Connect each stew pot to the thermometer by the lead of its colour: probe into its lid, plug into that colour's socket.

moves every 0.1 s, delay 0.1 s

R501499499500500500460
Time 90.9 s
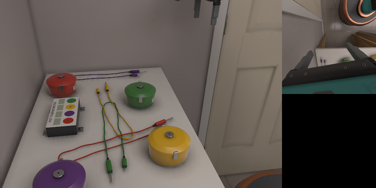C531 R566565509500600500537500407110

R499499496500499500460
R497500492499498501460
R489502480497494502460
R480504465495490503460
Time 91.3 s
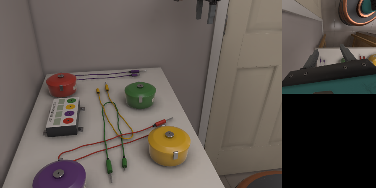C531 R564565506499600499540499408049

R471506452493486504476
R465508443492484504500
R463510440492483505500
R463513439491483505500
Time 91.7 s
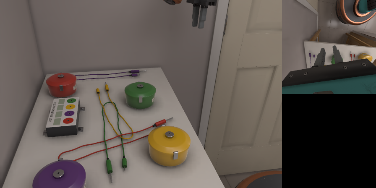C531 R555568492497600492553495415025

R463515439491483505500
R463516439491483505500
R463517439491483505500
R463517438491483505500
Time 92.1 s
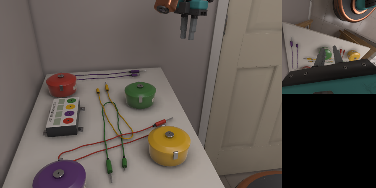C531 R542573471495598481569490428025

R463518438490482505500
R463519438490482505500
R463520438490482505500
R464520439491483505500
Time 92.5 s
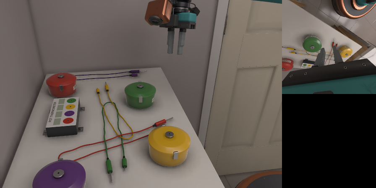C531 R530580450495595470583487445025

R464520439491483505500
R464521439491483505500
R463520439491483505500
R463520439491483505500
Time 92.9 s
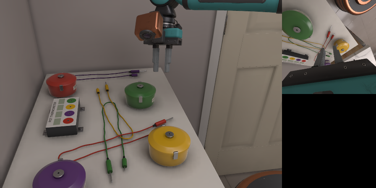C531 R518587430498592460593487464025

R464519439490483505500
R464518439490482505500
R464517439490482505500
R464516439491483505500
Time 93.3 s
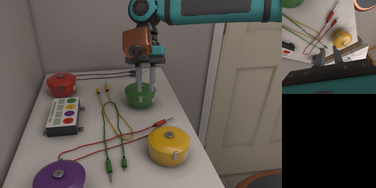C531 R504594407503586450599490488025

R464514439491483505500
R465512439491483505500
R466512441491483505500
R467513444491484504500
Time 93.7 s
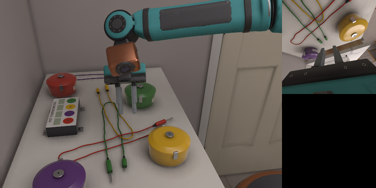C531 R494599389509582443600494506025

R472518452492486504500
R477525461494489503500
R485529473496492502500
R491528483
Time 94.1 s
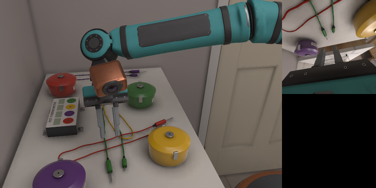C531 R484607372516577439597499523025

R496521492498498501500
R499513496
hold
R501502499
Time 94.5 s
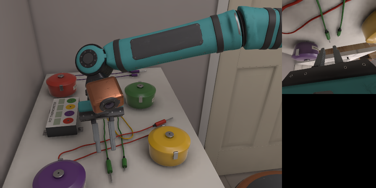C531 R483613370516576438597500525025

hold
hold
R501499500
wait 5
R502498499
R502497499
hold
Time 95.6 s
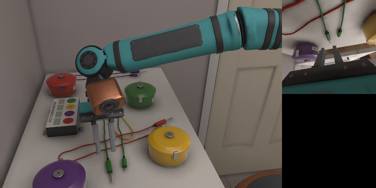C531 R483613370516576438597500525025

R502498499
hold
hold
R501500499
R502505499497500499500
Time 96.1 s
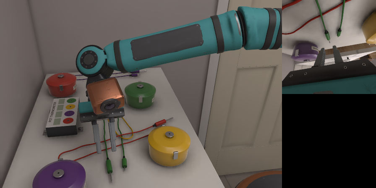C531 R483613370516576438597500525025

R503512498493500498500
R504520498490501498500
R504525497489501498500
R503524498
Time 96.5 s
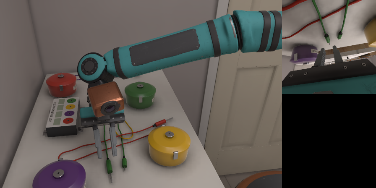C531 R483618370517571432597500525025

R502521499496500499500
R502515500
R501510500
hold
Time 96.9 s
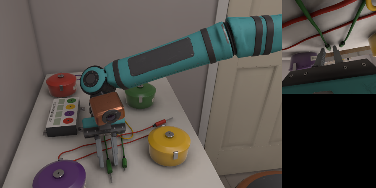C531 R484625369518567428597500525025

R501502499
R501501499500500500474
hold
hold
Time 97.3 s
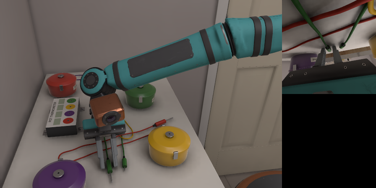C531 R484626369518567428597500525013

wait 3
R502492502502500501500
R503483506504500501500
R505473512507500502500
R506469516509500502500
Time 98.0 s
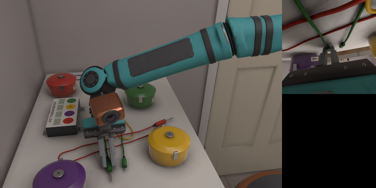C531 R484623371518569430597500524012

R506468518510501502500
R506468519511501502500
R506467520511500502500
R507466520511500502500
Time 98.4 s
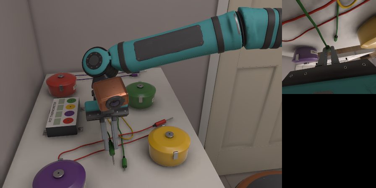C531 R485614376516576437597500524012

R507465521511500502500
R507465522512501503500
R508461528516501503500
R511458535519501504500
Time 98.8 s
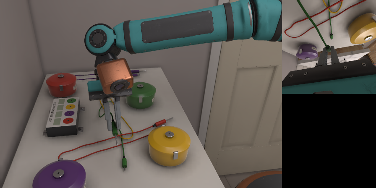C531 R487603383514584447597499524012

R512466541522501504500
R512478544523501505500
R512490544523500504500
R512497544524500505500
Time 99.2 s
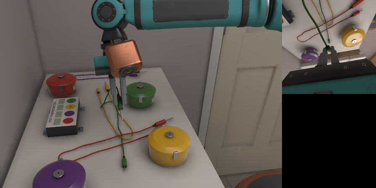C531 R491592398508595470598499522012

R512499544524501504500
R512499544524501505500
R512499544523501505500
R512499544523500505500
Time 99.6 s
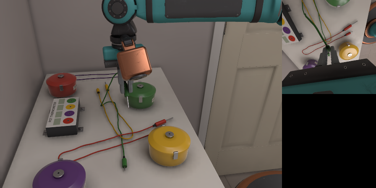C531 R494591411503600494598499521012

R512499544523501504500
R512499544524501504500
R512498544524501504500
R512497544524500505500
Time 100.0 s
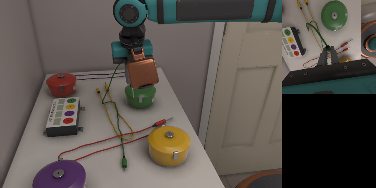C531 R497591426497598520598499519012

R512497543523500505500
R512497543523500505500
R512498541522501504500
R511499538521501504500
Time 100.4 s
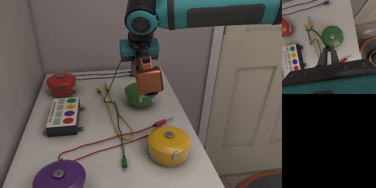C531 R501590443491587548598500519012

R509503531518501503500
R508507524514500503500
R505510515509500502500
R504509508505500501500
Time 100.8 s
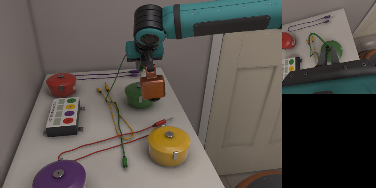C531 R503591453489577563598500517012

R503507503
hold
hold
hold
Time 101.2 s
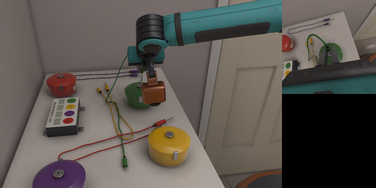C531 R504594455488574567598500517012

hold
hold
hold
R499500497
R497501495
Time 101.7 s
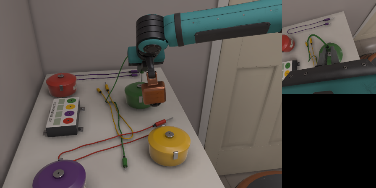C531 R504594455488574566598500517012

R496503494
R498505496
R499505497
hold
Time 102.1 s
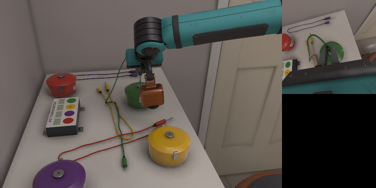C531 R502596454488574566598500517012

R501503499
R501503499
R502505500
R501505499
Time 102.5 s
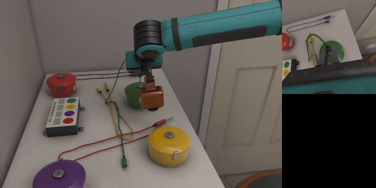C531 R502598454488574566598500517012

hold
hold
R501499500
hold
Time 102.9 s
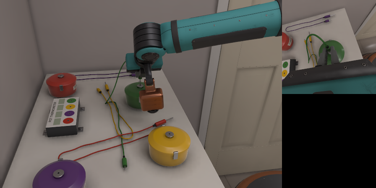C531 R502599454489574567598500517012

hold
R501504499
R501509499
R501512499
R501512499
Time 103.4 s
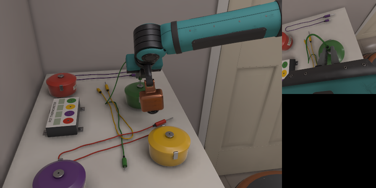C531 R502601454488574567598500517012

R501513500
R501512500
R501515500
R500517500
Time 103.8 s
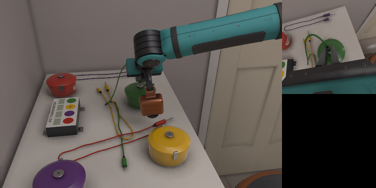C531 R502603454488573567598500517012

R501515500
R501512500
R501510500
hold
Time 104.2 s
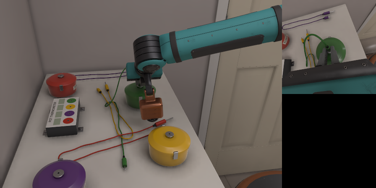C531 R502606454488573568598500517012

hold
R501504500
R501499500
R501498500
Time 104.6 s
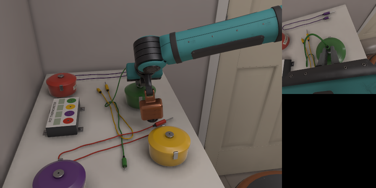C531 R502606454488572568598500517012

R501497500
hold
hold
hold
R501498499500500501512
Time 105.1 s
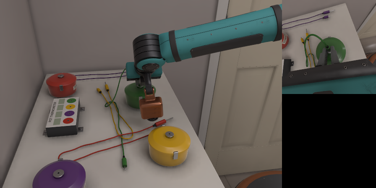C531 R502606454489574566598499517012

hold
R501499499
hold
hold
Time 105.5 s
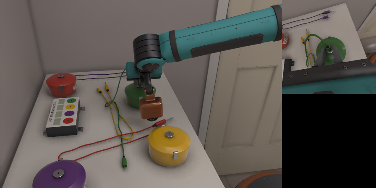C531 R502607454488574566598500517024

hold
R502489495
R503478490
R504463481499500500500
R504453474497501499500
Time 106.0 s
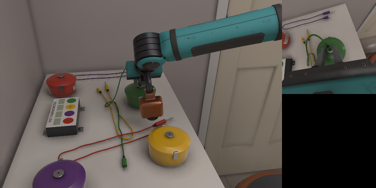C531 R502604453488574566598500517024

R503449465492502498500
R501453457486503497500
R499466455481504497500
R497481456478505496500
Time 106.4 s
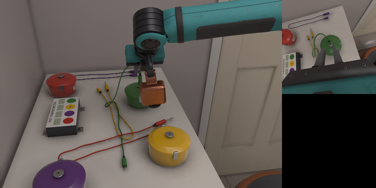C531 R503587440491581558599499515024

R495493458476505495500
R495499459475504495500
R495500459475504496500
R496501459475503496500
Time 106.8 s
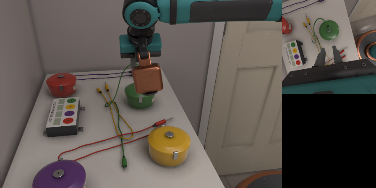C531 R502584428498592538599498511024

R495501459475503496500
R495500459475502496500
R494500459475502497500
R494500459474502498500
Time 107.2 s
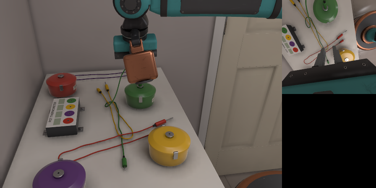C531 R500584412504600507600495508024

R494499459474502498500
R495498459474501498500
R494498459474501499500
R494498459474501500500
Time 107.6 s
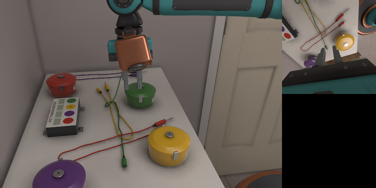C531 R498584400507598481599494508024

R494498459474501500500
R494501460475500500500
R494516462476500501500
R494532465478500501500
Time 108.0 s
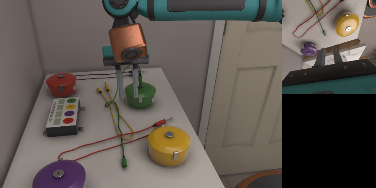C531 R496584386508588454599496509024

R496540474482501501500
R497540482488501501500
R499536489492501501500
R500535491494500501500
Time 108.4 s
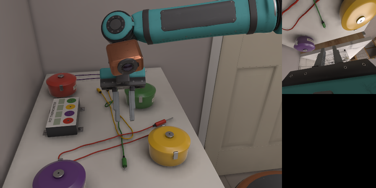C531 R494595377507576436600499510024

R500536493
R500536495497500500500
R501529497
R501518499
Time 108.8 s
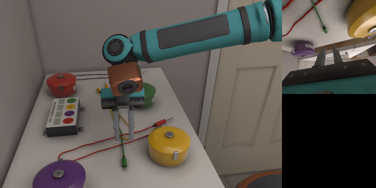C531 R494609374507572431600500510024

R501508499
hold
hold
hold
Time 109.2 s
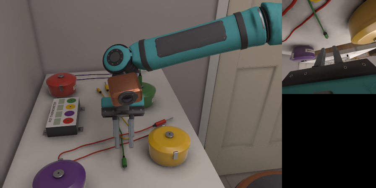C531 R494613374507572431600500510024

hold
R501505500496498500500
R500512501492497500500
R499520502489496499500
R499525502489495499500
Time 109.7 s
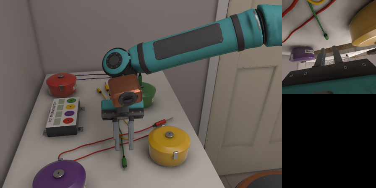C531 R493617374509567426599500512024

R501524501492496499500
R501521500
R502514499
R501509499
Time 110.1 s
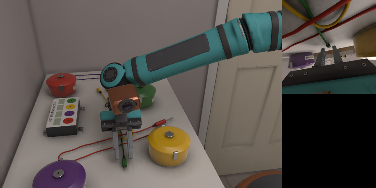C531 R493624374512561422599500516024

hold
R501502500
hold
R501499500500500500476
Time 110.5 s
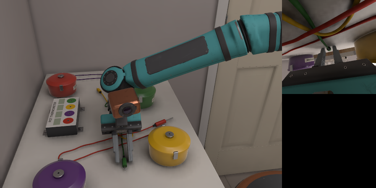C531 R493626374512561422599500516024

R501499500
hold
hold
hold
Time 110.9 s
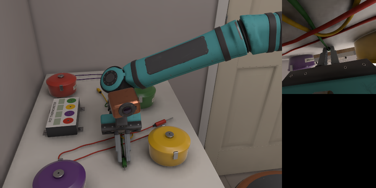C531 R493626374512561422599500516011

hold
R500490501501501499500
R499479502501503497500
R496461506502507493500
R493449509502511489500
R493448510502512488500
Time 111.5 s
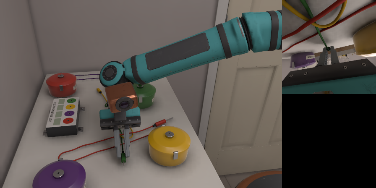C531 R492620375512562422599496512011

R494454509502511490500
R495460507502509491500
R494462507502509491500
R492459509502511489500
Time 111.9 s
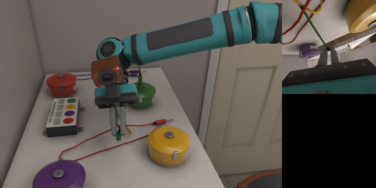C531 R490605379510563423599483499011

R491457512503514486500
R490465514503516485500
R489478515503517484500
R489490514503517484500
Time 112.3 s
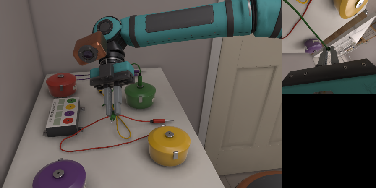C531 R486590383508564424592467481011

R488496514503518483500
R489498514503518484500
R489499515503518484500
R489499515503517484500
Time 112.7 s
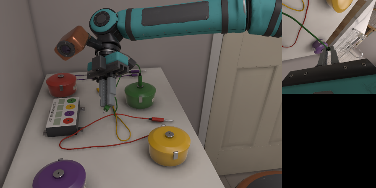C531 R482589387505566425580452464011

R489499515502518484500
R488499514502518484500
R489498514502518484500
R489499514502518484500
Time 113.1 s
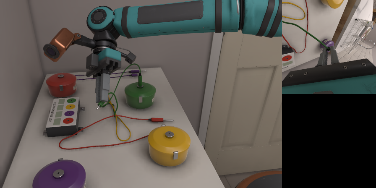C531 R478589393502567426561440448011

R489499515502518484500
R488499515502518485500
R488498515502518485500
R489499515502518485500
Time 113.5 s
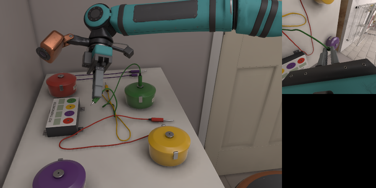C531 R473589398500569427536432436011

R489499515501519485500
R489499515501519485500
R488499515501519485500
R488499515501518485500
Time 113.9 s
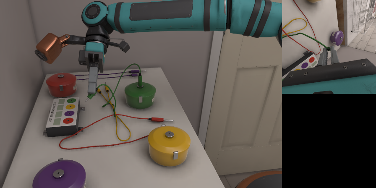C531 R468590404496570429505429430011

R489499515501518485500
R489499515500519485500
R489498514500519485500
R489498514500519485500
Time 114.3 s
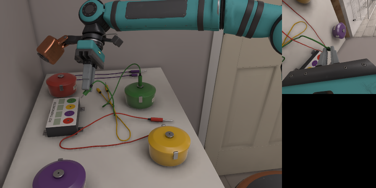C531 R465590408494572431480431430011

R489499514500519485500
R489498514500519486500
R489499515500519486500
R488499515500519486500
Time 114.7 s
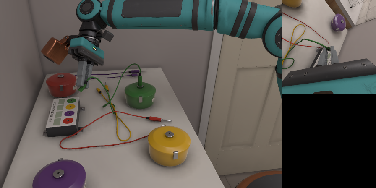C531 R460590413491573432453437438011

R488499515499520486500
R489498515499520486500
R489498515499520486500
R489498515499520486500
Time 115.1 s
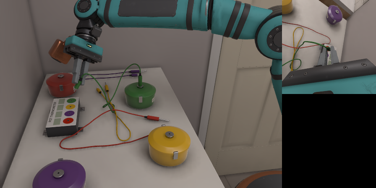C531 R456590418488574434430447452011

R488499514499519486500
R488499514498519486500
R489499515498520486500
R489499515498520487500
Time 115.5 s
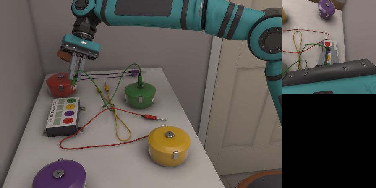C531 R451590424486576436412461473011

R489498515498520487500
R489498515498520487500
R489499515498520487500
R488499515497520487500
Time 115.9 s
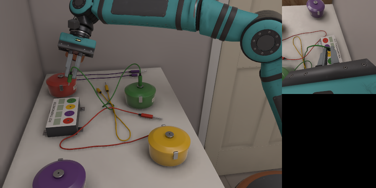C531 R447590429483577438403476497011

R488500514497520487500
R489502514497519488500
R491508513498518489500
R492521511498515491500
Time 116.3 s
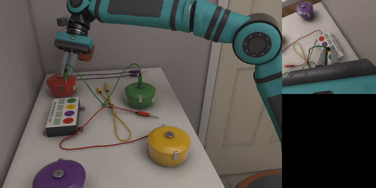C531 R443590434481578440402489517011

R494535508498512493500
R496542505499508496500
R499540503500505498500
R501528501
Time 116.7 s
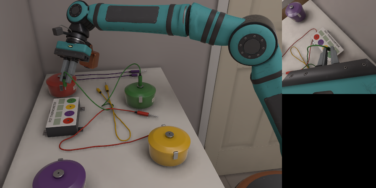C531 R440602437479578441406499533011

R501517500500501499500
R501507500
hold
hold
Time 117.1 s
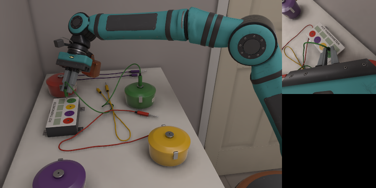C531 R439609437479578442406500534011

hold
hold
R506499503503500499500
R509500505506500498500
R510501506507500498500
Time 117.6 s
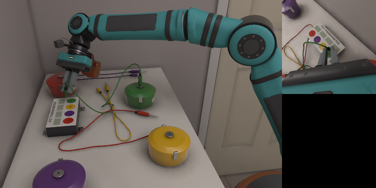C531 R440609438479579442406500534011

R508503504
R505504502503500499500
R503503501
R502502500
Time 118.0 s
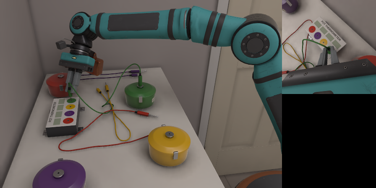C531 R442610440481583447406500534011

R501503499
R501505499
R501505499
hold
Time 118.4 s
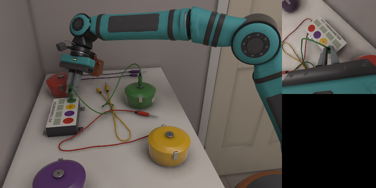C531 R442611439480583447406500534011

R501502500
R501502500
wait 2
R501504500
R501505500
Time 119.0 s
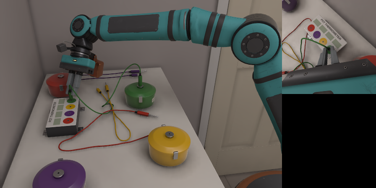C531 R442612439480583447406500534011

R501505500
hold
hold
R501506500
R501509500
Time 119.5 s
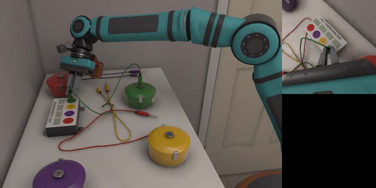C531 R442613439480582447406500534011

R501511500
R501513500
R501514500
R501513500
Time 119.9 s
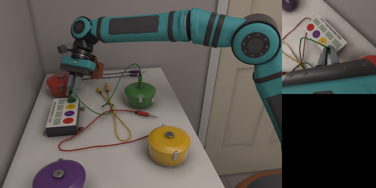C531 R442614439480582446406499534011

R501511500
hold
hold
R501505499
R501499499
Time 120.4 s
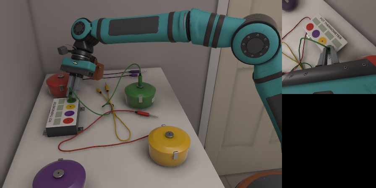C531 R442615439480582446406499534011

R501497499
hold
hold
hold
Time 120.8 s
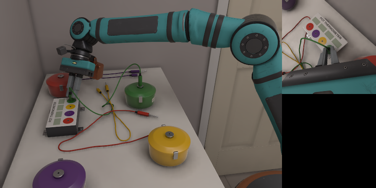C531 R442615439481583447406500534011

hold
R502498500500500501512
hold
R501499500
hold
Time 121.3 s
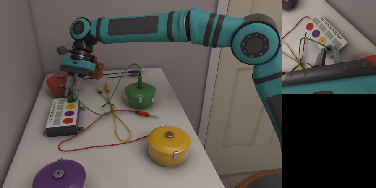C531 R442614440480583447406500534023

hold
hold
hold
R503488503
R505477508
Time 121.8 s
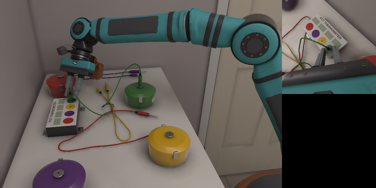C531 R442615439480583447406499534023

R509460516501500500500
R511449522503499500500
R515445527509498499500
R518449529514496498500
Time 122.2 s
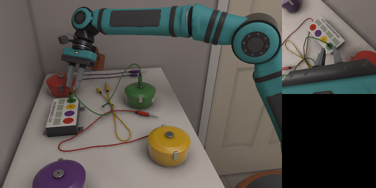C531 R444604444480583448406499534023

R520463527519495498500
R519477524522494497496
R518490520524494497500
R518496519524493496500
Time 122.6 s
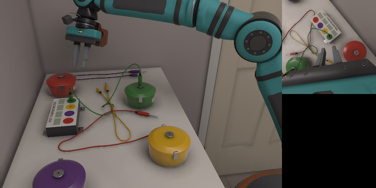C531 R450591454484592464404495529019

R518499518524493496500
R518499519524492496500
R518499519524492497500
R518498519524491497500
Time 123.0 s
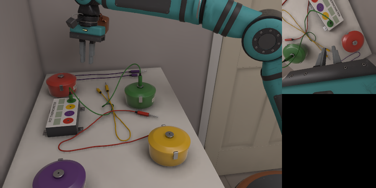C531 R455590460490599490402492519019

R517498519524490497500
R517498519524490496500
R517497519523490496500
R516498518523490496500
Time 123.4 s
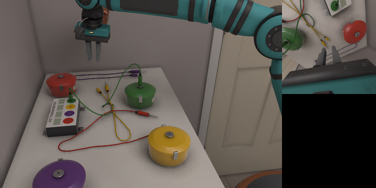C531 R461590468493598520400492504019

R516501518522490497500
R515509516520490497500
R513526513516492497500
R510544510513494497500
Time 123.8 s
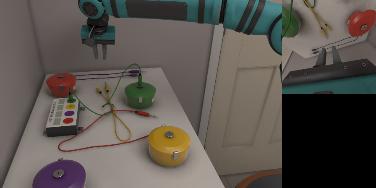C531 R465591474493591540400496492019

R506553507509496498500
R504550503
R503536501
R502522500
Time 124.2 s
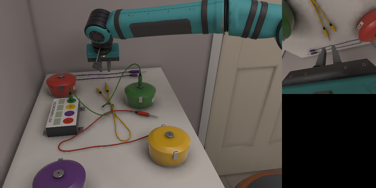C531 R468609477493586551401500486019

R502510500
hold
hold
R501498499
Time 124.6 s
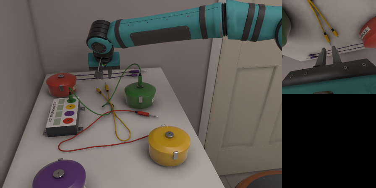C531 R468613477493586551401500486019

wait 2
R501505502504497501500
R501512505508494502500
R501521507511491502500
R500524507511491502500
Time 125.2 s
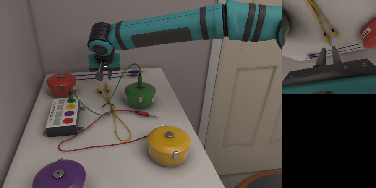C531 R468615477491584554401500484019

R500524505508494501500
R500521502504497501500
R501515500
R501510500
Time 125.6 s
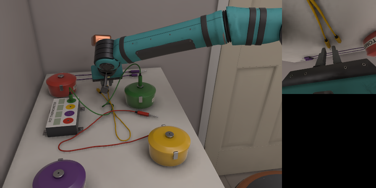C531 R467624479485578561403500476019

hold
hold
hold
R501499499500500500480
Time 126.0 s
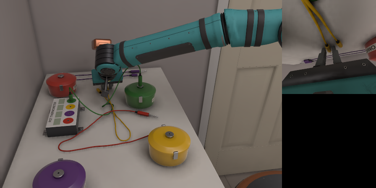C531 R467626480485578561403500476019

hold
hold
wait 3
R502491500
R502481499
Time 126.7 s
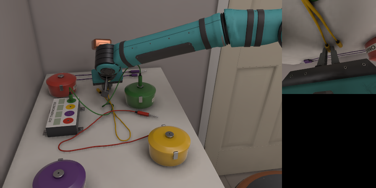C531 R467626480485578561403500476012

R502464499
R503453497499500500500
R506452492497501499500
R509456487495503498500
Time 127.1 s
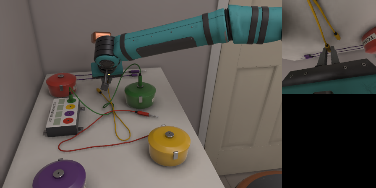C531 R468615479485578560403500476012

R511460483493503498500
R512463481492504498500
R513465479491503497500
R514466476490504496500
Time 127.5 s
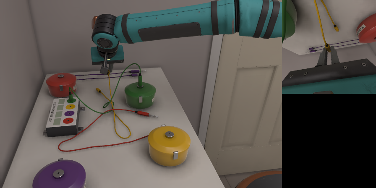C531 R470604475488582555402500479012

R515467475489504496500
R517467472488504496500
R521466466485504494500
R525467457481505493500
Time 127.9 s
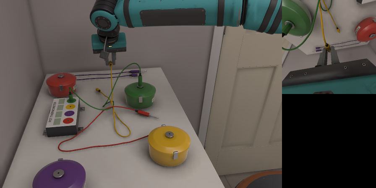C531 R475593467495589545401503483012

R528475451478505492500
R530485448476504492500
R530494448476502492500
R530498447475501493500
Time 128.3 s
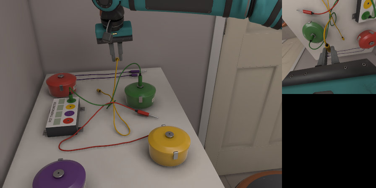C531 R484584452504597524401508487012

R530499447475501493500
R530498447475500494500
R529498448475499494500
R529498448475498495500
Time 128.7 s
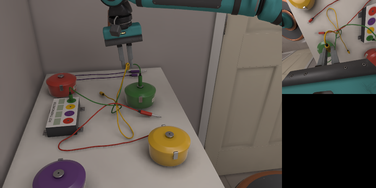C531 R494584434513599496402512485012

R529498448475498495500
R529498447475497496500
R529497447475496496500
R529496448475496497500
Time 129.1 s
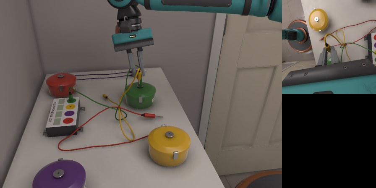C531 R503584417519593469403513479012

R529496449475495498500
R529497450475495499500
R528499451476495499500
R526504455478495499500
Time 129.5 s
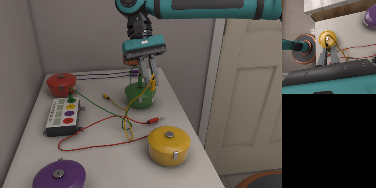C531 R514582398525578443405508469012

R522515462482496500500
R517526471486497500500
R511533481491498500500
R507531489495499500500
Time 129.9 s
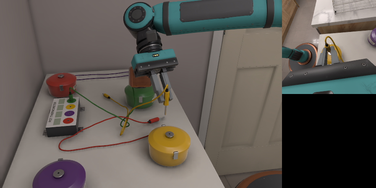C531 R521587386528566430407502464012

R504523495
R503514498499500501500
hold
hold
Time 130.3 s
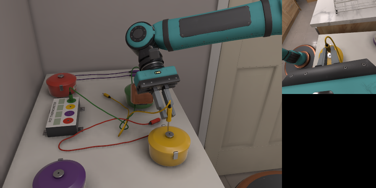C531 R522596384529562427407500463012

hold
hold
hold
hold
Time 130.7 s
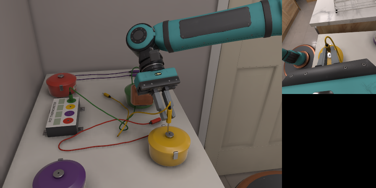C531 R522596384529562427407500463012

hold
R503500502
R505501503
R506502504499500500500
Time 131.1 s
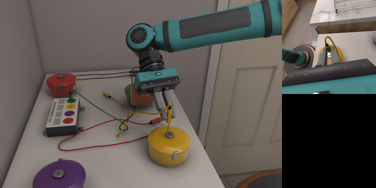C531 R522596384529562427407500463012

R505502503
R503502501
R502502500
R502503499
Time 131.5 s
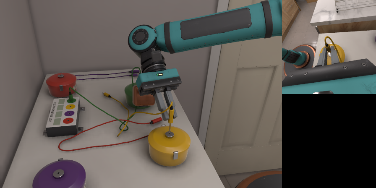C531 R524597385529562427407499463012

R501504500
R501505500
R501505500
hold
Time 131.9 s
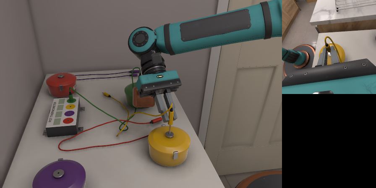C531 R523599385529562427407499463012

hold
hold
hold
R502504499
R502509500
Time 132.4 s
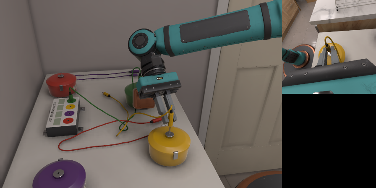C531 R524600385529562427407499463012

R501513500
R501513500
R501513500
R501513500
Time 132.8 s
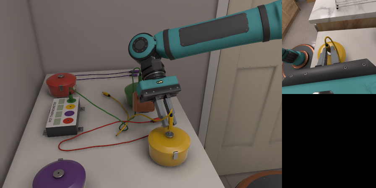C531 R524604385529561426407499463012

R501515500
R501515500
R501514500
R501512500
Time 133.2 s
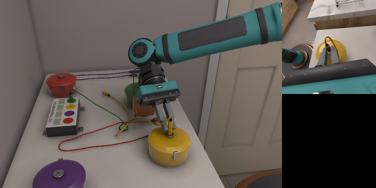C531 R524607385529561426407499463012

hold
hold
R501511500503499500500
hold
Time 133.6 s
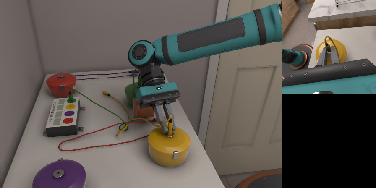C531 R524608385529560425407499463013

hold
hold
hold
R502505500
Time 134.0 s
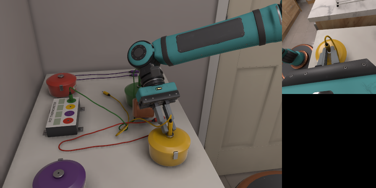C531 R524608385530560426407499462012

R502500500
R502499500
R502498500
hold
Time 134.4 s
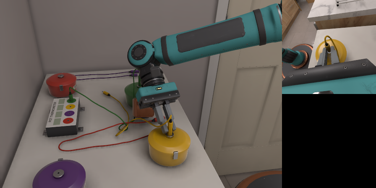C531 R524608385530561426407500462012

hold
hold
R501499500501500500511
R501500500
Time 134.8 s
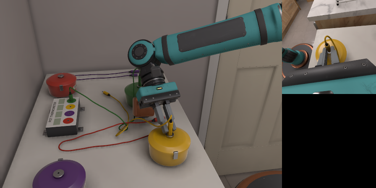C531 R524608385529562427407500462012

hold
R501499499500500500500
R501499499
hold
hold
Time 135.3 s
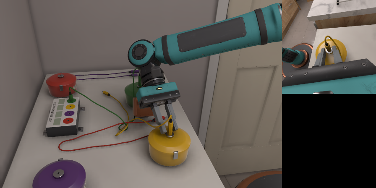C531 R524608385529562427407500462023

R499489504
R498478508
R496469512
R496467513501500500500
R495466514
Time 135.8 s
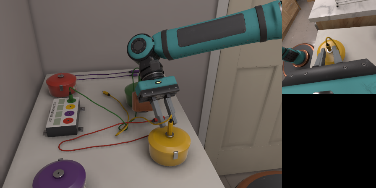C531 R523603388529562427407500462023

R495466514502500500500
R493466517504500500500
R491467519507501500500
R489467522509501499500
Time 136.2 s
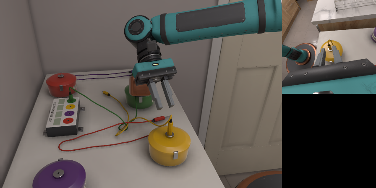C531 R520592393529564429407501463023

R487468523511501499500
R484470528515502499500
R480474532519502500509
R478483536523503500500
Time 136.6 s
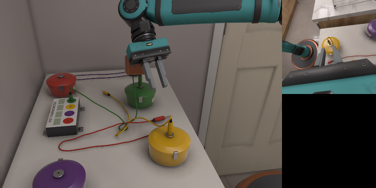C531 R515581401529572437407506464023

R476492537524503501500
R476498538525503502500
R475501538525503502500
R476501538525502503500
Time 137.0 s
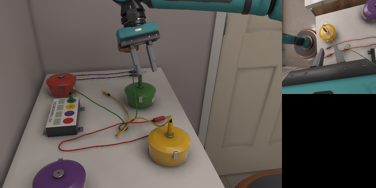C531 R507577413526587457405514471032

R475502538525502504500
R475501538525501505500
R475500539525501505500
R475500539525501506500
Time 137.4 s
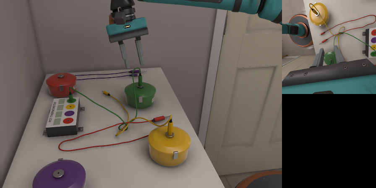C531 R498578426521596483404517478032

R474500539525501507500
R474499538525500508500
R474498538525499508500
R474498538525498509500
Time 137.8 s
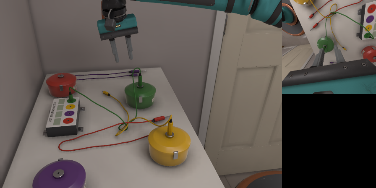C531 R489578439514598511403515484032

R474500539524498509500
R474511539524497510500
R474523537523496510500
R478532530519496509500
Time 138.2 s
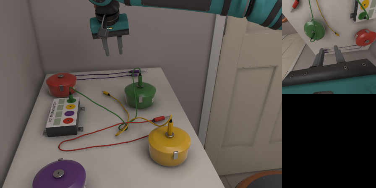C531 R479579452503593538402509486032

R483535523515496507500
R487536518512497505500
R489537515510497505500
R489544515510497505500
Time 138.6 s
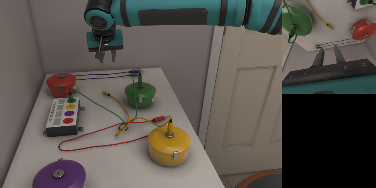C531 R472590462494583555402504483032

R490549514509497505500
R493548511507497504500
R496539506
R499525503502499501500
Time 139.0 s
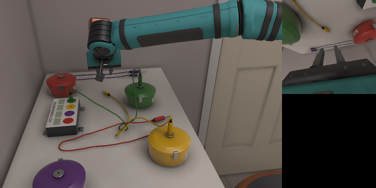C531 R468606467488577563402501480032

R500514500
hold
R501501499
hold
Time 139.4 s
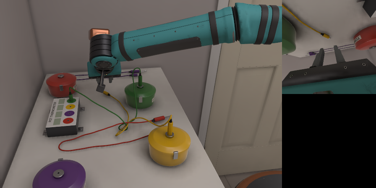C531 R468613467486576564402500479032

hold
hold
R501501501498493499493
R501505501496486498500
R501508502494480497500
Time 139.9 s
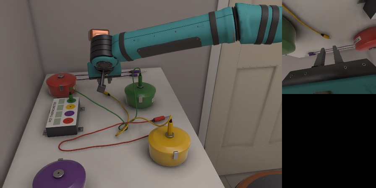C531 R468614468483577562404501473025

R501510502493478497500
R501511502492478497500
R501512501492478497500
R501513501492478497500
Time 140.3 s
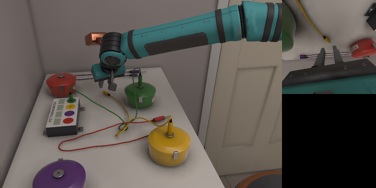C531 R468618468474582551412502452025

R501514501493479498500
R501516501495485499500
R501516500
R501513499
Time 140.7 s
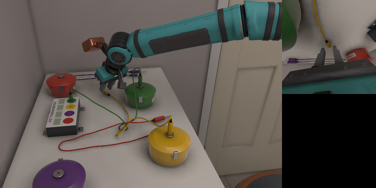C531 R468623469467586538425500434025

R501509499
R502504500
hold
hold
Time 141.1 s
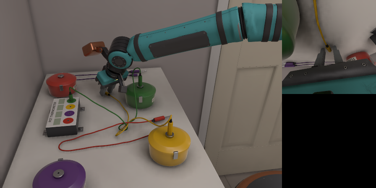C531 R468626469466586537425500433025

R501499499500500500474
hold
hold
hold
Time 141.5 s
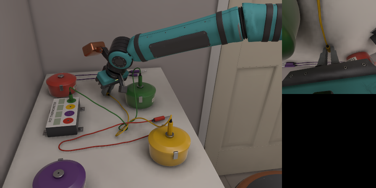C531 R468626469466586538425500433011

hold
R501499500
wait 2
R501485500
R501469500
R499450501500501500500
R497444503500503500500
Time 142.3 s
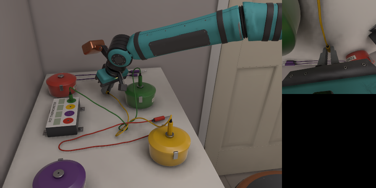C531 R467621469466586537425500433011

R489458509500507500500
R482481515500511500500
R478512518500513500500
R478534518500513500500
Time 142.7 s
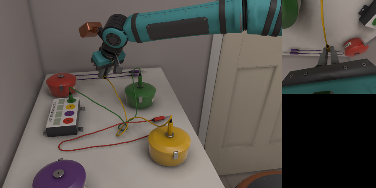C531 R464609471469587539421499438011

R485543513500510500500
R491541508501507500500
R497529503
R500517501
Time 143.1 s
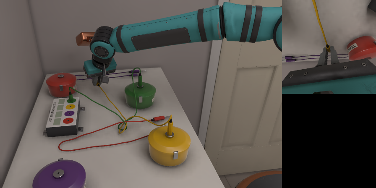C531 R458623476475587543414500450011

R501507500500500500500
R501502500500500500515
R501500499
R501499499
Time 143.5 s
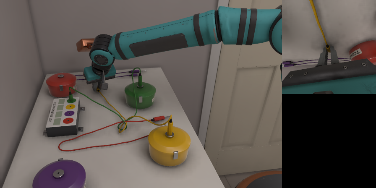C531 R457626477475586544413500450023

hold
hold
hold
hold
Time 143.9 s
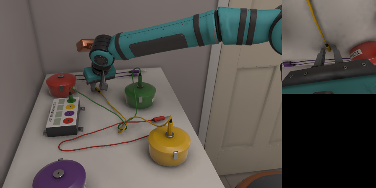C531 R457627476475586544413500450026

hold
hold
R502496499505499503500
R503493498510498506500
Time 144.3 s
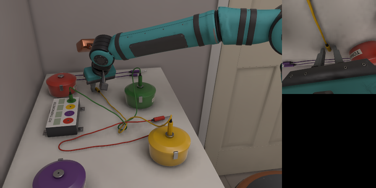C531 R457626476475586544413500450026

R503490496514497509500
R503488495516496510500
R503487495516496510500
R503489495515496509500
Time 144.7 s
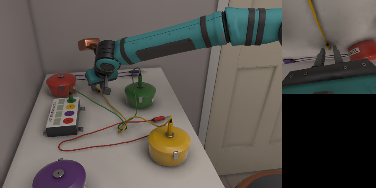C531 R458624476465576555415500447026

R502497496511497507500
R502506497
R501510499
R501509500
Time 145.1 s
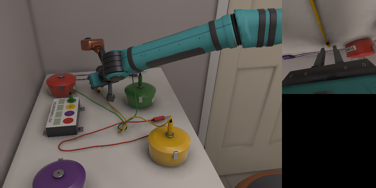C531 R459624475458566563417500444026

R501504500
hold
hold
R501499499500500500474
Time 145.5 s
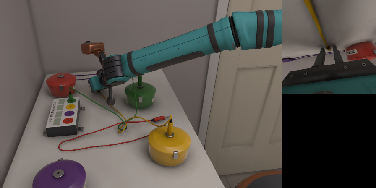C531 R458626475458566563417500444026

hold
hold
hold
hold
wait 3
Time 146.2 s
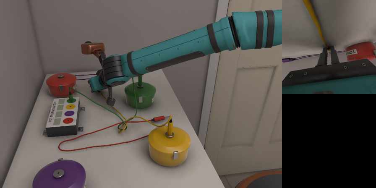C531 R458626474458566563417500444011

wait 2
R501490499499501501500
R500481497497502503500
R499465493493506506500
R498454490490508509500
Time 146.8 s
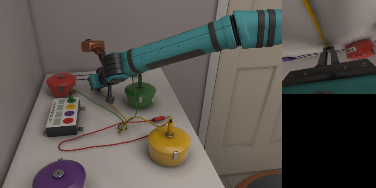C531 R458623474458566562416497446011

R498452489489509510500
R498455490490508509500
R498460491492507508500
R498461492492507507500
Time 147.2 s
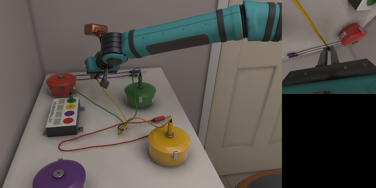C531 R457606470457569557412481457011

R497453490490509509500
R496445487487512511500
R496445485485513512500
R495453484484514513500
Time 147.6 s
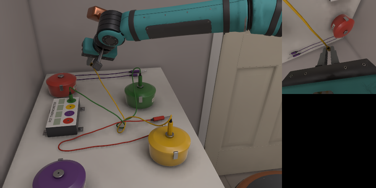C531 R456590467456572553410466472011

R495468484484514513500
R495482484484514512500
R495492484483514512500
R495497484483514511500
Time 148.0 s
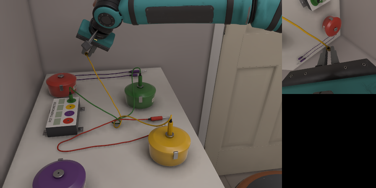C531 R454582462454575547413451492011

R495499484483514511500
R495499484483514511500
R495499484483515511500
R496498484483515511500
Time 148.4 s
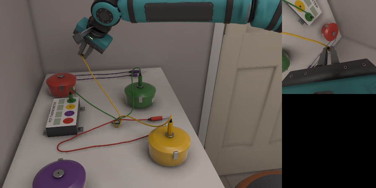C531 R452582457451578540421441517011

R496498484483515510500
R495498485483514510500
R495498485482514510500
R495499485482515509500
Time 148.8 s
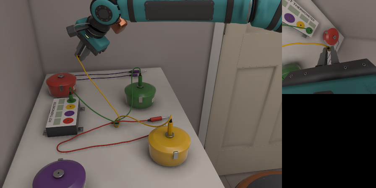C531 R450582451448579531435439545011

R495498484482515509500
R495498484482515509500
R495498484482514509500
R495498484482514508500
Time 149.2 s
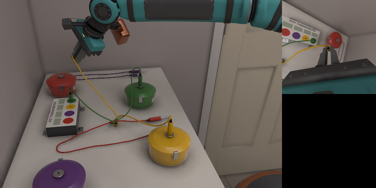C531 R448582446445580525449444565011

R495498484481514508500
R495498484481515507500
R495498484481515507500
R495498484481514507500
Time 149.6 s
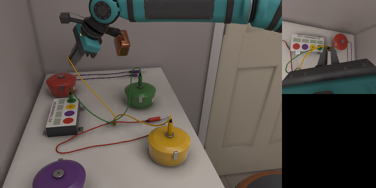C531 R446582441442579517467457584011

R495498484481514507500
R496498484481514507500
R496498484481514506500
R495499485481513506500
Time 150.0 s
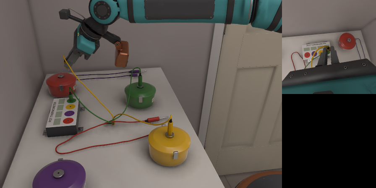C531 R444582436438578510485475596011

R495506486483512505500
R496517488485510504500
R498536490489508503500
R499552493492505502500
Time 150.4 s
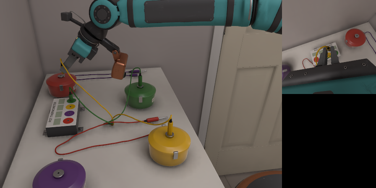C531 R442586432435576504499494600011

R500558496495503501500
R501554498
R502538499
R502523499
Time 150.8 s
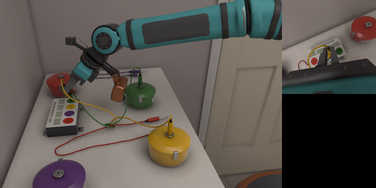C531 R441605430434575502503500600011

hold
hold
hold
hold
R501499500500500501500
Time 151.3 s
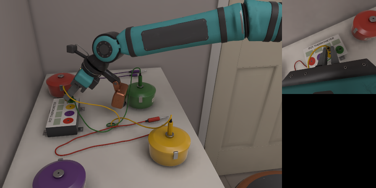C531 R442609430434575502503500600011

hold
hold
hold
R505499498
R508500497501500499500
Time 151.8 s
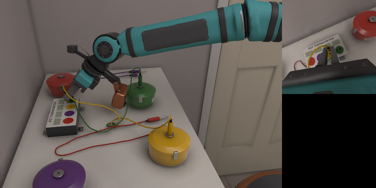C531 R441609430433575502503500600011

R509501496
R508502497
R505502498
R503502499
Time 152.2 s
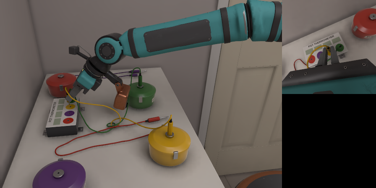C531 R444610430434575502503499600011

R502502499
R501503499
R501504500
R501505500
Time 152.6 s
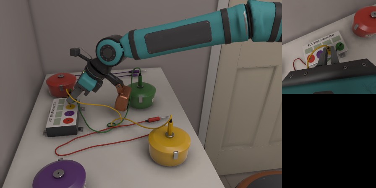C531 R444611429434575502503499600011

hold
hold
hold
R501504499
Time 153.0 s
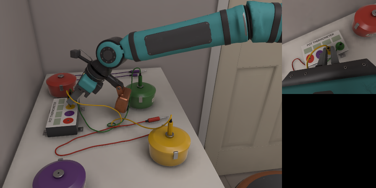C531 R444612429434575502503499600011

R501508499
R501511499
R501511499
R501512499
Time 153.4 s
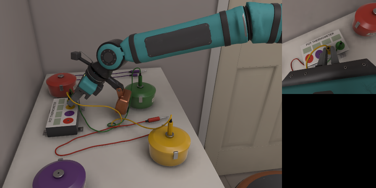C531 R444614429434575503503499600011

R501510500
hold
hold
R501504499
R501499499
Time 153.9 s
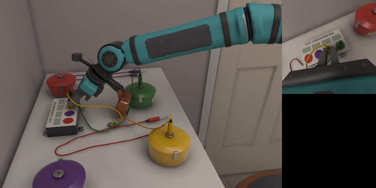C531 R444615429433574503503499600011

R501498499
R501497499
hold
hold
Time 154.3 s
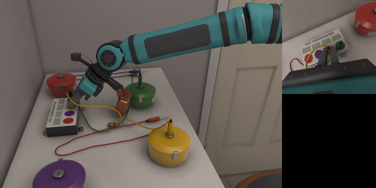C531 R444615429434575503503499600011

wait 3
R502498499500500500512
hold
R502499499
hold
hold
R502499499499500500500
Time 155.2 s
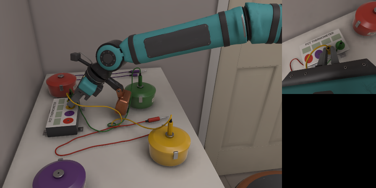C531 R444615429434575503503499600011

R501498500
hold
hold
hold
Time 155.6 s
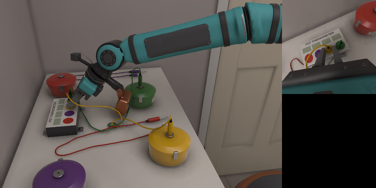C531 R444615429434575502503500600023

R504488499
R506476499
R511459499501500499500
R517447498501499498500
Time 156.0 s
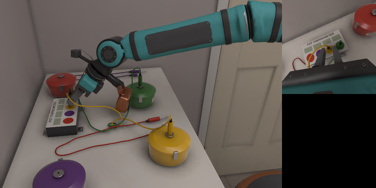C531 R445611429434575502503500600023

R525443497502497493500
R533446496503495488500
R538461496505493483500
R539477496506492480504
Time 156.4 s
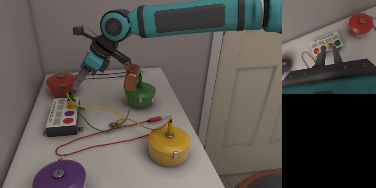C531 R453593429441581502499497600023

R539491496506492478500
R539497495506491478500
R540500495506491478500
R541501496506491478500
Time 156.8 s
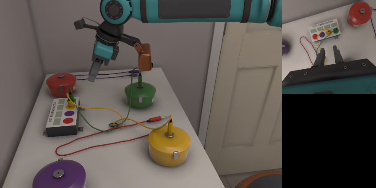C531 R466589427462593504488491599027

R540501496506492478500
R540500496506492478500
R540500496506491477500
R540500496506491477500
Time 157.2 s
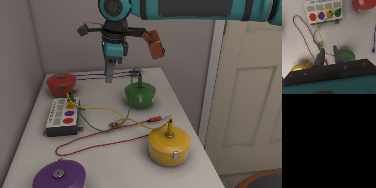C531 R479590426486599508476488596027

R540500497506491477500
R540500497506492478500
R540499497506492478500
R540498497506491477500
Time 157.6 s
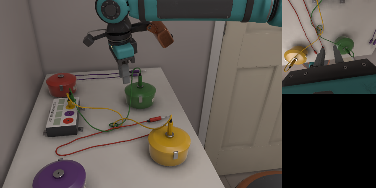C531 R492590426510598515463489592027

R539498497506491477500
R539499497506491477500
R537502497505492479500
R535509497505493480500
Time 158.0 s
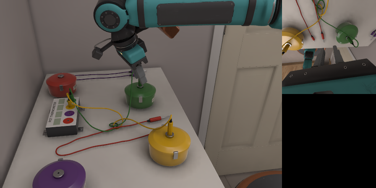C531 R505589425533591524452494587027

R529527498504494483500
R523545498504495487500
R515553499502496492500
R509550499501498495500
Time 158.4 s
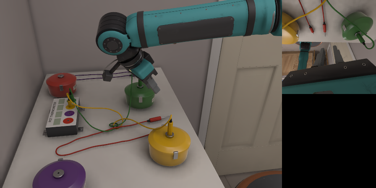C531 R514600425547582532445499584027

R505536499
R502523499
R502510499
hold
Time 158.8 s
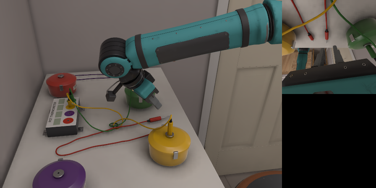C531 R516612425549581533444500583027

hold
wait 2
R501506500501499499503
R501514500502498498500
R501523501503497497500
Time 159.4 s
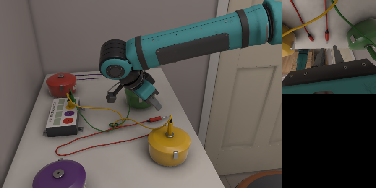C531 R516613425549581533444500583030

R501527501503497497500
R502525501
R501521500
R502515499
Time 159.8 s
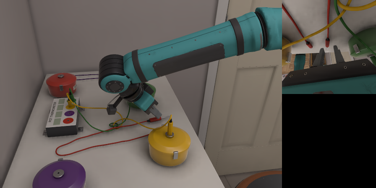C531 R516621425551578537441500581030

R501510499
R501505499
hold
hold
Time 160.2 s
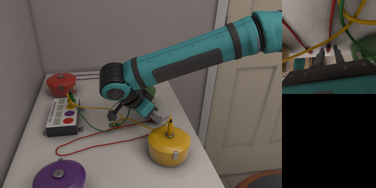C531 R516626425551578537441500581030

R501499500500499500469
hold
hold
hold
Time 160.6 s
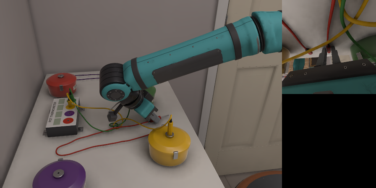C531 R516626425550578537441500581013

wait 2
R498491501499500501500
R494483503497500502500
R488476506494501504500
R484473509492501505500
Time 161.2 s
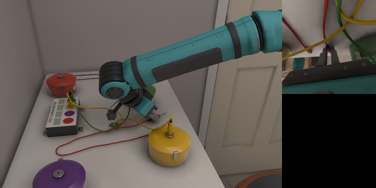C531 R515624426550579537441500580012

R481471510491501505500
R480470510490501505500
R480468511490501506500
R479467511490501506500
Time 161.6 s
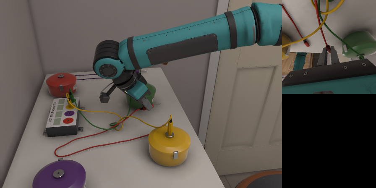C531 R509615429546584527441506581012

R478465512490501507500
R477464512489501507500
R477465512489501508500
R477466512490501508500
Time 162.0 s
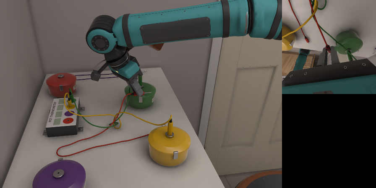C531 R500603433539591514442512580012

R477467512491501508500
R476466512490501508500
R469465516488501511500
R461466520485502515500
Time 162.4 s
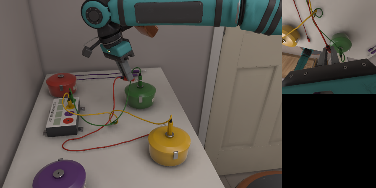C531 R492593437532595505441516579012

R455474523484502518500
R452485525483502519500
R451493525484503520500
R451496525485503521500
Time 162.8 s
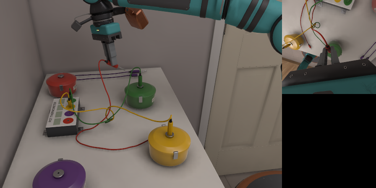C531 R478584444515598486440520577012

R451497526486504522500
R451496526487504522500
R451497526488504522500
R450496526489504523500
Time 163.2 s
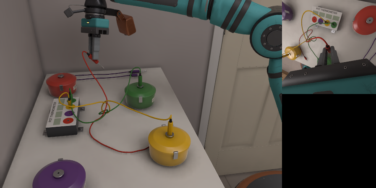C531 R461583452491595469438519576012

R450496527490505524500
R451496528491506524500
R451496528492507524500
R452495527493507523500
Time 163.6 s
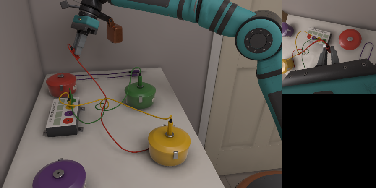C531 R441582462462583458438511577012

R456498525494507522500
R462503523495507519500
R472513517496506515500
R480524512498504510500
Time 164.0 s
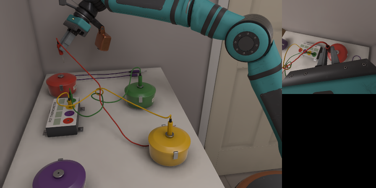C531 R428582470443569456441503581012

R489529506499502506500
R496528503
R500520500
R501512499
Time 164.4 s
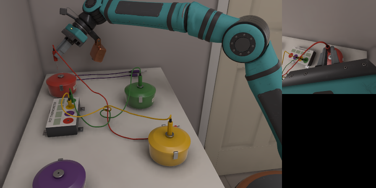C531 R422591473436563456444500583012

hold
hold
hold
hold
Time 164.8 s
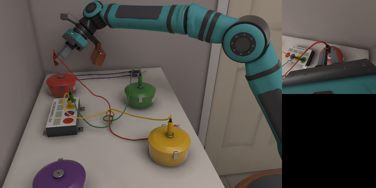C531 R422595473435563456444500583012

hold
hold
R502498500
hold
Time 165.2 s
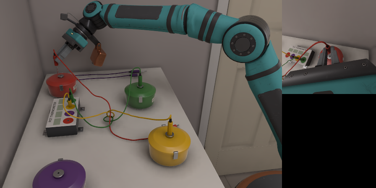C531 R422595473435563456444500583012

hold
R505499498
R508500497
R509501497
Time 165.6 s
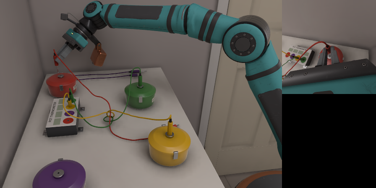C531 R422595473436563456444500583012

R507501498
R504502498
R502502499
R502502499
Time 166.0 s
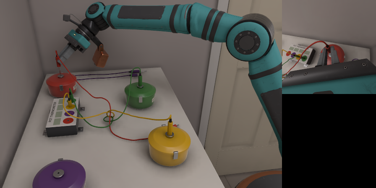C531 R424596472435563456444500583012

R502503499
R502504499
R501504499
R501503500
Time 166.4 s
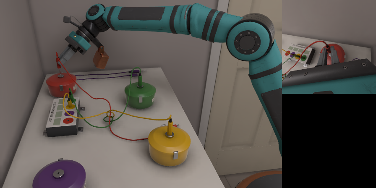C531 R424597472435563456444500583012

hold
R502500500499500501500
hold
R502498499
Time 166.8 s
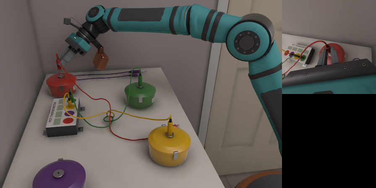C531 R424598472435562456444500583012

hold
R501500499
R501506499
R501510499
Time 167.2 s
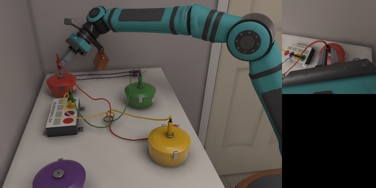C531 R424599472435562456444500583012

R501512499
R501512499
R501512499
R501513499
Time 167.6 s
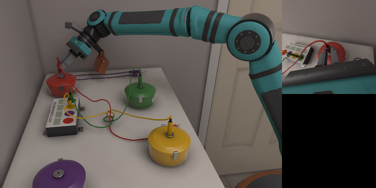C531 R424602472434561456444500583012

R501515499
R501513499500500499500
R501512499
R501512499
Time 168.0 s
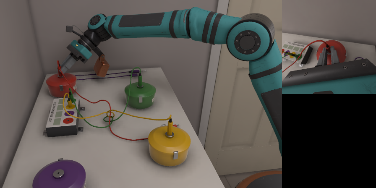C531 R424605472434561456444500583012

hold
hold
R501505499
R501499499
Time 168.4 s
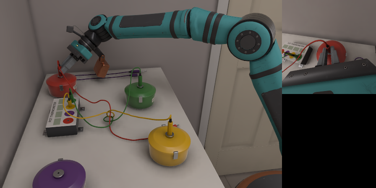C531 R424605472433560456444499583012

R501497499
hold
R502496499
hold
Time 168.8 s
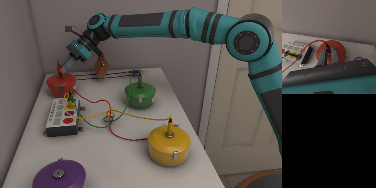C531 R424605472435562456444500583012

hold
R502497500
R502498500500500500511
hold
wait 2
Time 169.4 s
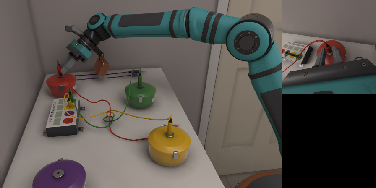C531 R424605472435562456444500583023

R501499499
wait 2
R505489502
R510479504
R518463507501500499500
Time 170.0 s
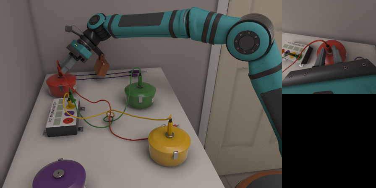C531 R425604473435562456444500583023

R524453507
R529455502503500497500
R530464495503500496500
R531472491504500495500
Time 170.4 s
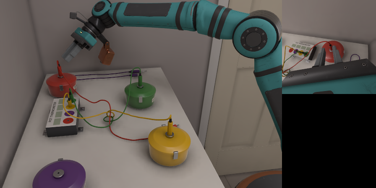C531 R432591475436564457444500583023

R532476488504500494500
R539482480506499491500
R547488471508499489500
R553494464509499487500
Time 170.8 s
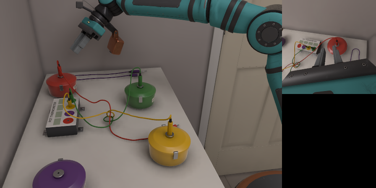C531 R442584471441570460444500583023

R556497462509499486500
R556500463510499485500
R556502463510499485500
R556501462510500485500
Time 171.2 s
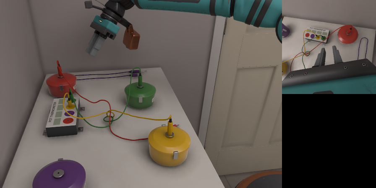C531 R460583460452582468443499582023

R557501462510500486500
R557500462510499485500
R556500462509499485500
R556500462509499485500
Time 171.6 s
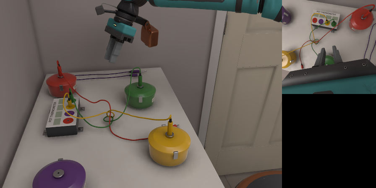C531 R479584447467592478443499582023

R556500462509499485500
R557500462510499486500
R557500463510499486500
R556500462510499485500
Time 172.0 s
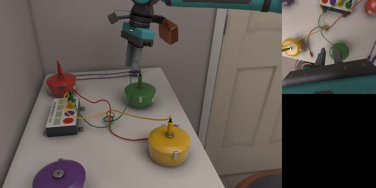C531 R497584435483598489442499582023

R556501463509499485500
R553514464509500486500
R549527467508500487500
R538536474506500490500
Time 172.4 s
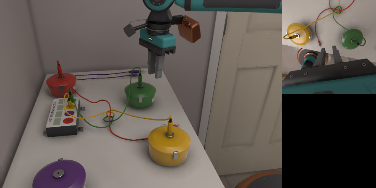C531 R516586423499600500442499581023

R526537483504499493500
R517536489502499495500
R514536491502500496500
R511538493
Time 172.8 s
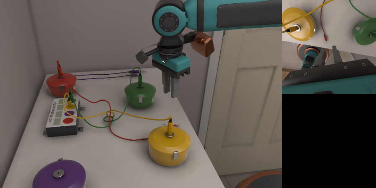C531 R527598416508599507441499581023

R508539495
R505530497
R502519499
R501508499
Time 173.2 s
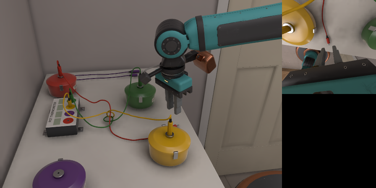C531 R529611414511599508442500581023

hold
hold
R501499500
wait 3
R502506500
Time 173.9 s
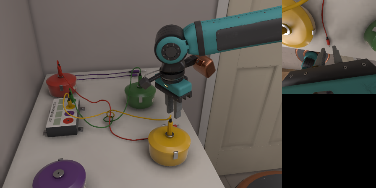C531 R529614414511599508442500581023

R502514500500500499500
R502523500
R502527499500501499500
R502525499
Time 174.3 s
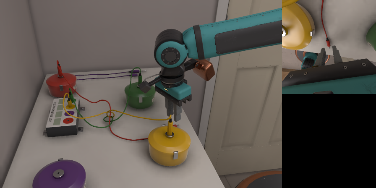C531 R530619414512599508442500581023

R502521500
R502515500
R501510500
hold
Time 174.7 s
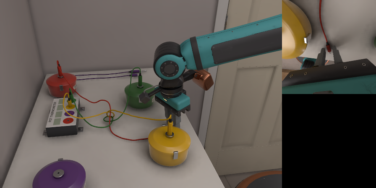C531 R530626414512599508442501582023

hold
hold
R501499500500500500476
hold
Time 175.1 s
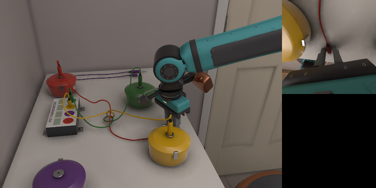C531 R530627414512599508442500582023

hold
hold
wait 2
R498495505500498501500
R494490512500497501500
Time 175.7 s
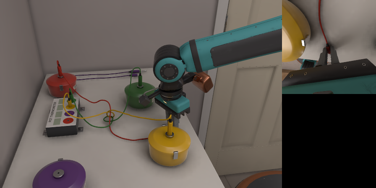C531 R530627414512599508442501582011

R486487526500494501500
R480489536500491500500
R478496540501490500500
R480503537501491500500
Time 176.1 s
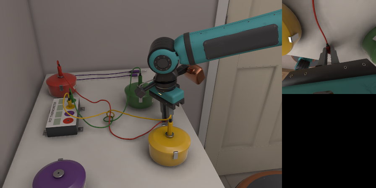C531 R523624425511599508435501576011

R486507526501494501500
R492508516
R497506507501498501500
hold
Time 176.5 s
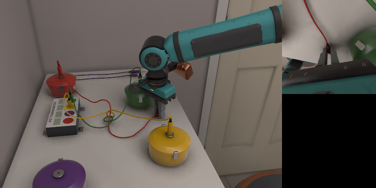C531 R519627432510599509431500572011

R501501500
R501500499500500500514
hold
hold
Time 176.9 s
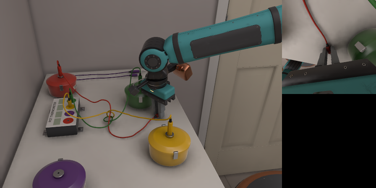C531 R519627432510599510430500572025

hold
hold
hold
hold
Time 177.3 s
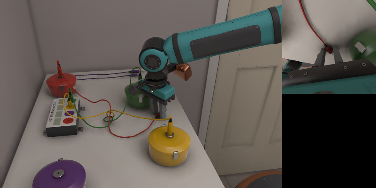C531 R519627432510599510430500572025

R501486500501499499500
R501474499503497497500
R501463499507494494500
R501462498511491490500
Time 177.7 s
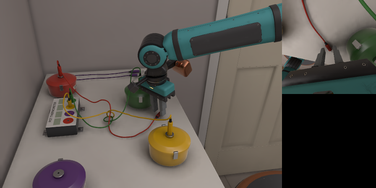C531 R519621432512598513428500570025

R501472498514489488500
R501484498516489487500
R501493498516489487500
R500496498517490487500
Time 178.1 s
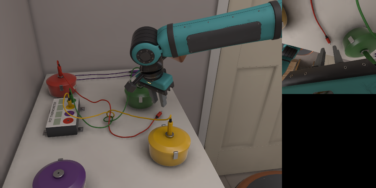C531 R519614431522593530421499561025

R500496498517491487500
R500496498516492489500
R500496499513493491500
R500497499511495493500
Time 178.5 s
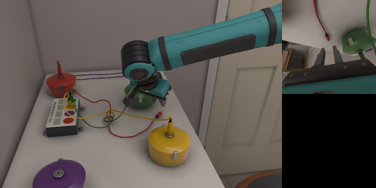C531 R519613431530582549415500552025

R500498499507497496500
R501498499504498498500
hold
hold
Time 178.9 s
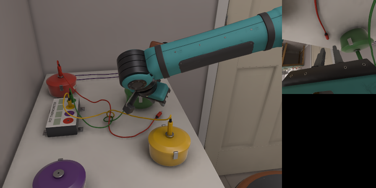C531 R519613431532576557413500549025

hold
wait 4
R501506500504500498500
R502513501507500496500
R502521501510500494500
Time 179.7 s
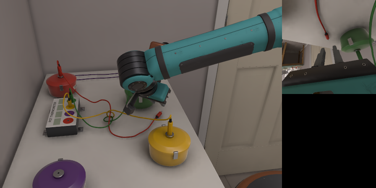C531 R519614431532574559413500549025

R502524501510500494500
R502525501507500496500
R501521501
R501515500
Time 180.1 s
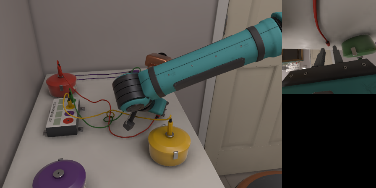C531 R519622431537566566413500549025

R501510500
hold
hold
hold
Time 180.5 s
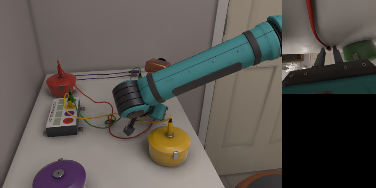C531 R519626432537566566413500549025

R501499499500500500474
hold
hold
hold
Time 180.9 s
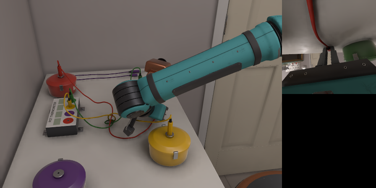C531 R519626431537565566413500549011

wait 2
R501490500
R501479500
R500461499499500501500
R498450498498501502500
R494449497496501504500
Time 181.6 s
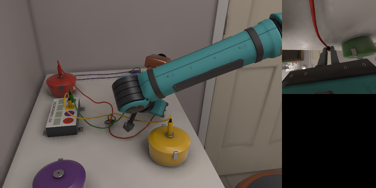C531 R519620431537566566413500549011

R491455497494501505500
R489462496493501506500
R487464496492502507500
R481462494489503510500
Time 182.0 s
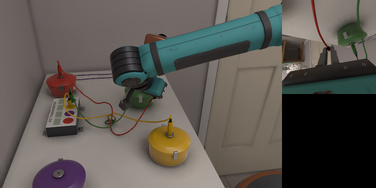C531 R516605430534572561413499550011

R475460493486504513500
R471468491483505515500
R470481491483506517500
R469492490483506517500
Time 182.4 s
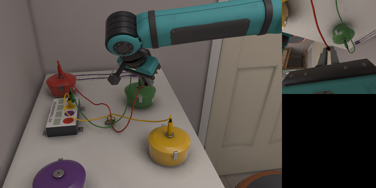C531 R508593428526584548416496554011

R469497490483507517500
R468499490484507518500
R468500490484508518500
R468500490484508518500
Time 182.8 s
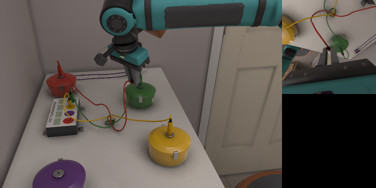C531 R497591425512595528422492562011

R468499491484509518500
R468499491485510518500
R468499491486510518500
R468498491486510518500
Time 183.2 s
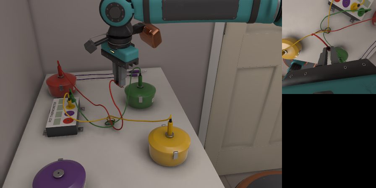C531 R486591422494599510431489571011

R468498491486510518500
R468497492486511518500
R468497493486512517500
R468497493487512517500
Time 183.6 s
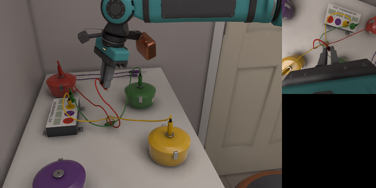C531 R475591419474597495442489581011

R468497492487512517500
R468496493487513517500
R469496493488513517500
R472500495489512515500
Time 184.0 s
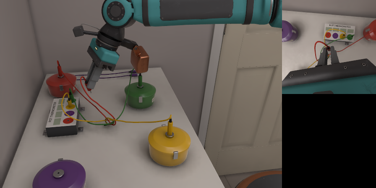C531 R462590416453587484458494591011

R476507495490511513500
R482523497492508510500
R488538497495506507500
R494546498497504504500
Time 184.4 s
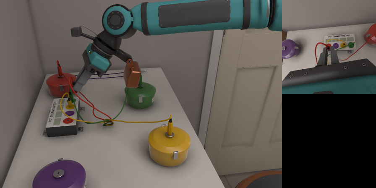C531 R453595414439577482470499595011

R498543499499502502500
R499532499
R498519498
R494509496
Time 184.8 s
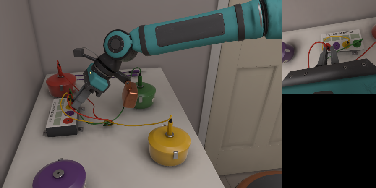C531 R452608414437575482472500596011

R491503494
R487500492
R486498491
R488497492
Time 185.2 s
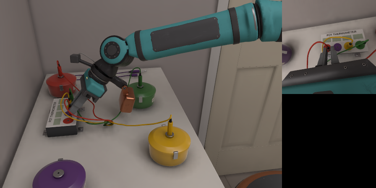C531 R449611413437575482472500596011

R490498494
R494499496500500501500
R496499497
hold
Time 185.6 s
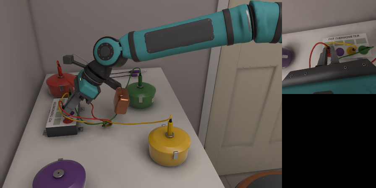C531 R445611410437575482472500596011

hold
hold
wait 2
R506498499
R510498499
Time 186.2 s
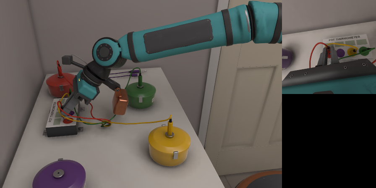C531 R444610410436575482472500596011

R511498499
R509499499
hold
R502500499
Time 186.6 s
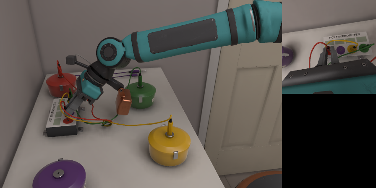C531 R447610410436575482472500596011

R501501499
R501502499
R502503500
R502504500
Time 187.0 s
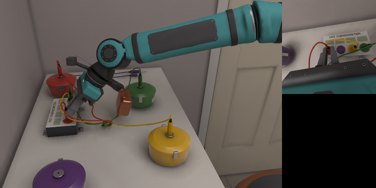C531 R447611410436575482472500596011

hold
R501502499
hold
hold
R501505499
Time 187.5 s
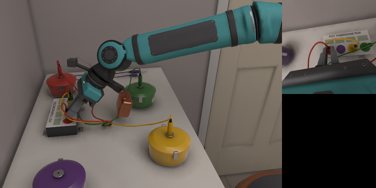C531 R448612410436575482472500596011

R501509499
R501511499
R501511499
R501513499
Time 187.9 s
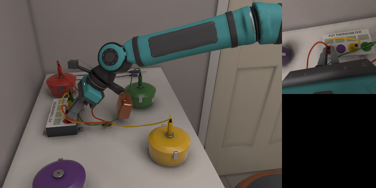C531 R448614410435574482473500596011

R501512499
R501511499500500498500
hold
hold
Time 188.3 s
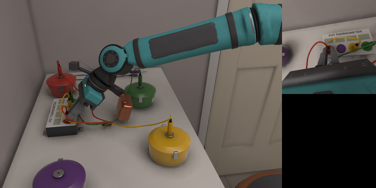C531 R448615410435573482473500596011

R501505499
R501500499
R501498499
R501497499
hold
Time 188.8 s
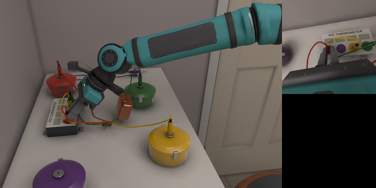C531 R448615410436575482473500596011

hold
hold
R501499499500500500512
hold
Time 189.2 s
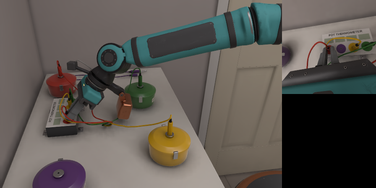C531 R448615410437575482473500596012

hold
R501499500
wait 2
R506488501
R511476502
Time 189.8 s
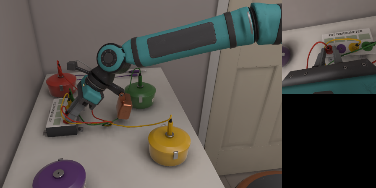C531 R447615410437575482473500596023

R519459506500500500500
R524449511501500498500
R524452517502499496500
R522461522503499493500
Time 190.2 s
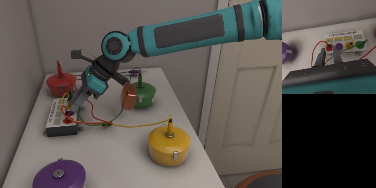C531 R452604412437576482473500596023

R520470525503499491500
R519474528503499490500
R521480537504499487500
R522487548506499482506
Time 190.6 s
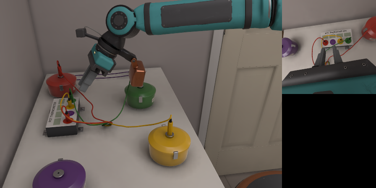C531 R459593420445582484471499596023

R523494557508499479500
R524498560508498477500
R524500561508498477500
R525500561508498477500
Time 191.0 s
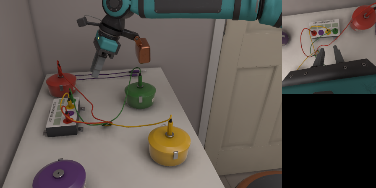C531 R467590440467594491469498595029

R524500561508499477500
R525500561509498477500
R524500561509498477500
R525499561508498477500
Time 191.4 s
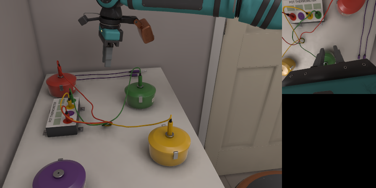C531 R473590458490599499467498594029

R524499561508499477500
R524498561508498477500
R524498561509498477500
R524498561509498477500
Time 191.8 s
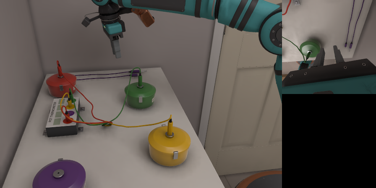C531 R482590482519598509464498593029

R524497561509498477500
R524498560508498477500
R523501557508498478500
R521508554507498479500
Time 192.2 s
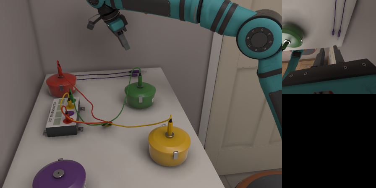C531 R488589500540590518462498592029

R517526545506498483500
R513544535505499486500
R509553523504499491500
R506550513503499495500
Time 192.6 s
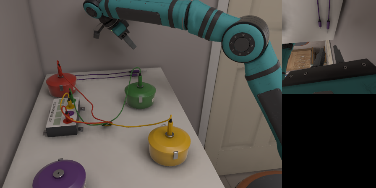C531 R494597516558578525460500592029

R504537505
R502522501
R501510500500500500500
hold
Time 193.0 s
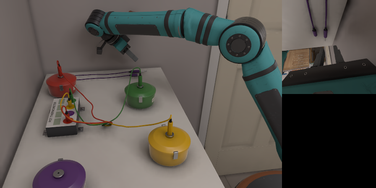C531 R495611520561574527459500591029

R501500499
hold
hold
hold
R502506499
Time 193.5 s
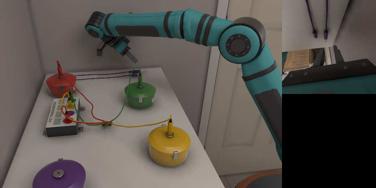C531 R495612519561574527459500591029

R503514499
R503522499
R503526499
R503525499
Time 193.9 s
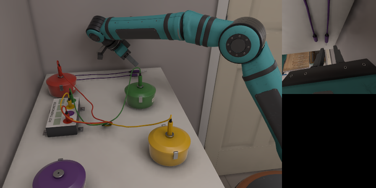C531 R496619519561574527459500591029

R502522499
R501515499
R501509499
R501504499
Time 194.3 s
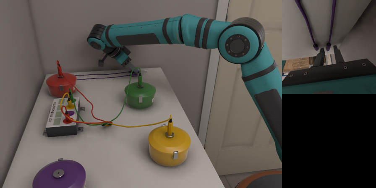C531 R496625519561574527459500591029

hold
R501500500
R501499500500500500470
hold
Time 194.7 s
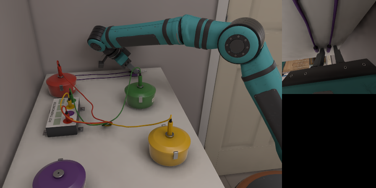C531 R496626519561574527459500591029

hold
hold
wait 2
R500491494500500502500
R499483489499500503500
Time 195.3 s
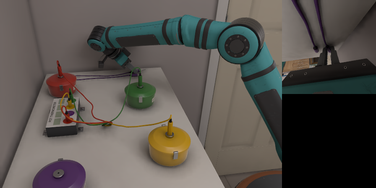C531 R496626519561574527459500591012

R497475480498500505500
R495472475497500506500
R494471471497500507500
R494470470497500508500
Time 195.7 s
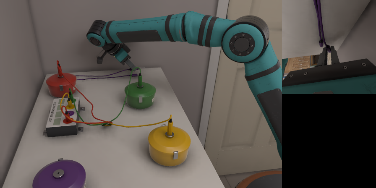C531 R494619513557578525459500591012

R494468468497500508500
R493466466496500509500
R493464465496500509500
R493464465496501509500
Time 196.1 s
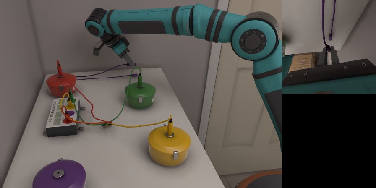C531 R492610503550583523459500591012

R493465465496501509500
R493466465496500509500
R493467466497500509500
R494467466497500508500
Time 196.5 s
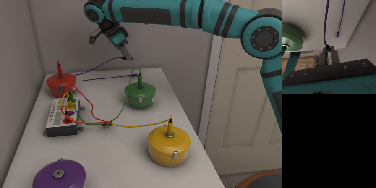C531 R489597490540590518460500591012

R493471465496500508500
R493476465496500508500
R493479465496500509500
R493481463496500510500
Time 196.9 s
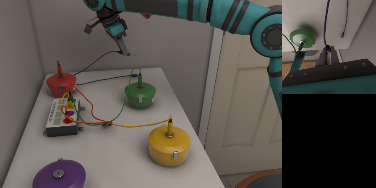C531 R487589480533593515460499592012

R490486454495501512500
R487491444494501514500
R485495435493501516500
R484498431493500517500
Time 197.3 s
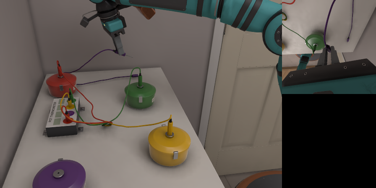C531 R484584466521597510460499592012

R484498430493500518500
R484498430492500518500
R484498430492500518500
R484498431492500518500
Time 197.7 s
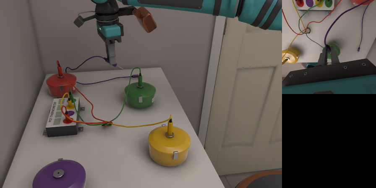C531 R477584439499600501461499592012

R484498431493500518500
R484498431493500518500
R484498430492500518500
R484498430492500518500
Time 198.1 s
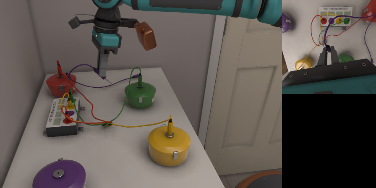C531 R473584419481598494461499592012

R484497431492500518500
R484496431493500517500
R484496431493500517500
R484496431493500518500
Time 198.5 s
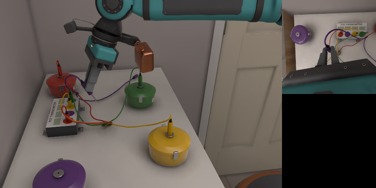C531 R467583393460590484462499592012

R484496431493500518500
R485496431493500518500
R486499434493500517500
R487503439493500516500
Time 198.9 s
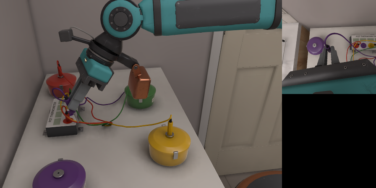C531 R462582373445581478462499593012

R490513449494500513500
R492522460496500510500
R495527474497500507500
R497527485
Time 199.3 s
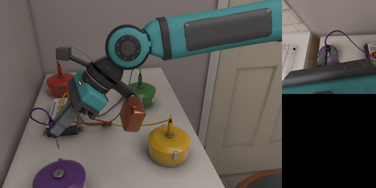C531 R458586354433569473463500593012

R500520494
R501512498
hold
R501501500
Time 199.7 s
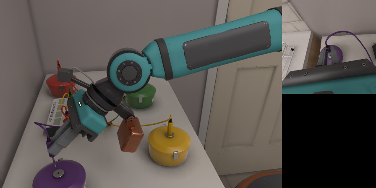C531 R457594351431567472463500593012

hold
hold
hold
hold
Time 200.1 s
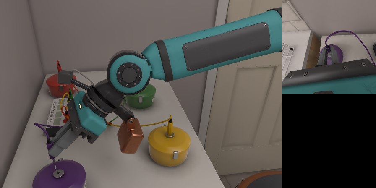C531 R457594351431567472463500593012

hold
hold
R503500498
R505501497500500501500
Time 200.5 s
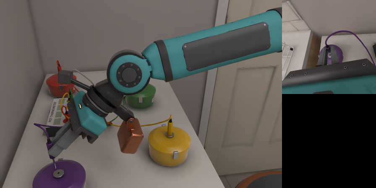C531 R457594351431567472463500593012

R506502497
R505502497
R504502498
R502502499
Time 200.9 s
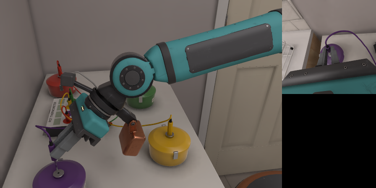C531 R458595350430566472463500593012

R502502500
R501503500
R501505500
R501505500
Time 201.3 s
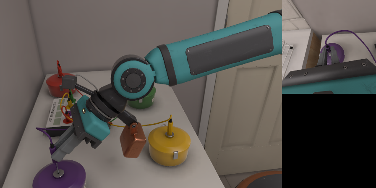C531 R459597350430566472463500593012

hold
R501501500
hold
hold
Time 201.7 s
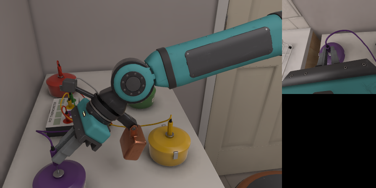C531 R459598350430566472463500593012

hold
R501504500
R501509500
R501512500
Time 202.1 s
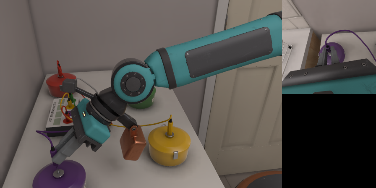C531 R459599350430566472463500593012

R501512500
R501513500
R501513500
R501515500
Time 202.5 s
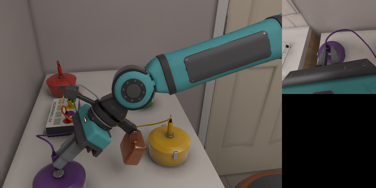C531 R459602350430565472463500593012

R501517500
R501514500
R501512500
hold
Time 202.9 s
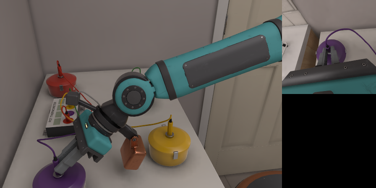C531 R459606350429565472463500593012

hold
hold
hold
hold
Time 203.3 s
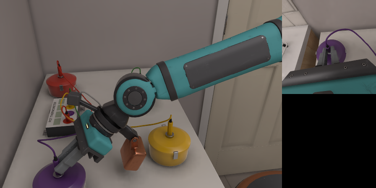C531 R459606350429564472463500593012

R501505500
R501500500
R501498500
R501497500
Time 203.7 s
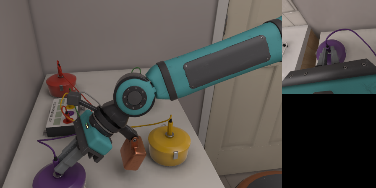C531 R459606350429565472463500593012

hold
hold
R502498500
R502499500500500500511
hold
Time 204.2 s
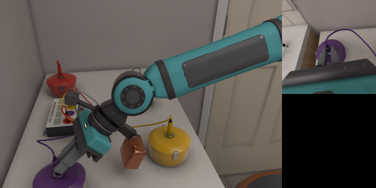C531 R459606350430566472463500593012

hold
hold
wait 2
R505488501
R509477503
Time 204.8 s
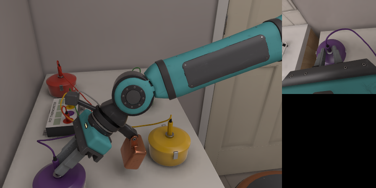C531 R459606350430566472463500593023

R513467505
R514465505
R513464504
R513463505
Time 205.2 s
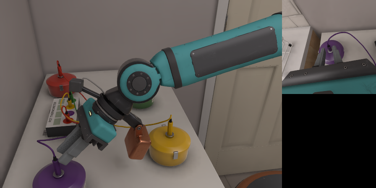C531 R462597351430566472463500593023

R515455508501499499500
R516449514502498498500
R513456525505495494500
R508470535509493491503
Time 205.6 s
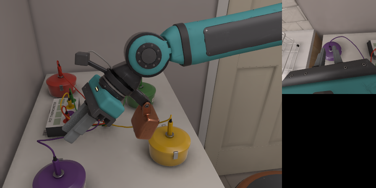C531 R467583353431567472462500592023

R504485538510492490500
R502494535509492490500
R502499531508493491500
R502501529508494492500
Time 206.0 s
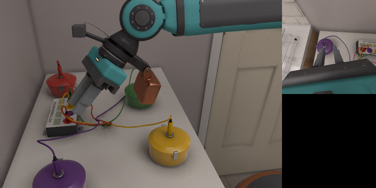C531 R468576365441576474454495589026

R503500528508494492500
R503500528508494492500
R502500528508494492500
R502501528508494492500
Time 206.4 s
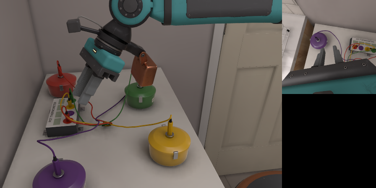C531 R469576375451584477447491584026

R502500528508494492500
R503500528508494492500
R502500528508494492500
R503500528508494492500
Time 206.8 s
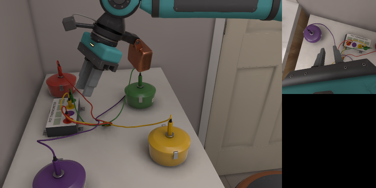C531 R469577386462591483439489578026

R503499528508494492500
R503500529508494492500
R502500529508494492500
R502499528508494492500
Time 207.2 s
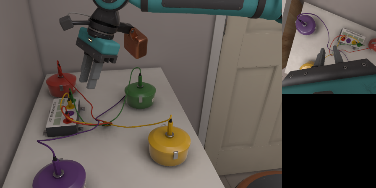C531 R469577396471595489432488573026

R502499528508494492500
R502499528507494492500
R503499529507494493500
R503499528508494493500
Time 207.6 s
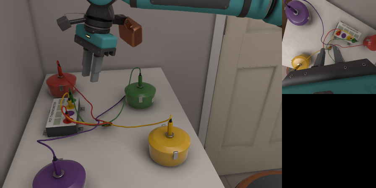C531 R469577404480598495427488567026

R503499529508494492500
R503499528508494492500
R502499529508494492500
R502499528508494492500
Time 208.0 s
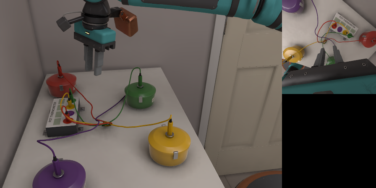C531 R470578414489599503421489560026

R502498528508494492500
R503498529508494492500
R502498529508494492500
R503498530508494492500
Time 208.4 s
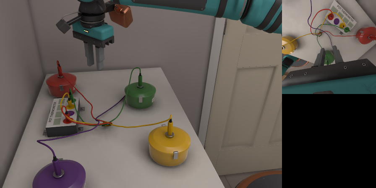C531 R470578425498599512415492553026

R503501535510493490500
R502506541511491489500
R502517540511492489500
R502527533509493491500
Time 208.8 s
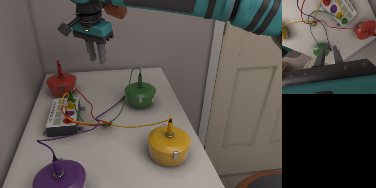C531 R470578436507597522411496546026

R502532521506496494500
R502531511504497497500
R502522505
R502513502
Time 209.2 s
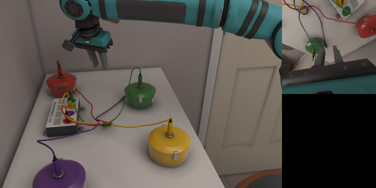C531 R470588445513594531408500540026

R501505500
hold
hold
hold
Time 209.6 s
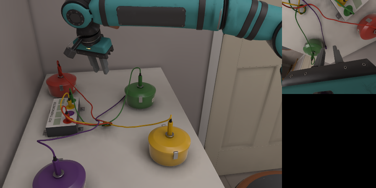C531 R470592445513594532408500539026

hold
R505499503497500500495
R509499507494499501500
R516499516488498501500
R523499523482497502500
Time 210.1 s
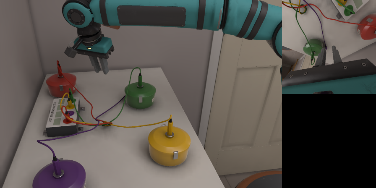C531 R471593447513595528408501538021

R527499529478497504500
R529499532477498506500
R529498532477499508500
R528498532478499509500
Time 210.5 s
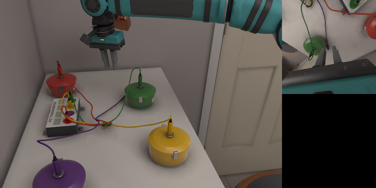C531 R478593455509599507407506535021

R526502531479500511500
R524509529481501512500
R521523524485502511500
R517538518489502509500
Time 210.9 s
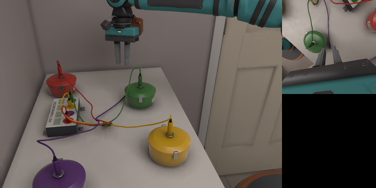C531 R487594466498598482406504533021

R511546511
R506544506497501503500
R503532503
R502520501
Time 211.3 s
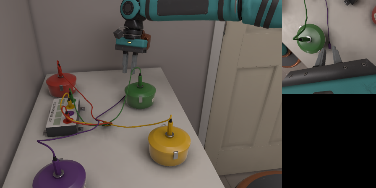C531 R491608471490595471406500535021

hold
hold
hold
hold
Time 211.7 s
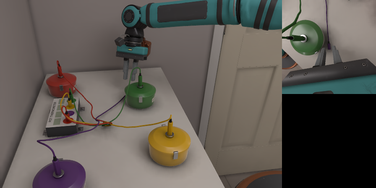C531 R491613471489595471406500535021

hold
R502506500503500499500
R503514501507501498500
R503523502510502496500
R503527502510502496500
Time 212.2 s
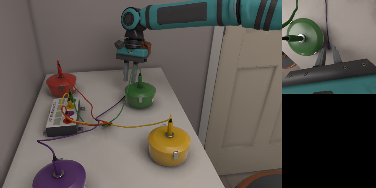C531 R491617472491597477407500536021

R503526502507502497500
R502522501
R502515500
R501509500
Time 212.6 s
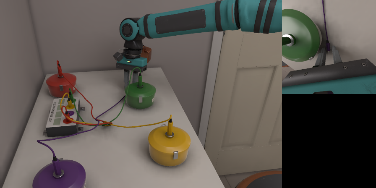C531 R492625472493598483407500537021

R501504499
R501501499
hold
R501499500500500500478
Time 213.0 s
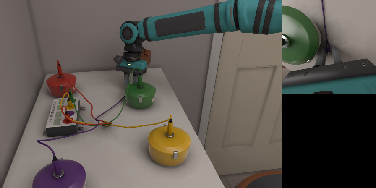C531 R492627472493598483407500537021

hold
hold
hold
hold
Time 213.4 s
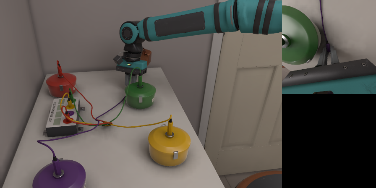C531 R492627472493598483407500537011

hold
R496494500500498500500
R488489502500496500500
R475486504500493500500
R463486507500490501500
R457490508500488501500
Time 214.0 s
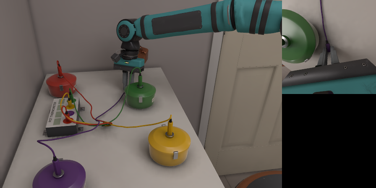C531 R488625473494598483406500534011

R456496509499488501500
R463503507499490501500
R470507506499492501500
R481508503500495501500
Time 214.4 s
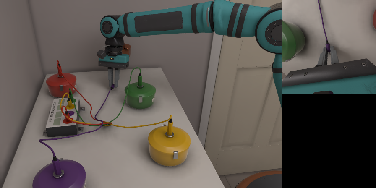C531 R472624476496598482402500519011

R489508502500497500500
R496506500
hold
hold
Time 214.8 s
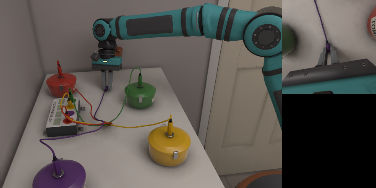C531 R468627477497598481401500516011

R502499500500500501514
hold
hold
R501498499
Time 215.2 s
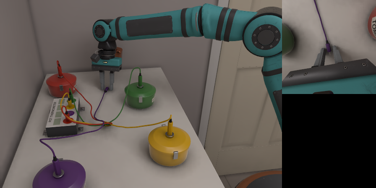C531 R468627477497598481401500516025

hold
hold
hold
hold
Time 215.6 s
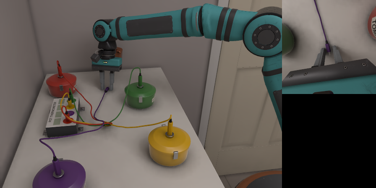C531 R468627477497598481401500516025

R501486499503500499500
R502474499506500498500
R502464498511500495500
R502464498516500493500
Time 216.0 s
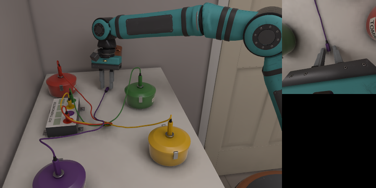C531 R468624477498599484401500516025

R502474497519500491500
R502485497521500491500
R502494498522500493500
R501497498523500494500
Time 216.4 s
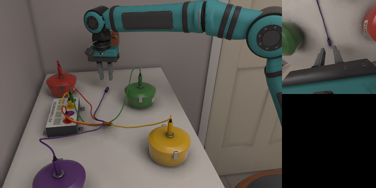C531 R468615476507599507402506517025

R501497498523499495500
R501496497523499496500
R500496497523499497500
R500495497524498499500
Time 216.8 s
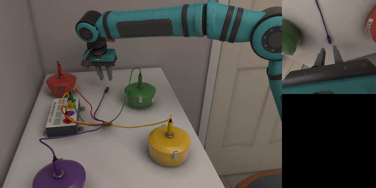C531 R468614475512594533402507518025

R499496497523498500500
R499495497521497500500
R499496497517498501500
R500496498513498501500
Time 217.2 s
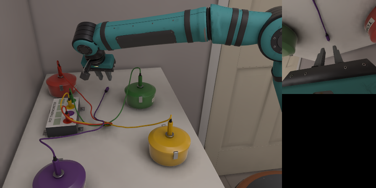C531 R468613475512583554401503517025

R501497499509499501500
R501497499
hold
hold
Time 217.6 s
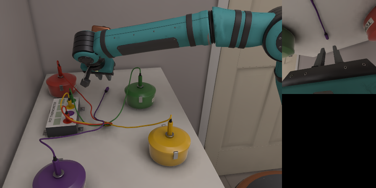C531 R468613474510576564401500515025

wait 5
R502505500504499500500
R502513501508499499500
R503521501511499498500
R503525501512500498500
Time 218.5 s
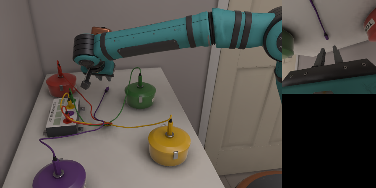C531 R468615474510572568401500515025

R502524501
R502520500
R502515500
R501509499
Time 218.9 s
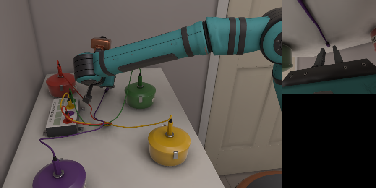C531 R468624475511566575401500515025

R501505499
hold
hold
R501499500501500500474
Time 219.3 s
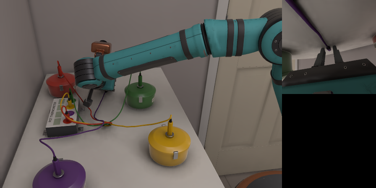C531 R468626475511566575401500515025

hold
hold
R501498500500500500500
hold
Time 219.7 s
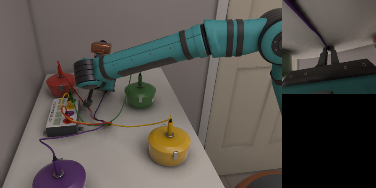C531 R468626475511565575401500515011

hold
hold
R502489499
R501478499
R501461498499501501500
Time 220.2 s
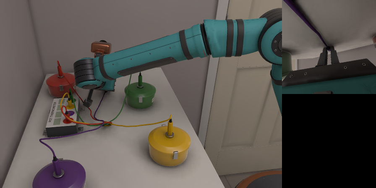C531 R468625475511565575401500515011

R500449496498501502500
R500448494497503504500
R499454491495504505500
R498461490494505506500
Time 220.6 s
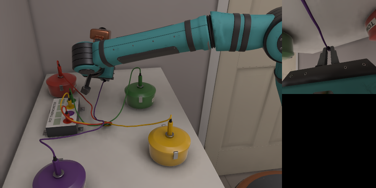C531 R468611474511567573401498516011

R497464488493506507500
R496461484491508510500
R495459480489510513500
R494467476487512514500
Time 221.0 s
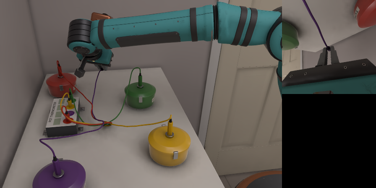C531 R467599470510574567403492523011

R493479475486512515500
R492492475485513515500
R491497475485513516500
R492499475485513516500
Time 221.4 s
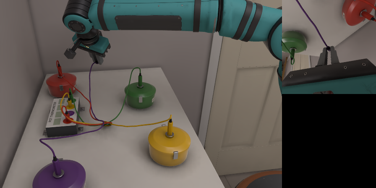C531 R464590462505585553410481539011

R492499474485512515500
R492499474485512515500
R491499474485512515500
R491499474485513516500
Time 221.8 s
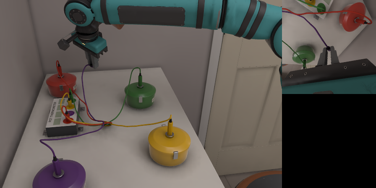C531 R461591454496593537421474556011

R491499474485513516500
R491499475485513516500
R490499475486512515500
R490498475486512515500
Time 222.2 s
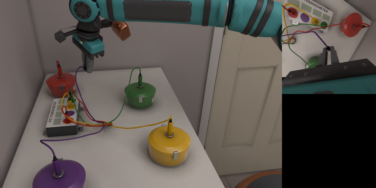C531 R458591445483596522436472571011

R490497475485512516500
R491497475485512516500
R491497476485512516500
R491496475485513515500
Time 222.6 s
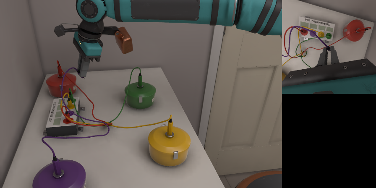C531 R454591437469595509452476584011

R490497476485513515500
R490497476485512515500
R491497476486512516500
R492500477486512515500
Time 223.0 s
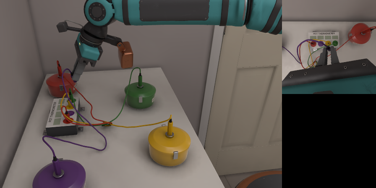C531 R450591429453588499469485594011

R492506479487511514500
R493521484489509512500
R495537488492507509500
R497545492495505506500
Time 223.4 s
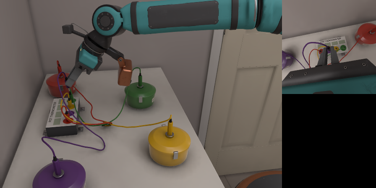C531 R447595421438578493484497599011

R499543495
R500531497
R501519499
R499508500
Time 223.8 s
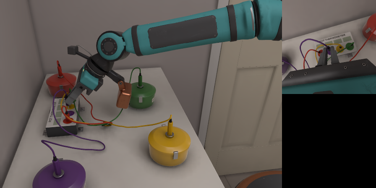C531 R446608420435575492488500599011

R498503500
R496500501
R495499501
R495498501
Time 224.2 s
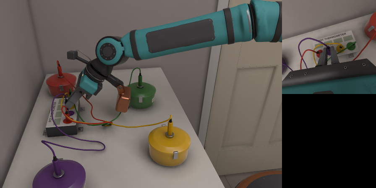C531 R445610420435575492488500599011

R496498501
hold
hold
hold
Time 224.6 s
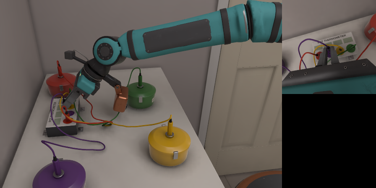C531 R443610420435575492488500599011

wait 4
R505498498499500501500
R508498498
R510498497
R508499498
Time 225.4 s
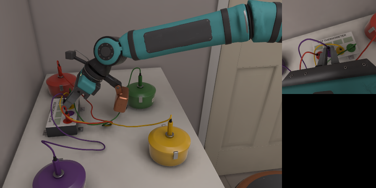C531 R444610420434575492488500599011

hold
R502501499
R501502500
R501503500
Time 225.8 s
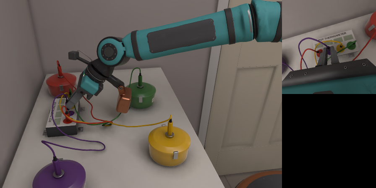C531 R446611420434575492488500599011

R501504500
R502504499
R501504499
hold
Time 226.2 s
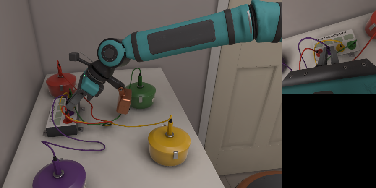C531 R446612420434575492488500599011

hold
hold
R501503499
R501505499
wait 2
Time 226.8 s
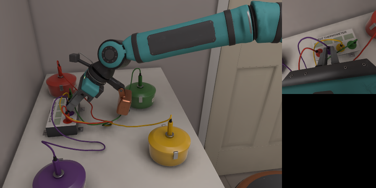C531 R446612420434574492488500599011

hold
hold
R501505500
R501508500
R501511500
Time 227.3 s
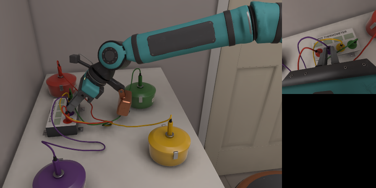C531 R446613420434574492488500599011

R501513499
R500514499
R500515499
hold
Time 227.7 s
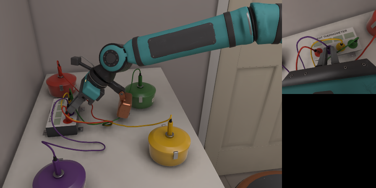C531 R446615420433573492488500599011

hold
R501505499
R501499499
R501498499
R501497499
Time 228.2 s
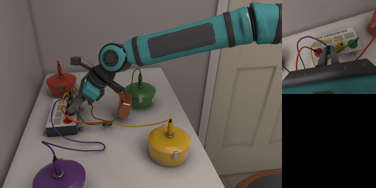C531 R446615420433574492488500599011

hold
hold
hold
R501498499500500501512
hold
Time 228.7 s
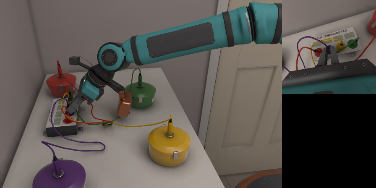C531 R446615420434575492488500599011

hold
R501499500
hold
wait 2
R505490500
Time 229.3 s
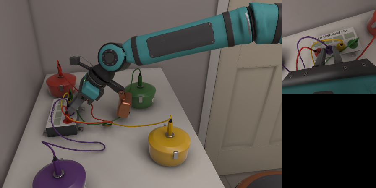C531 R446615420434575492488500599023

R511479501500500500500
R519461501500500499500
R525449501500500498500
R525448500500500496500
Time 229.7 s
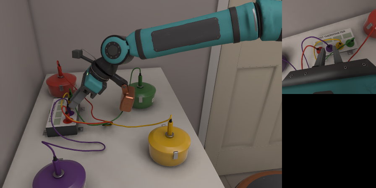C531 R449607420434575492488500599023

R523455499501500493500
R520462498501500491500
R519463497501500490500
R520460496502500487500
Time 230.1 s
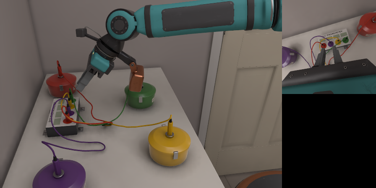C531 R457592420441580492488500599023

R522457495502500484526
R520465494502500483500
R516477495502500485500
R511490496501500489500
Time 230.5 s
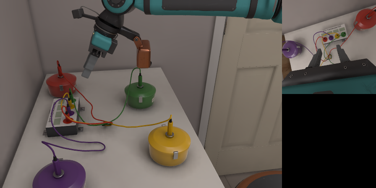C531 R463580419456589494488500599049

R507496497
hold
hold
hold
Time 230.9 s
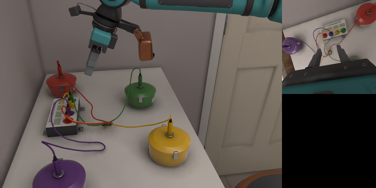C531 R465578418462592495488500599049

hold
hold
hold
hold
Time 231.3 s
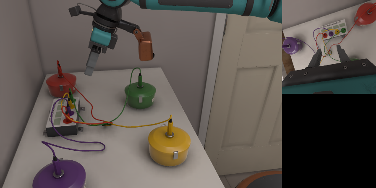C531 R465578418462592495488500599049

hold
hold
hold
hold
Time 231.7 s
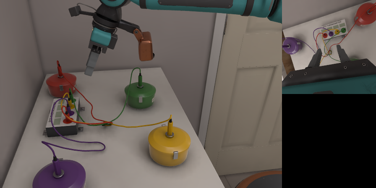C531 R465578418462592495488500599049

done
